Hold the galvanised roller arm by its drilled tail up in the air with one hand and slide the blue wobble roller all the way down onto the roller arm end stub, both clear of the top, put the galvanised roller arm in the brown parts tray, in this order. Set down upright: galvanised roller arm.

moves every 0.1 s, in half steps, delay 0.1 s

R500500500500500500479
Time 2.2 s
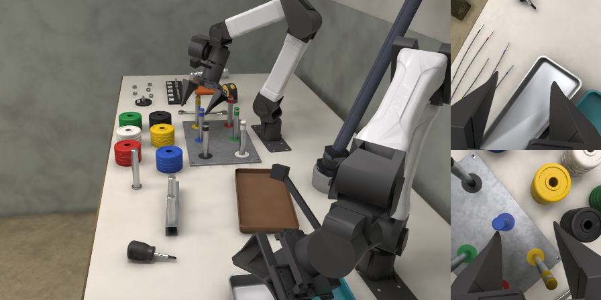C527 R479618547468587462410483539075 L514615382435574520570548553075

R498490502 L498496502498504502500
R495472507498500502500 L493490504497510505500
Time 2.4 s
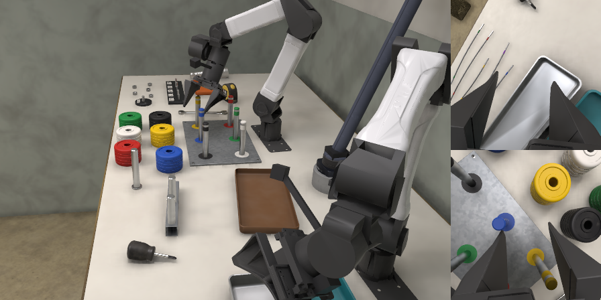C527 R479618548468587463410483539054 L514615382435574520570548553075

R493446514 L492482508492520508500
R492414520498498502500 L488476513484530512500
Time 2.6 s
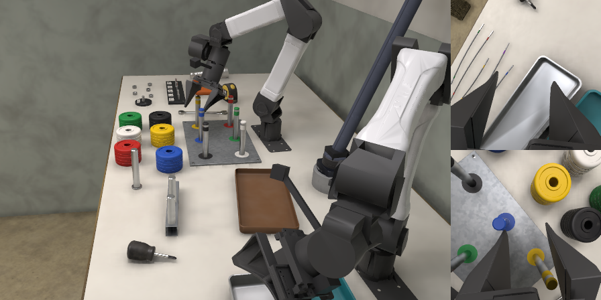C527 R479618548468587462410484540054 L514615382435574520571548552075

R490404519502486508500 L486466521477538517500
R496418509505470513500 L483458532468546521500
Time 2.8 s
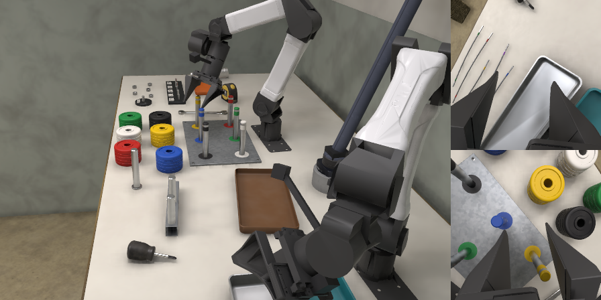C527 R478613550466587464410482540054 L514615382436574521573550548075

R503444495510452518500 L483456543462550525500
R507466486513442522500 L481454551458552525500
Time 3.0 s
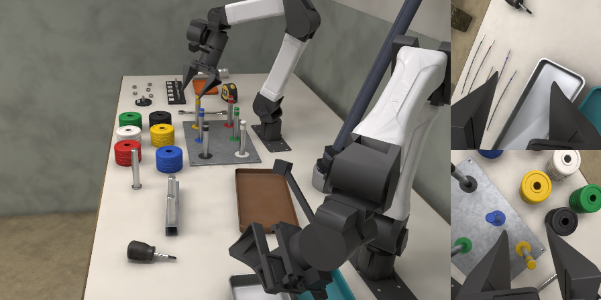C527 R476606551464586465410477536054 L513613384435573523575555538075

R503478485516434527500 L478456558455552526500
R497482488520432535500 L476466567456552524500
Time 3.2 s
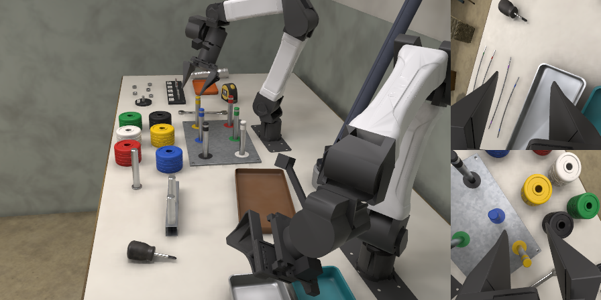C527 R477605551466586463407474525054 L512611388435572524576560525075

R492484490523430538500 L475476573458550522500
R489484488523428538500 L474486577459548519500
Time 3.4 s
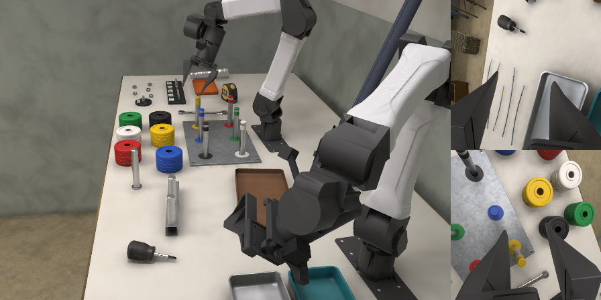C527 R477604550466586462406468512054 L510609393434570527575565512075

R487486488523428540500 L470490578459544519500
R484486491523428540500 L465492583462542521500
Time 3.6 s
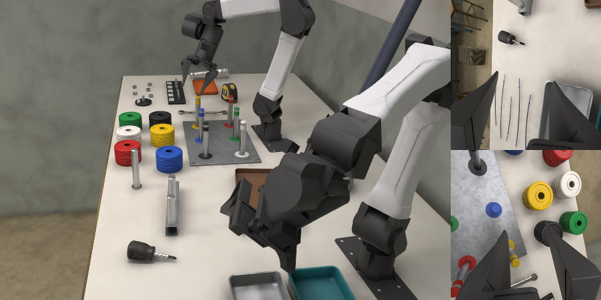C527 R477604549466586461408462498054 L509607399435570530572569498075

R482488492524430542500 L458492589462542521500
R482490492524430542500 L451492593462542521500
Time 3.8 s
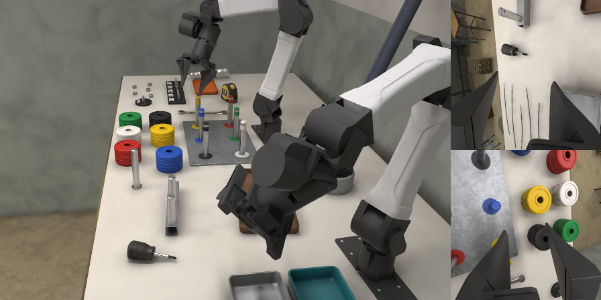C527 R477603549465585460412456483054 L507606406435569532568571485075

R479490490524430542500 L444492598462540523500
R479492488522430542500 L438490602462538523500
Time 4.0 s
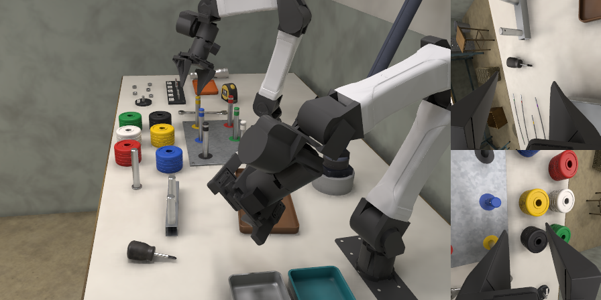C527 R477603548465585460418451469054 L505606413436569535563572472075

R477492489522430542500 L431490605460538525500
R477494489522430542500 L425488607459538527500
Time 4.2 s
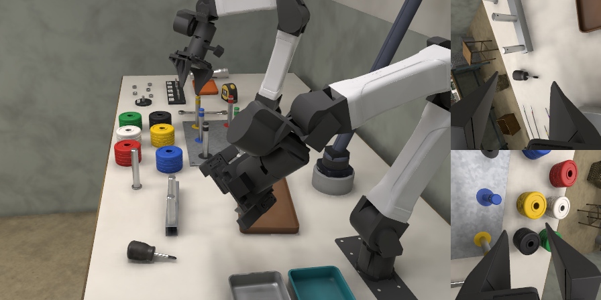C527 R476603547465584459427448456054 L503607422438569537556572460075

R477496487524430542500 L420488612460538531500
R475496487524430542500 L422492620460540533500
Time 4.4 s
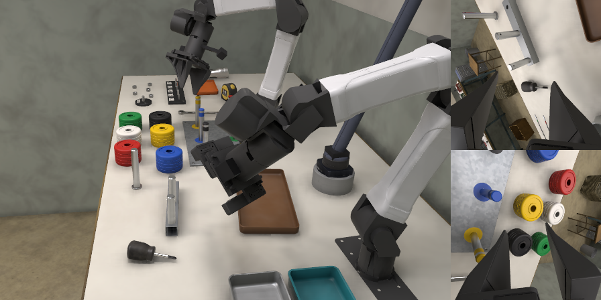C527 R475603547465583457437445445054 L500607430440570539549570448075

R473496488524430542500 L424496621460540533500
R473496490524430542500 L425500623460542531500
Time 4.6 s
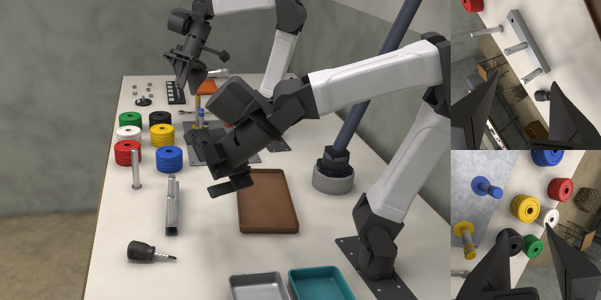C527 R475603546465583456450444434054 L496607439441570540539569439075

R472498492524430542500 L427504623460542531500
R472500494525430542500 L428506622460542533500
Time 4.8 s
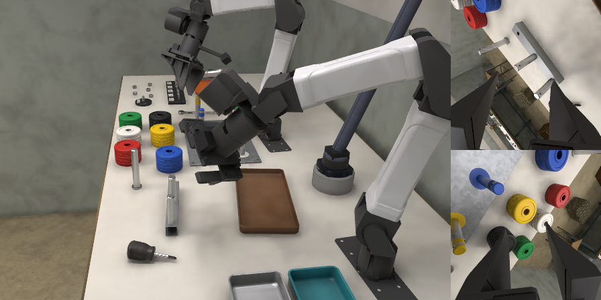C527 R474604545465583456463444426054 L493608448442570541530565430075

R472502494527432539500 L434510619462544531500
R471504496527432539500 L441518613461544529500
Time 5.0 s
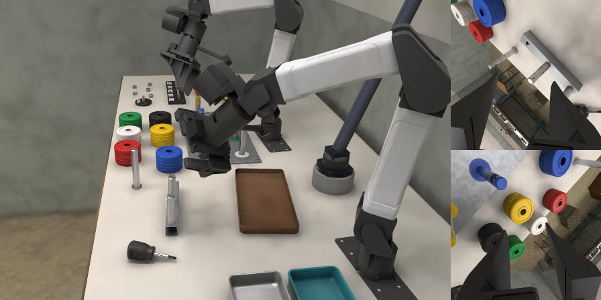C527 R473604544466582455478446419054 L490609457443571542519561423075

R471504496527432539500 L446520610461546527500
R469506497529432539500 L449522605460546525500
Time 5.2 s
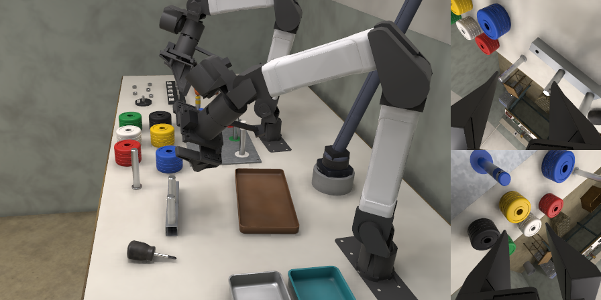C527 R472604543466582454493449414054 L487611465444571542508555417075

R469506497529432541500 L453524602460548525500
R468508495529432541500 L454528598460548525500
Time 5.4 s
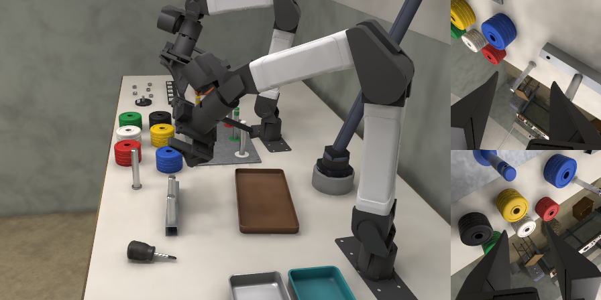C527 R471605542467582453508453412054 L484612472445572542497549413075

R467508497527432541500 L459534591460550523500
R467508497527432541500 L465540581458550522500
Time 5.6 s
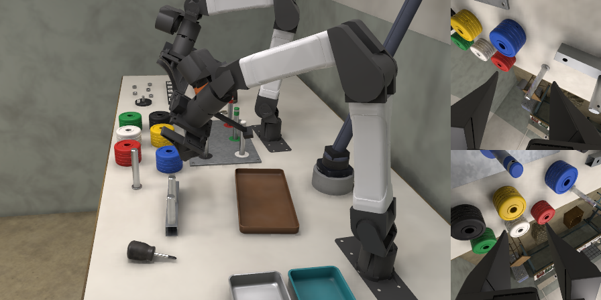C527 R471605541468582452523458412054 L481613480445571544485543411075

R467512497527432539500 L469546572457550520500
R471516496527432537500 L473546563455552520500
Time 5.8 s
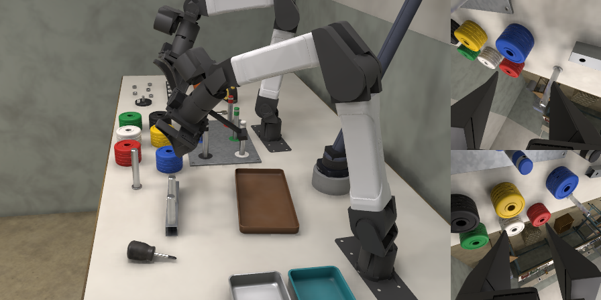C527 R470606540469582452538464415054 L478615486446572544474536410075

R474520495528432535500 L476548550455552520500
R476522495528432535500 L478550540455552520500
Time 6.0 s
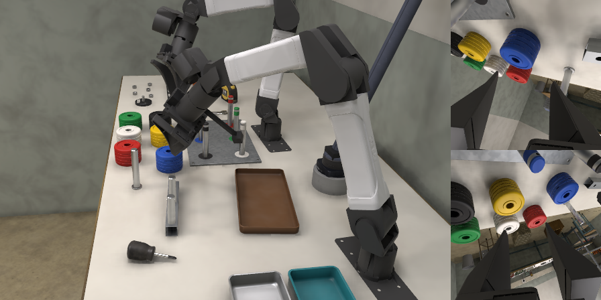C527 R469607540470582451551471419054 L476618491448573544463527411075

R479522496526436533500 L481550527457550518500
R479520498523442530500 L487550515459548517500
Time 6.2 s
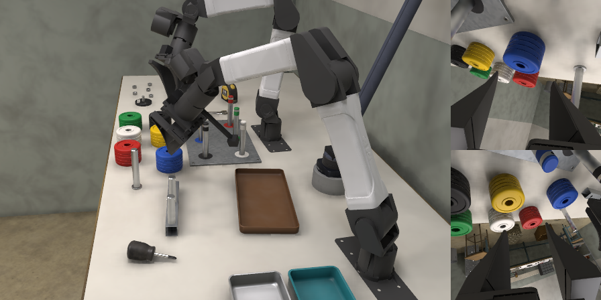C527 R468608539471582451564479426054 L475620495449574544453519414075

R482520500520452524500 L490542510465542516500
R486520501516462519500 L489530506472534514500
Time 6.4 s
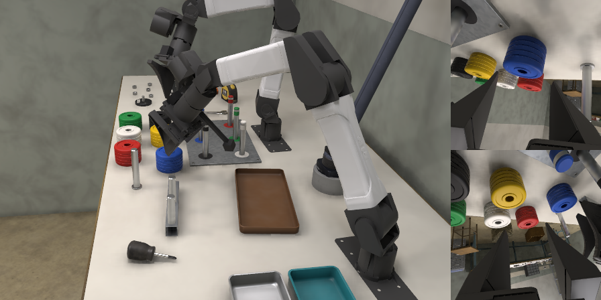C527 R467608538471582451573486433054 L474623496450575543444511418075

R490520502513472512500 L489520506480526513500
R492520502510480508500
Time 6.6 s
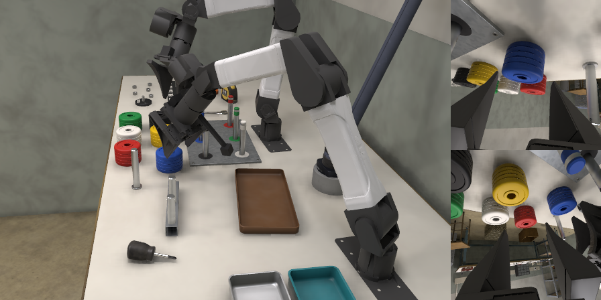C527 R466608538471582451579491439054 L474625496452577542438505421075

hold
R495518503507490503500 L493506506493508506500
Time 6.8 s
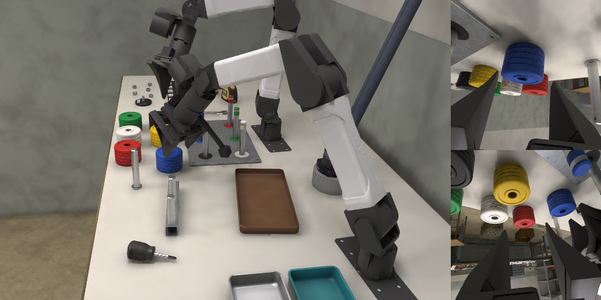C527 R465608538471582451581494442054 L473625496452577542435502424075

hold
hold
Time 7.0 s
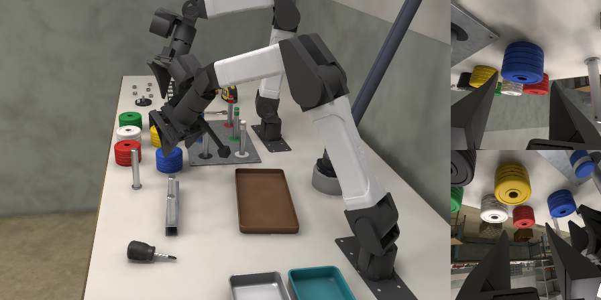C527 R465608538471582451582495444054 L473625496452577542434500425075

L495510505
L492522502498502500500
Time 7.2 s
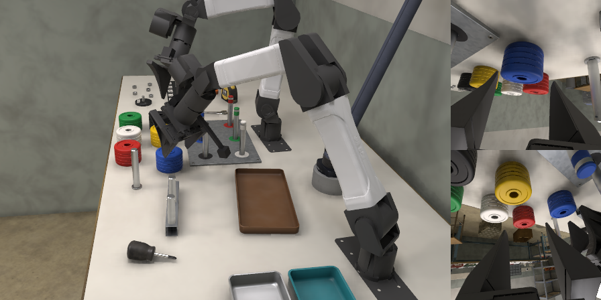C527 R465608538471582451583496444054 L473625496452576542434500425075

R498516500 L486536501502502498500
L475550509503504497500
L465562520507504496500
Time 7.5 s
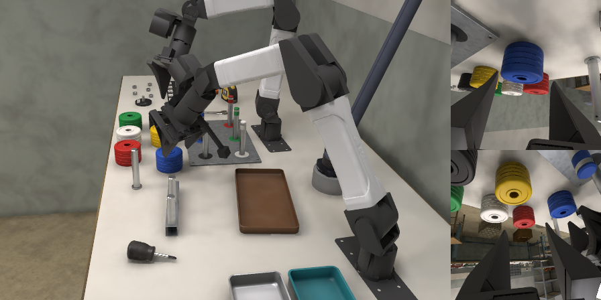C527 R465608538471582451583496444054 L473625496452576542434500425075

L461570529
L458566532505504497500
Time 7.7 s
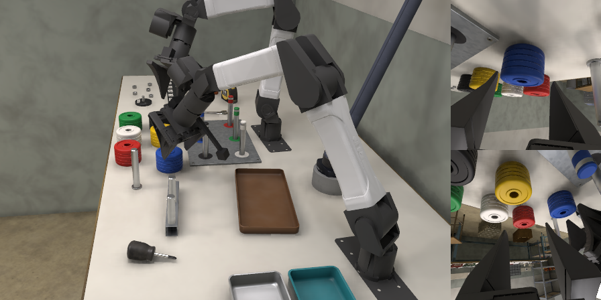C527 R465608538471582451583496444054 L472628496452577543434501425075

L458546534506504499500
L462526533504504501500
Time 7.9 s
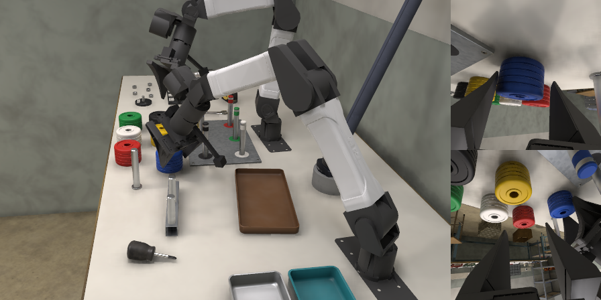C527 R465608538471582451583496444054 L471634497455578543434502425075

L469514525
L474508520
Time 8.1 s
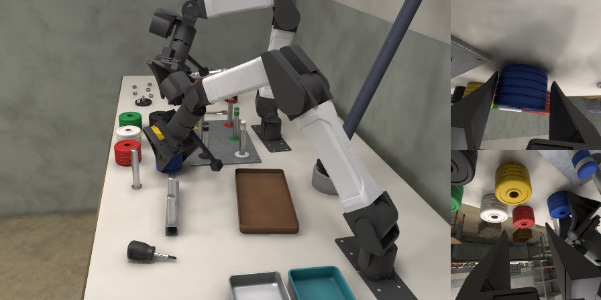C527 R465608538471582451583496444054 L469637499455578544433503426075

hold
hold
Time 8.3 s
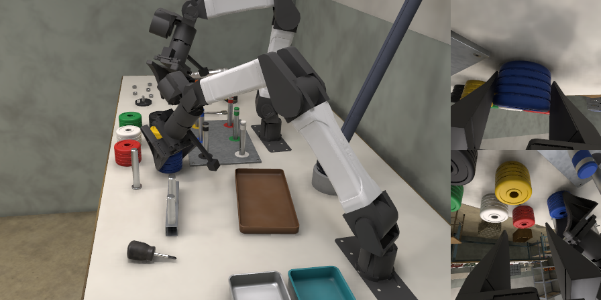C527 R465608538471582451583496444054 L467637501455577545433503426075

hold
L494512501500502498460
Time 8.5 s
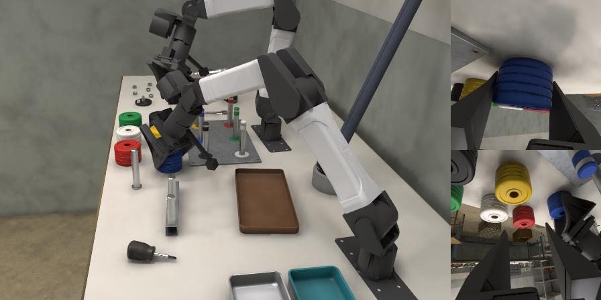C527 R465608538471582451583496444054 L466636501454577545433503426075

L494512501500502498460
L494510501500502498460
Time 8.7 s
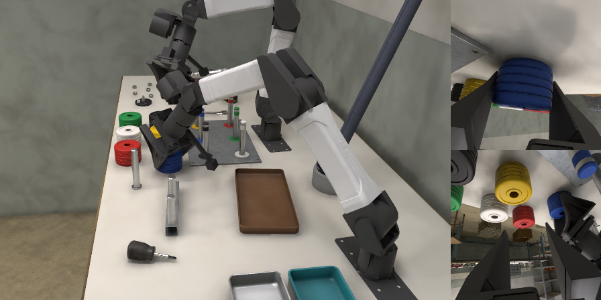C527 R465609538471582451583496444054 L466637502454577545433503426069

L494510501500502498490
L494510501500502498490
L494510501500502498490
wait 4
L489474505505502503500
R498514502 L485436507508502508500
L493394504511502512500
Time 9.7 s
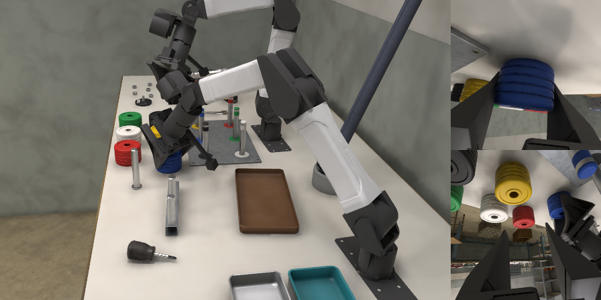C527 R465609538471582451583496444054 L466637502454577545433503426069

R500514500 L503354497513502513500
R503512493 L524326480513502513500
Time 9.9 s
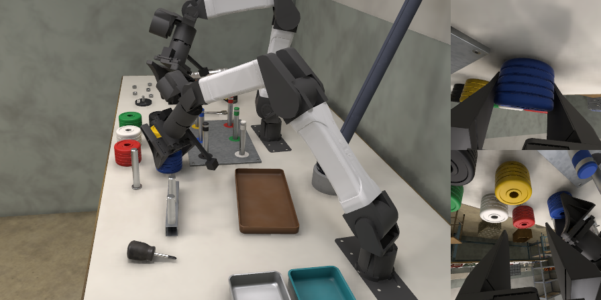C527 R465609538471582451583496444054 L466636501455577545433504426069

R504512481502496500500 L543306464513502513500
R507516458502492502500 L560302448511502512500
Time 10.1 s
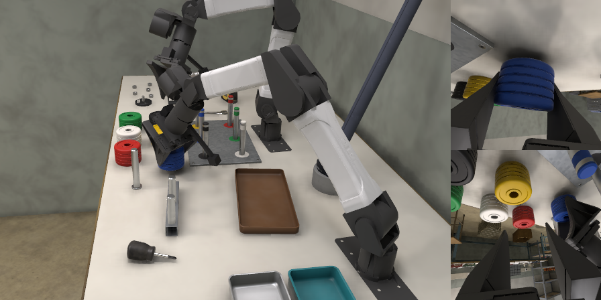C527 R465609538472582451583496445054 L468630500455577545433504426069

R510520434502488502500 L579328430
R514526407502482500500 L596366415
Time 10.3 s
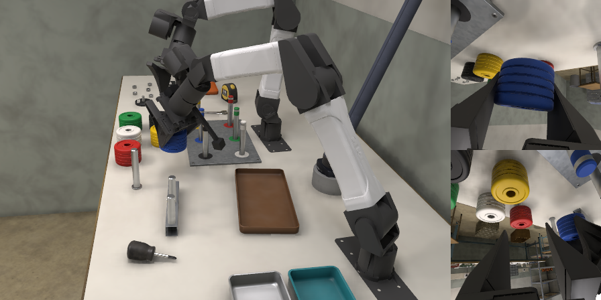C527 R466609536473583450585496447054 L471615498451573548433503426069

R516528384502480500500 L607396407497502497500
R512524366500478502500 L612408402
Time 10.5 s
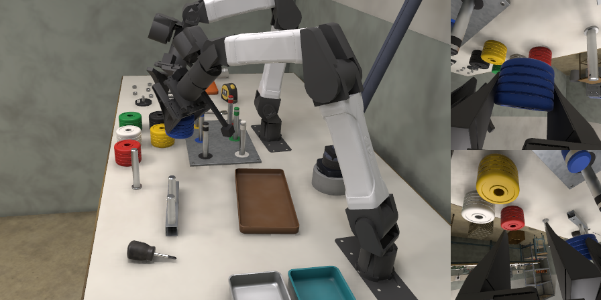C527 R467611529476583449587495452054 L476606493450572549433503426069

R509522353500478502500 L610402402
R505522347500480502500 L607392407500502498500
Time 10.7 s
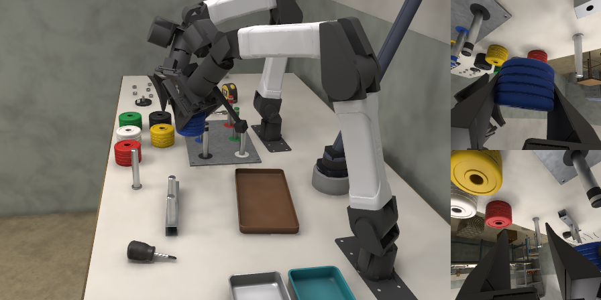C527 R469611520479582447591496459054 L483602486452574547433503426069

R505524345500482502500 L605390409
R505522343498482502500 L605398420502504502500
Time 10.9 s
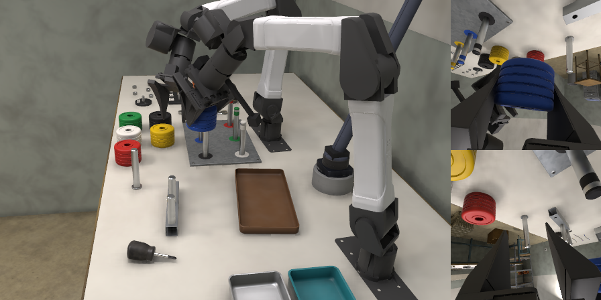C527 R471614510484583446594495465054 L490595481452574547433503426069

R500516342497482505500 L605416430500506500500
R498514341495480507500 L590428445500506500500
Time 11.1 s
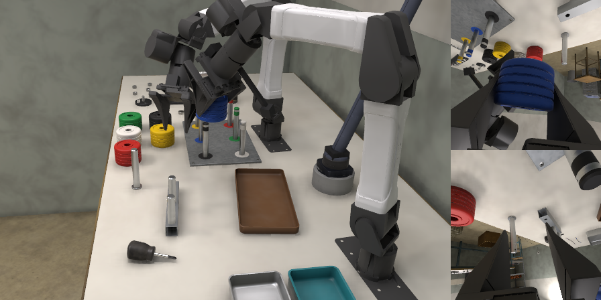C527 R473616500489583446596494471054 L496588476451573548432503426069

R502520340495478507500 L570434464502506502500
R506530341495472505500 L551448479504504501500
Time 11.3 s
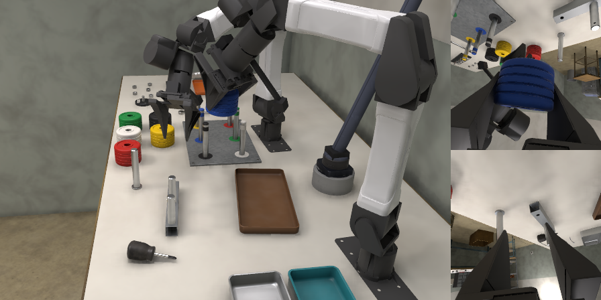C527 R474617490492583445597494477054 L502583472452573548432503427069

R509540346495466503500 L534460488504502501500
R508548367493464504500 L521464495507500503500
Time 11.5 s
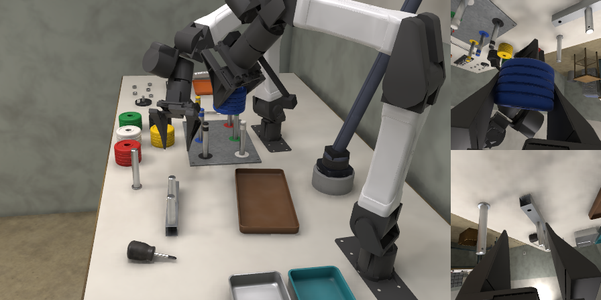C527 R476619480496583444599494485054 L505582470453574548432504427069

R507552392493464504500
R511554428494468501500
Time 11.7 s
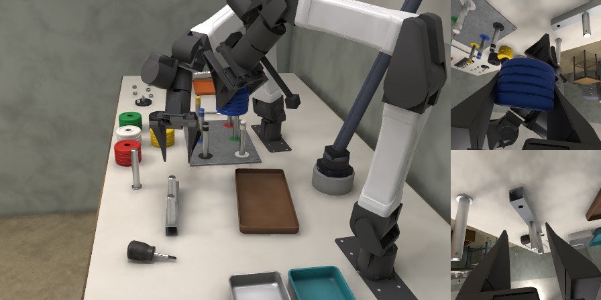C527 R477623471500583444599494492054 L506582469454576547432504427069

R513552458498472498500
R509540476498478498500
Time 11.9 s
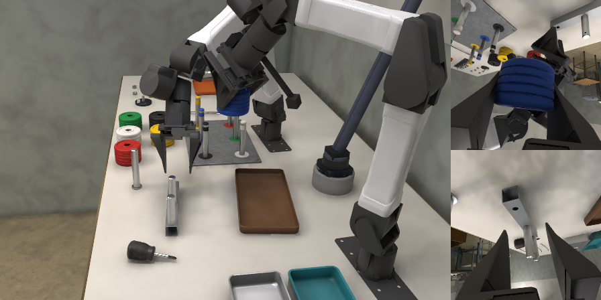C527 R478627467504583444600494498054 L506582469454576547432504427069

R504526483
hold
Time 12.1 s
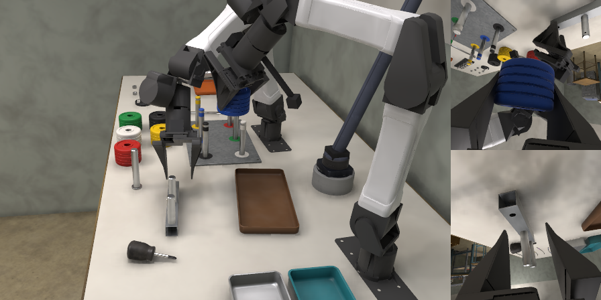C527 R479630466507583445600493502054 L507582469454576547432504427069

hold
R501508485496492499500
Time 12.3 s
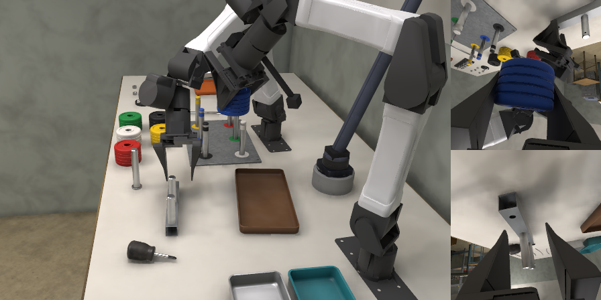C527 R479630466508583445600493503054 L507582469454576547432504427069

hold
hold
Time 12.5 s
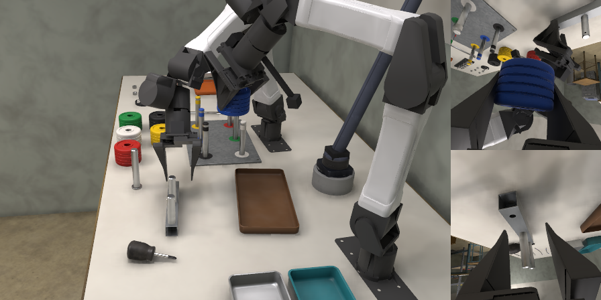C527 R479630466508583445600493504054 L507582469454576547432504427069

R488508484494498499500
R477508480492502500500
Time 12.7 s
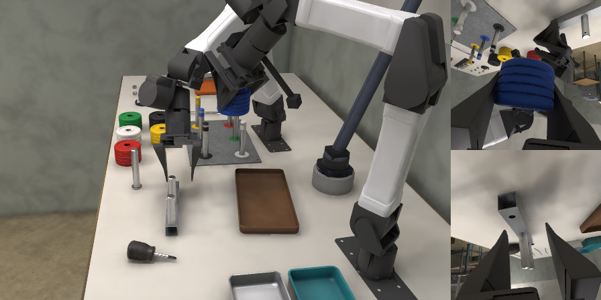C527 R479631466508583445600493505054 L507582469454576547432504427069

R474520467
R475536452490500500500
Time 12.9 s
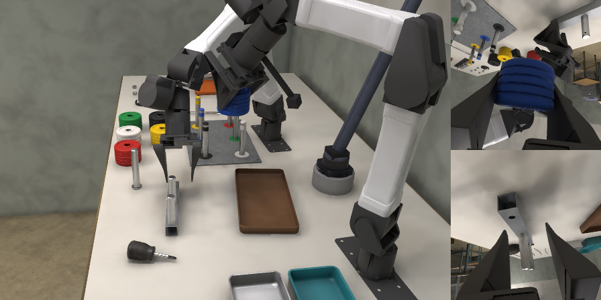C527 R478631466508583444600493504054 L507582469454576547432504427069

R481552453494500499500
R487564460496502501500
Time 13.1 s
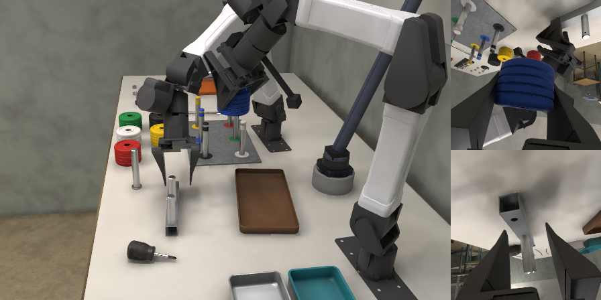C527 R477633464508582444600493504054 L507582469454576547432504427069

R494562473498502500500
R498554480500502500483
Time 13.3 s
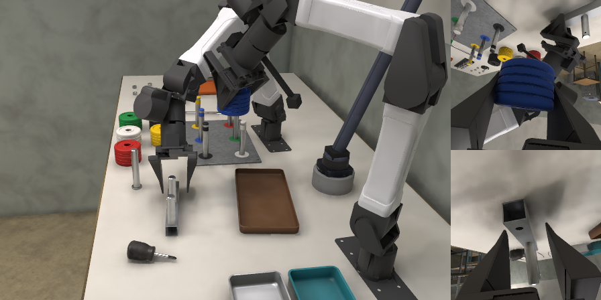C527 R476637462509582444600492504054 L507582469454576547432504427069

R501544487
hold
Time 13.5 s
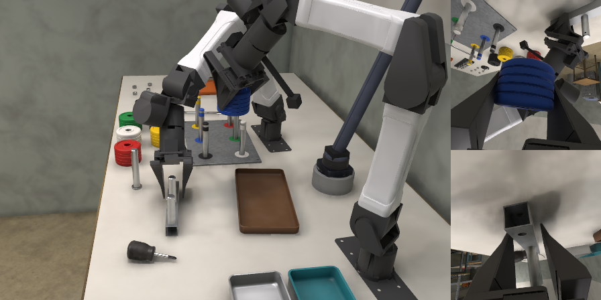C527 R476639460508582443600493504037 L507582469454576547432504427069

R506534499
hold
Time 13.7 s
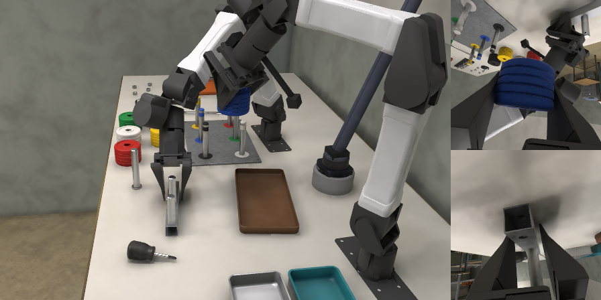C527 R476640460508581442600494504037 L507582469454576547432504427069

R506530501504502499463
hold
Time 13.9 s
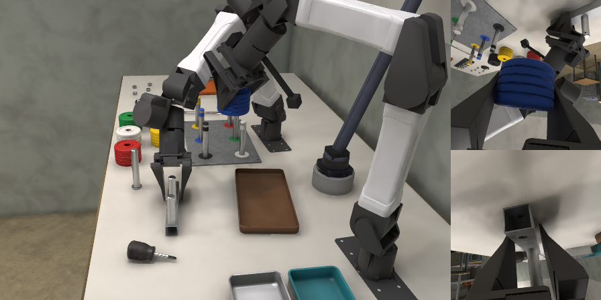C527 R476640460507581442600494504026 L507582469454576547432504427069

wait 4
R493484487493498504500
R480438476483494508500
R478396474476488511500
R481360480472480512500
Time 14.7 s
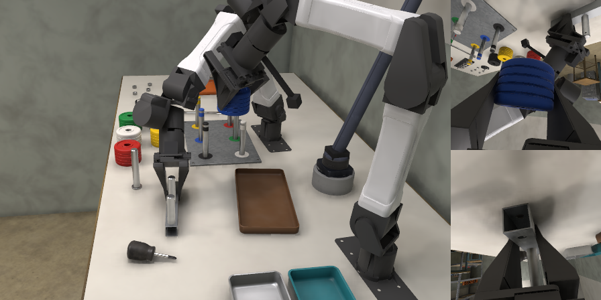C527 R475640460507581442600494504025 L507582469454576547432504427069

R497336495472468514500
R514324515470458513500
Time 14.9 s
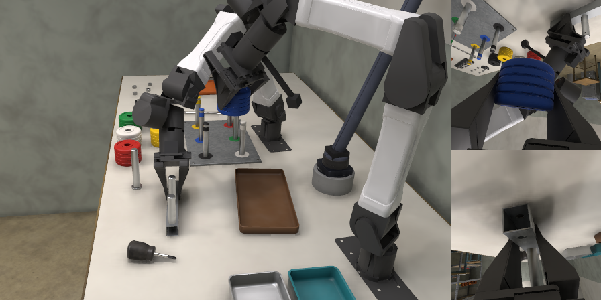C527 R475639461508582443600493505025 L507582469454576547432504427069

R536334543470448511500
R559362571475442506500
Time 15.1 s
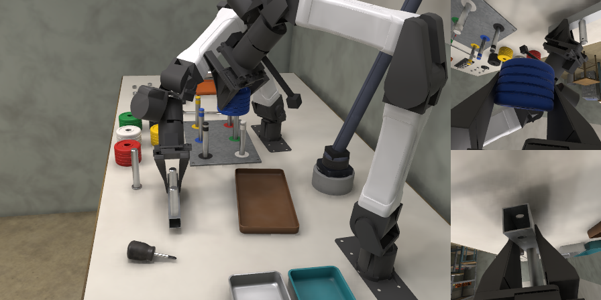C527 R475633462510581442599494510025 L507582469454576547432504427069

R580400595480442500500
R596430610485444497500 L503464505
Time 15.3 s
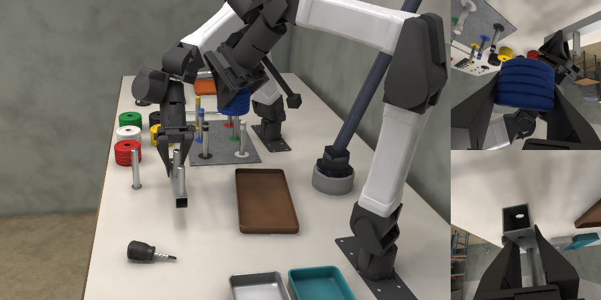C527 R476624466514579441598497519025 L507582469454576547432504427069

R600456611489450494500 L501478504508498508500
R594466602490458494500 L498490502
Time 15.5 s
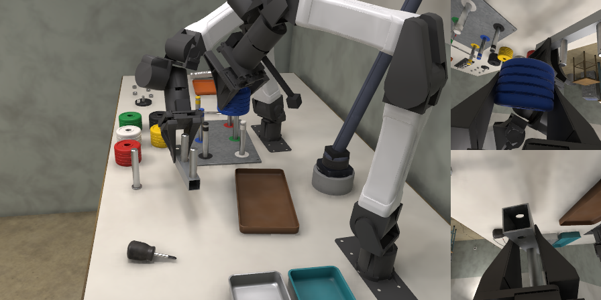C527 R480620473519579441596499529025 L507582469454576547432504427069

R575466572487466495500 L497502503506496509500
R553462546 L493510504
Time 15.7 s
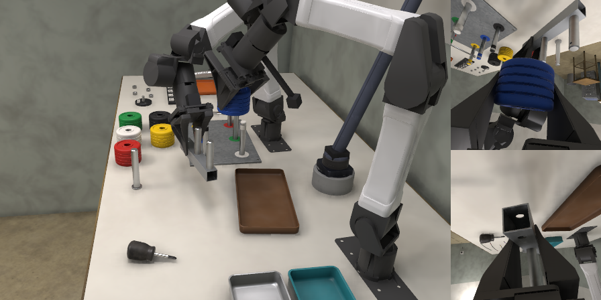C527 R486620482526580446593495537025 L507582469454576547432504427069

R538462522 L491510506
R526466509 L488502511
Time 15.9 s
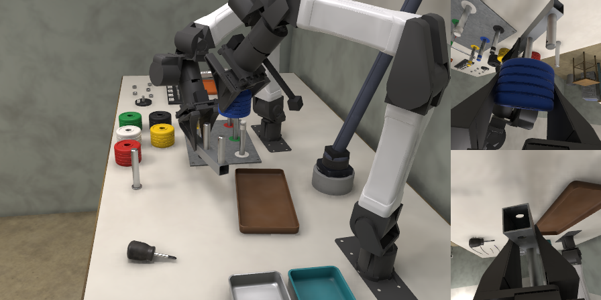C527 R490619488530580448590494542025 L507584468455576546432504427069

R520468500
hold
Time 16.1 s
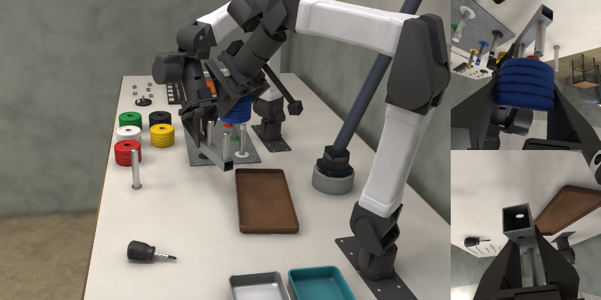C527 R492619490531580449589494544025 L507587468455577545432504427069

L488476511
hold
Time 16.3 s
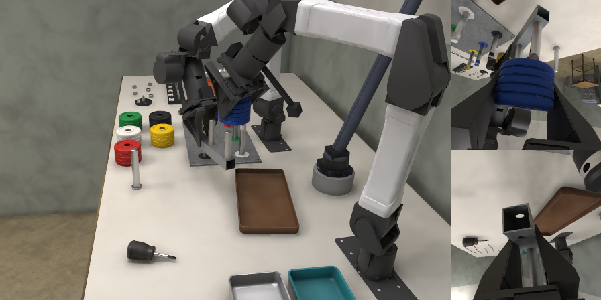C527 R492619491531580449589494545025 L507587468455577545432504426069

L490478508508498510500
L485486505506500509500
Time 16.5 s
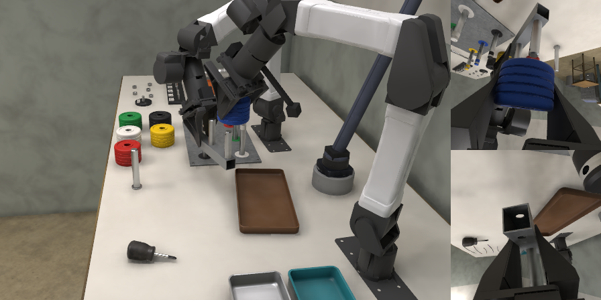C527 R492619491531580449589495546025 L507587469455577546432504426069

L479498505506500507500
L472510504504500507500
L470522504503502505500
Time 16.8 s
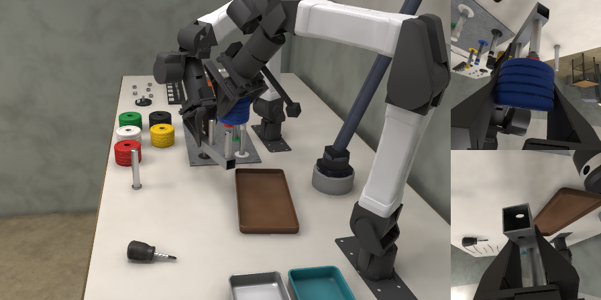C527 R492619491531580449589495546025 L506587468454577545433504426069

L470526504
L472522504
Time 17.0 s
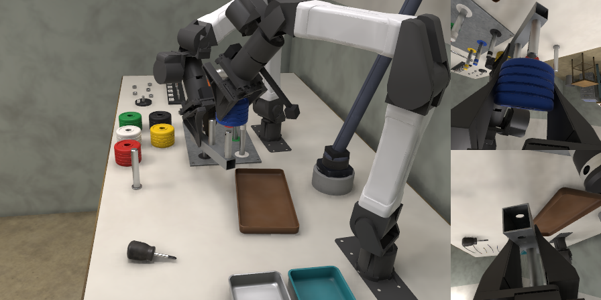C527 R492619491531580449589495546025 L505589468454577545433503426069

L477510509506504507500
L482496510508504510500
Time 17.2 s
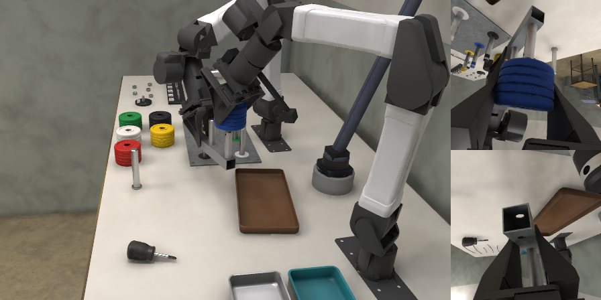C527 R492619491531580449589495546025 L505591467455577544433503426069

L486486511
L488482509509504512500
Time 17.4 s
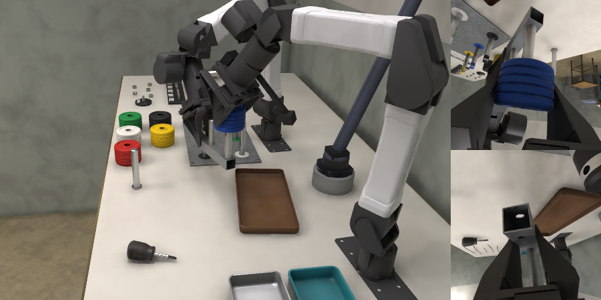C527 R492619491531580449589495546025 L504591467455577545433503426069

L490478508509502512500
hold
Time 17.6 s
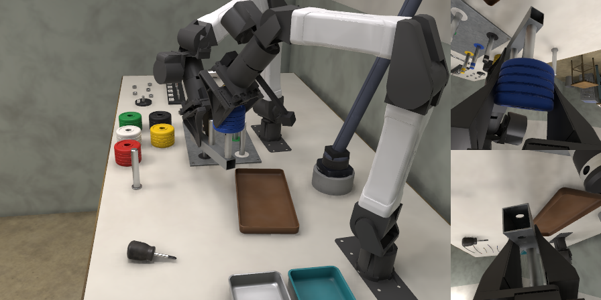C527 R492619491531580449589495546025 L504592468454577545433503426069

hold
hold
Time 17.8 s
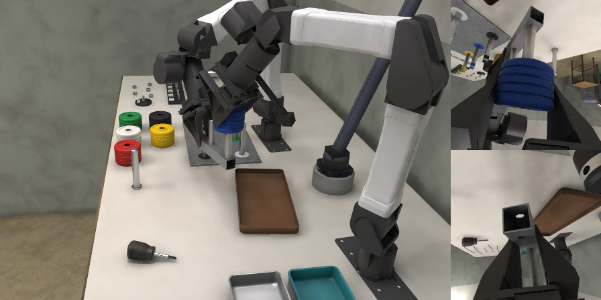C527 R492619491531580449589495546025 L504592468454577545433503426069

hold
L496480509
R511470483 L498482511
L499484513509500512500
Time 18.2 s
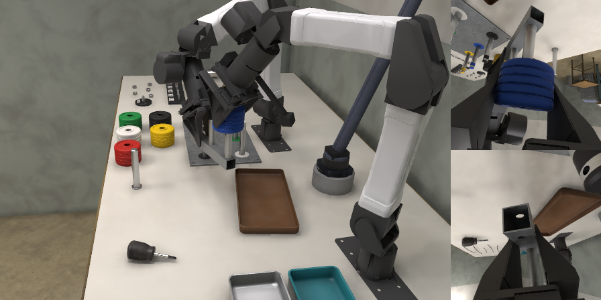C527 R492619491531580449589495546025 L504592468454577545432503426069

L498484511507498513500
L497488513
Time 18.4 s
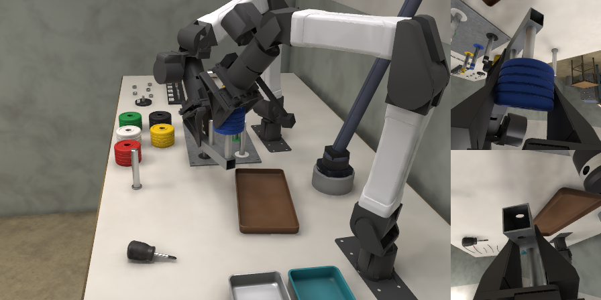C527 R492619491531580449589495546025 L504593468454577545432503427069

L495492513
L490496510
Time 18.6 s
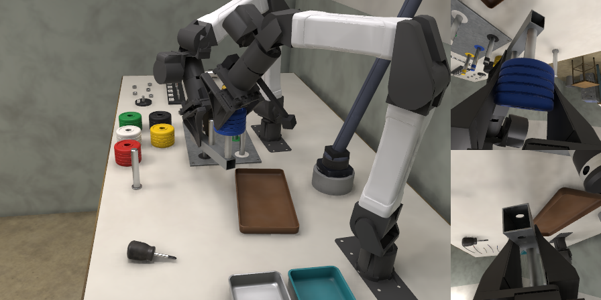C527 R492619491531580449589495546025 L505593468454577545432502427069

L490498508
L490494508
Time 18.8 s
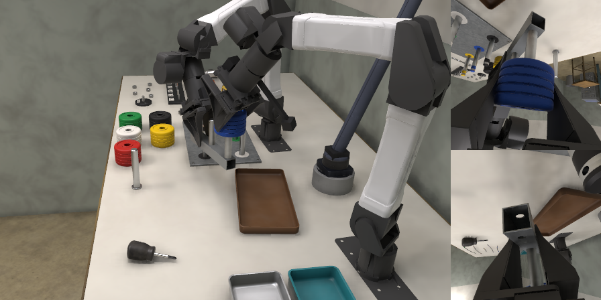C527 R492619491531580449589495546025 L505595469454576545432502427069

L492490510
hold
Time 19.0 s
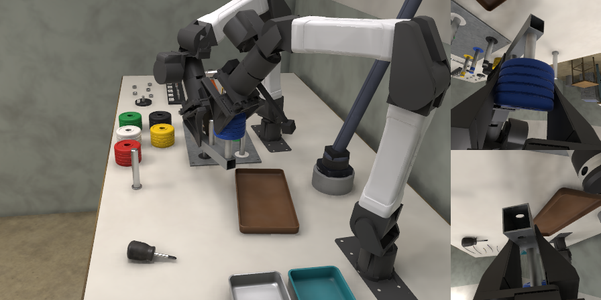C527 R492619491531580449589494546025 L505596468454577545432502427069

hold
L492478510
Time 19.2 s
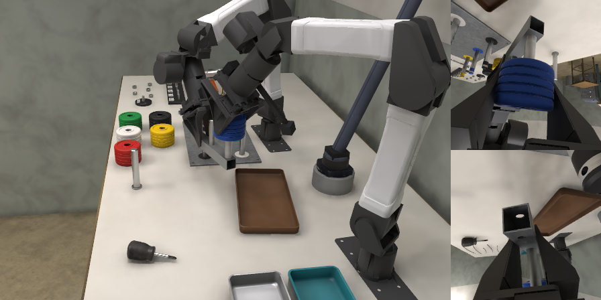C527 R492619491531580449589494546025 L505597469454577545432502426069

hold
hold
L491488506510498510500
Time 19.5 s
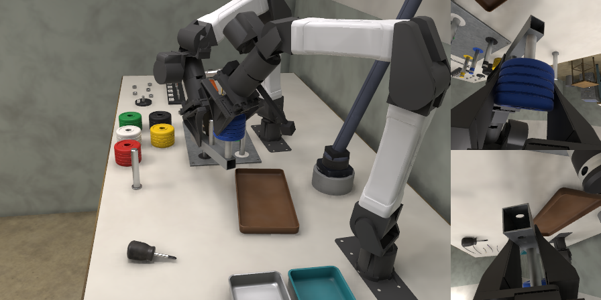C527 R492619491531580449589494546025 L505597469453576545432502426069

L489496505512498508500
L489510505
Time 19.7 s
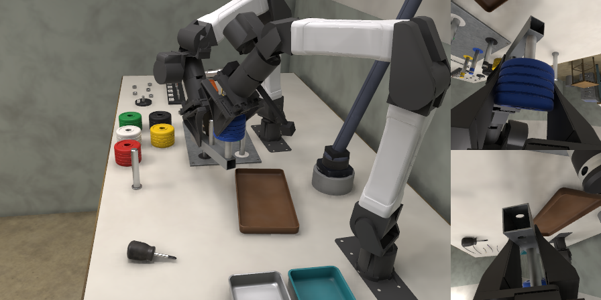C527 R492619491531580449589494546025 L505597469453576545432502426069

L489518505
L491526506512498508500
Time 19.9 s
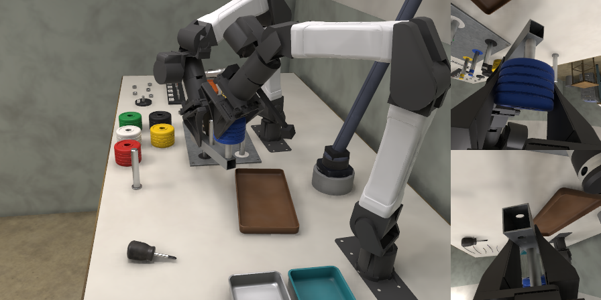C527 R492619491532580449589494546025 L505599468453576545433502426069

L491528506
L489532506511498506500
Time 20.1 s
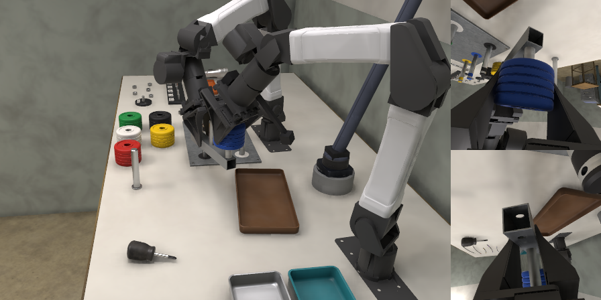C527 R492619491532580449589494546025 L505603468454577545433502426069

L489534506511498504500
R508470482482498500500 L489534506509498502500
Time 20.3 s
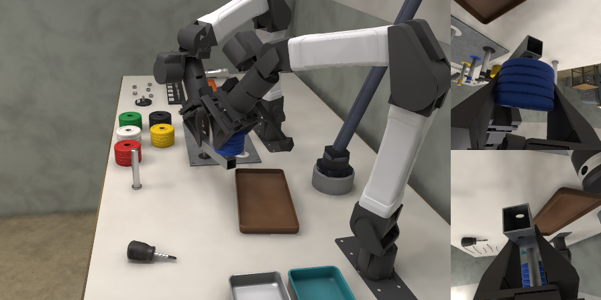C527 R492619491532580449589494546025 L505606468454576545433502426069

R510466479479498498500 L491532506506498501500
R509464477477496499500 L493526504504498499500
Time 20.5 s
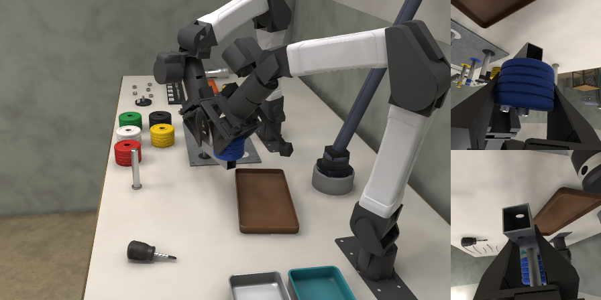C527 R492619491532580449589494546025 L505609468454576545433503426069

R509462476 L492520502502498498500
R509462476
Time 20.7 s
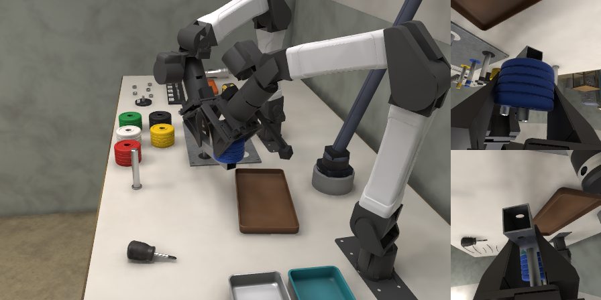C527 R492619491532580449589494546025 L505610468454576546433504426069

hold
hold
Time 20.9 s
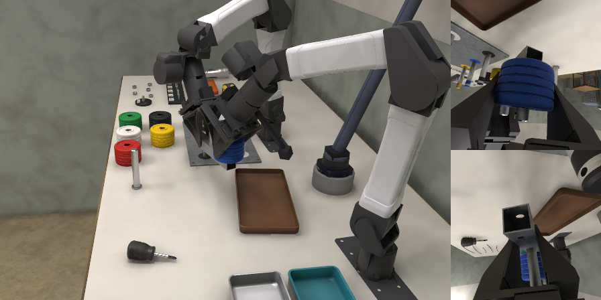C527 R492619491532580449589494546025 L505610468454576546433504426069

hold
L494512501502498500510
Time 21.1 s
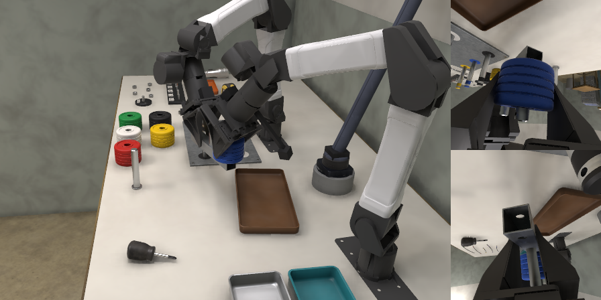C527 R492619491532580449589494546025 L505610468454576546433504426069

hold
L496512499
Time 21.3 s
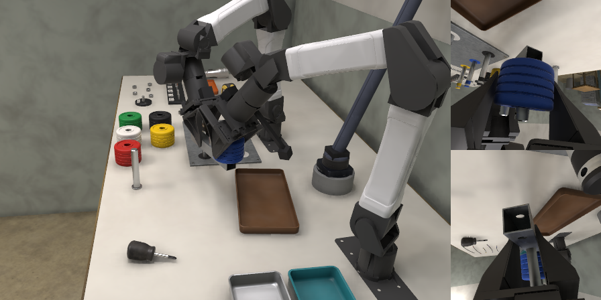C527 R492619491532580449588494546025 L505610468454576546433504426075

R510458471475496499500 L508508490499498496500
R510454469473496498500 L524502478
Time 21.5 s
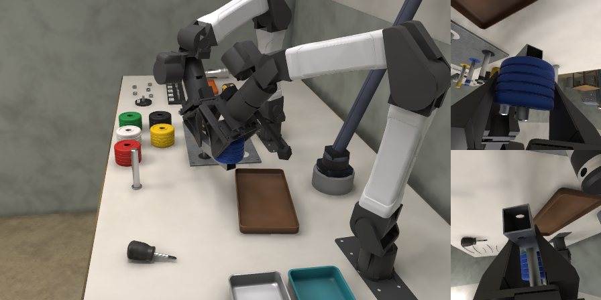C527 R492619491532580449588494546025 L504610468454576546433504426075

L543484462497500497500
R509454467 L560462446
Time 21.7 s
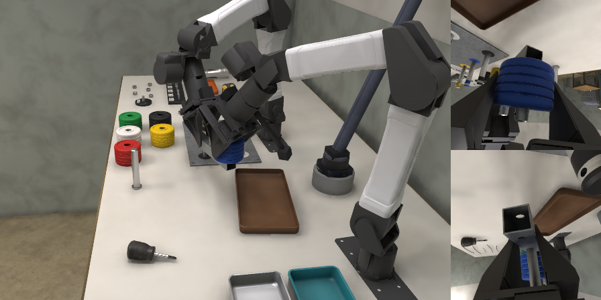C527 R492619491532580449588494546025 L505610468454576546433504426075

R502450454473498500500 L558428430500496498500
R497444439474502502500 L540400420500490500500
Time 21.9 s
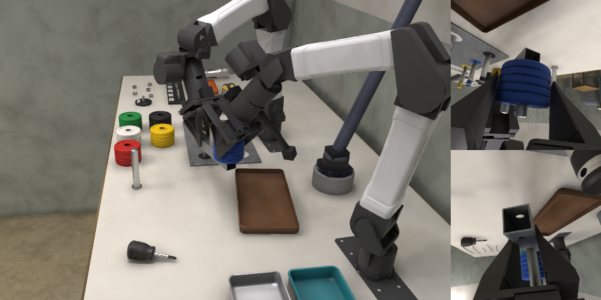C527 R492619491532580449588494546025 L507608466454576546433504426075

R496426417471508506500 L508394414500482498500
R499408392467516509500 L477392415497474497500
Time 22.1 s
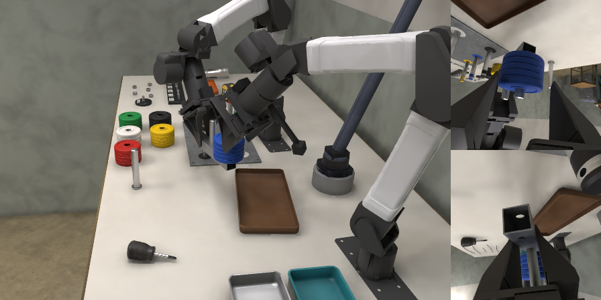C527 R493619491532580449588494546025 L510602461452575546434504425075

R519410371466522512500 L456396420497468497500
R543422362467530509500 L452410422495466495500
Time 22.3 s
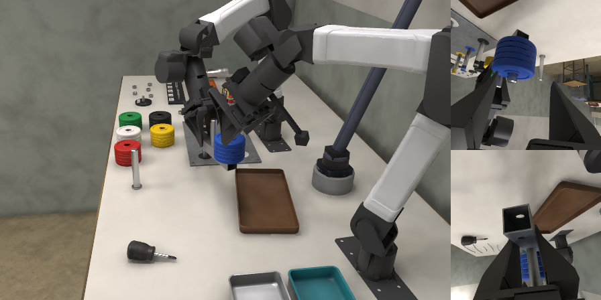C527 R494617487531579448589494544025 L507594456448574543439503421075

R571442366469536507500 L463440434494470491500
R591462376470540504500 L476468448
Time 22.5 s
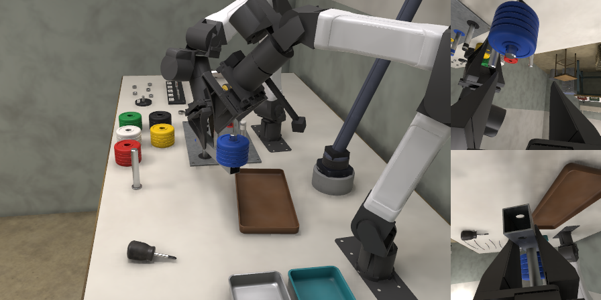C527 R497615480528579446591496541025 L503586451443572540445503416075

R603486389471544500500 L492490463493484487500
R603502400471546498500
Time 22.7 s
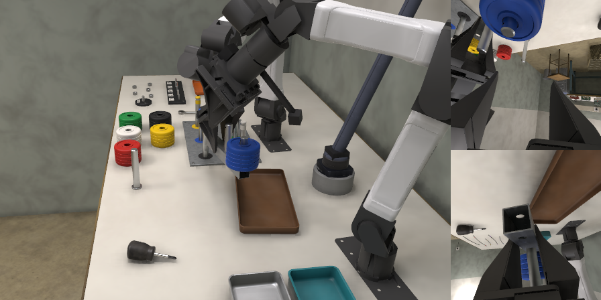C527 R505616474524579443593497536025 L501583448443574536449503414075

R591510409467548501500
R577510413462550504500
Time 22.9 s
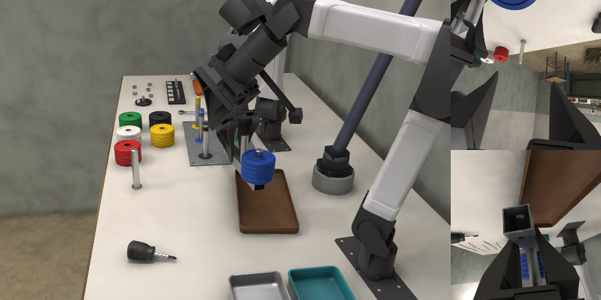C527 R514621472522580445595494529025 L501584446444575534451503413075

R560502419458548505500
R544494423454544506500
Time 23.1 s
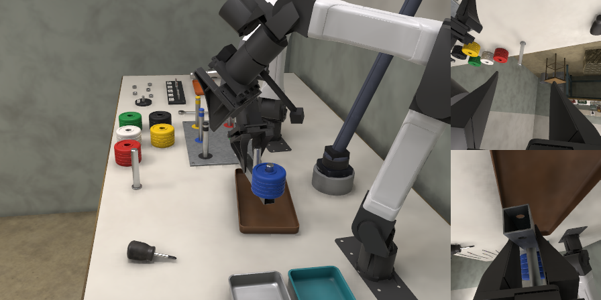C527 R522627472518582445597493521025 L501584446445576534451503413075

R525482425452538506500
R510470426452532506500 L497494495
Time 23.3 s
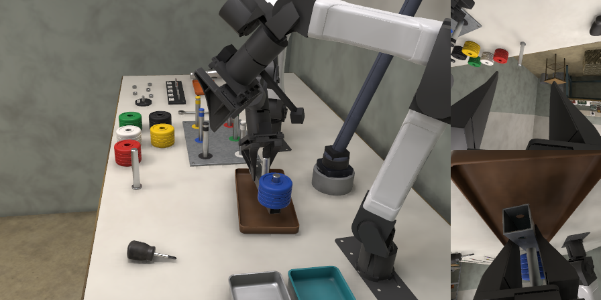C527 R527633473513582445599493514025 L502584446445576534451503413075

R500458424
R494450426452518506500
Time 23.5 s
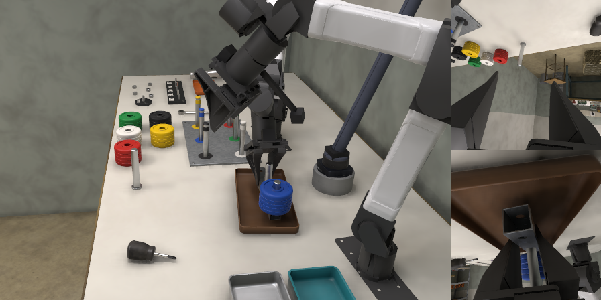C527 R529637473510583444600494508025 L502584446445576534451503413075

R491452432456514506500
R493464448466510505500
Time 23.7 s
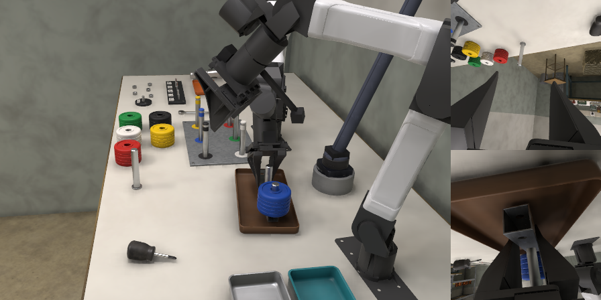C527 R529638473507582443600494504025 L502584446445576534451503413075

R497478468476508503500
R499488484486508503500
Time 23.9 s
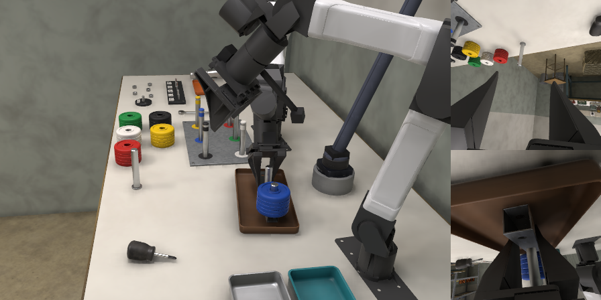C527 R529639472506581441600494502025 L502584446445576534451503413075

R497490486
R497490488490506502500
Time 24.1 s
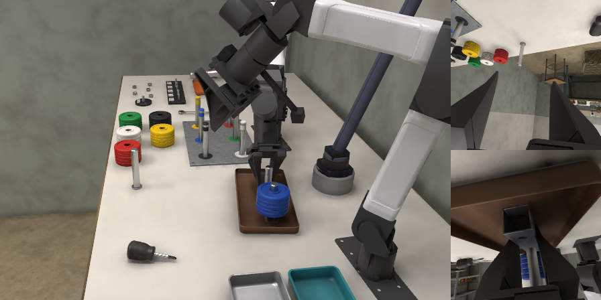C527 R529639473505580441600495501025 L502584446445576534451503413075

hold
R499488486490504502500
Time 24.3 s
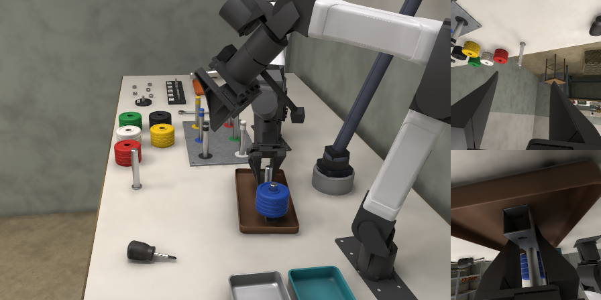C527 R529639473505580441600495501025 L502584446445576534451503413075

hold
R499488486490504502510
R499488486490504502508
hold
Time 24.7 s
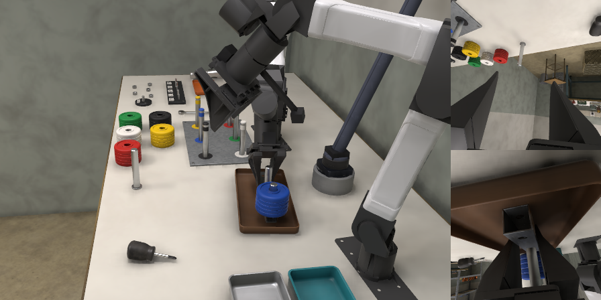C527 R529639473504580441600495500032 L502584446445576534451503413075

hold
R499492496494502501500
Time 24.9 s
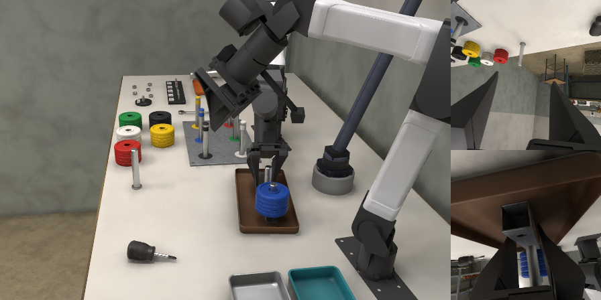C527 R529638472504579439600495500033 L502584446445576534451503413075

R497486507498500500500
R495474515500498500509
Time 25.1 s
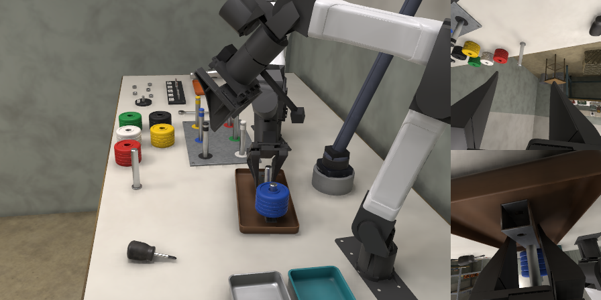C527 R529638471504579439600495500033 L502584446445576534451503413075

R493452524
R493428534500496500518
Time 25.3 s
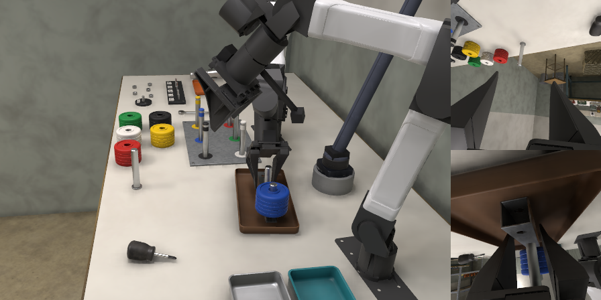C527 R528637471504579438600495500042 L502584446445576534451503413075

R497406550
R498390558
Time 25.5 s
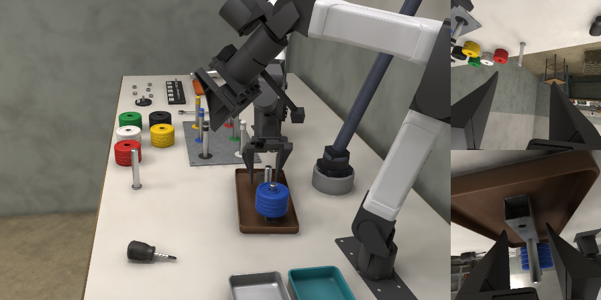C527 R528634474503579439600495499055 L502584446445576534451503413075

R502390565
R504404573
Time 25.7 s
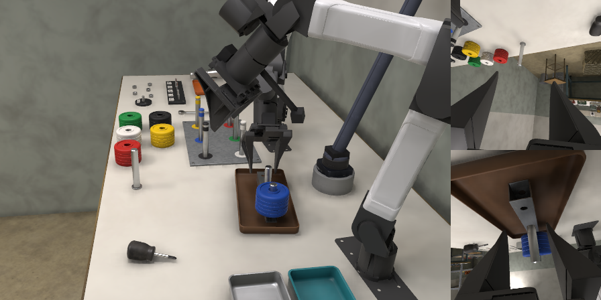C527 R527627476503577437600496500055 L502584446445576534451503413075

R506428572
R508450566
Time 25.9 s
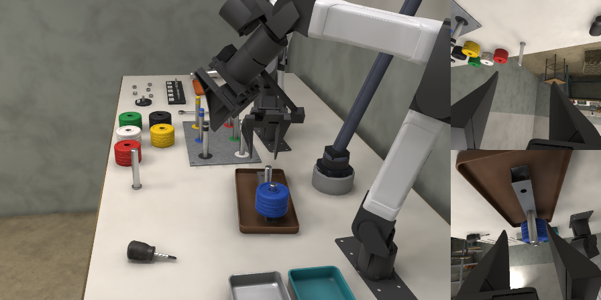C527 R527619479502576435600497500055 L502584446445576534451503413075

R509468549
hold
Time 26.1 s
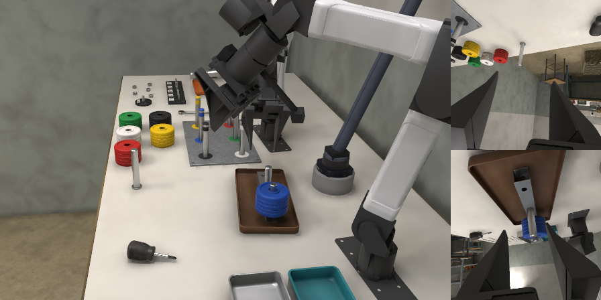C527 R527616484503577436600496500055 L502584446445576534451503413075

hold
hold
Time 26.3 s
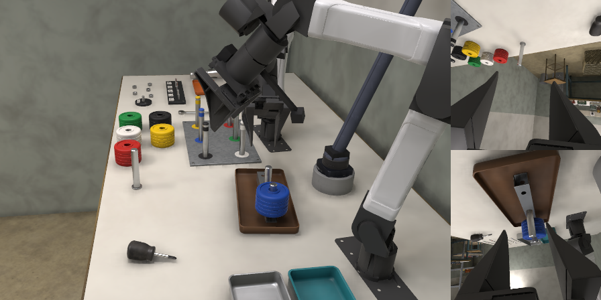C527 R527616486504579438600496500055 L502584446445576534451503413075

hold
hold
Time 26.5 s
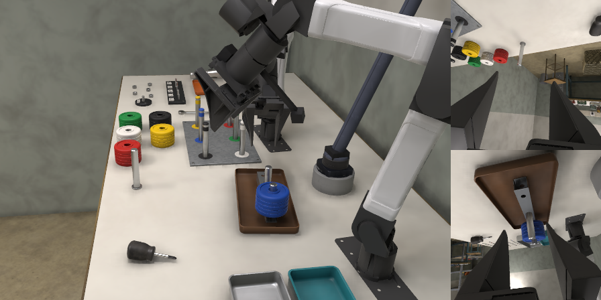C527 R528616487504580440600495500055 L502584446445576534451503413075

hold
hold
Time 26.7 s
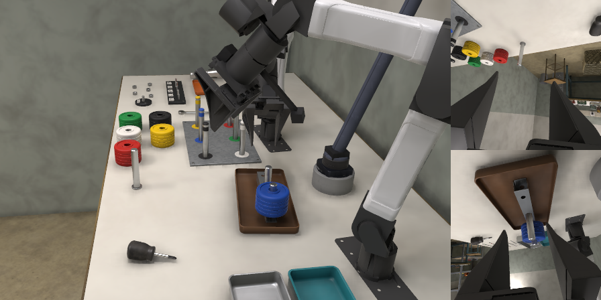C527 R528616487504580440600495500055 L502584446445576534451503413075

hold
hold
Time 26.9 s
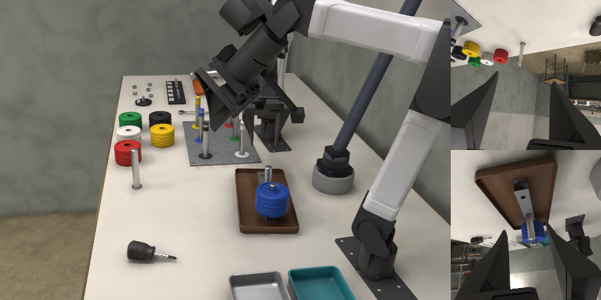C527 R528616487504580440600495500055 L502584446445576534451503413075

hold
hold
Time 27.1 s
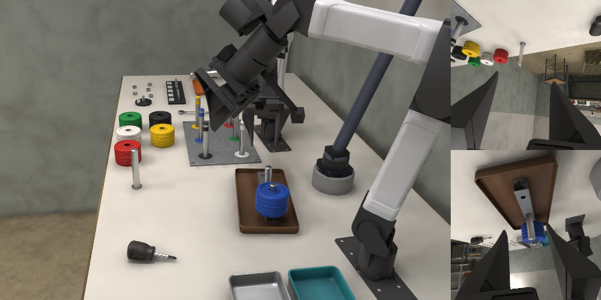C527 R528616487504580440600495500055 L502584446445576534451503413075

hold
hold
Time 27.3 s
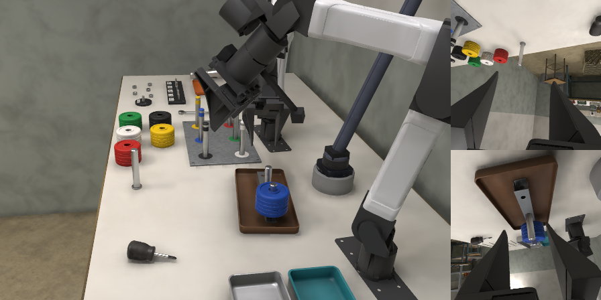C527 R528616487504580440600495500055 L502584446445576534451503413075

done
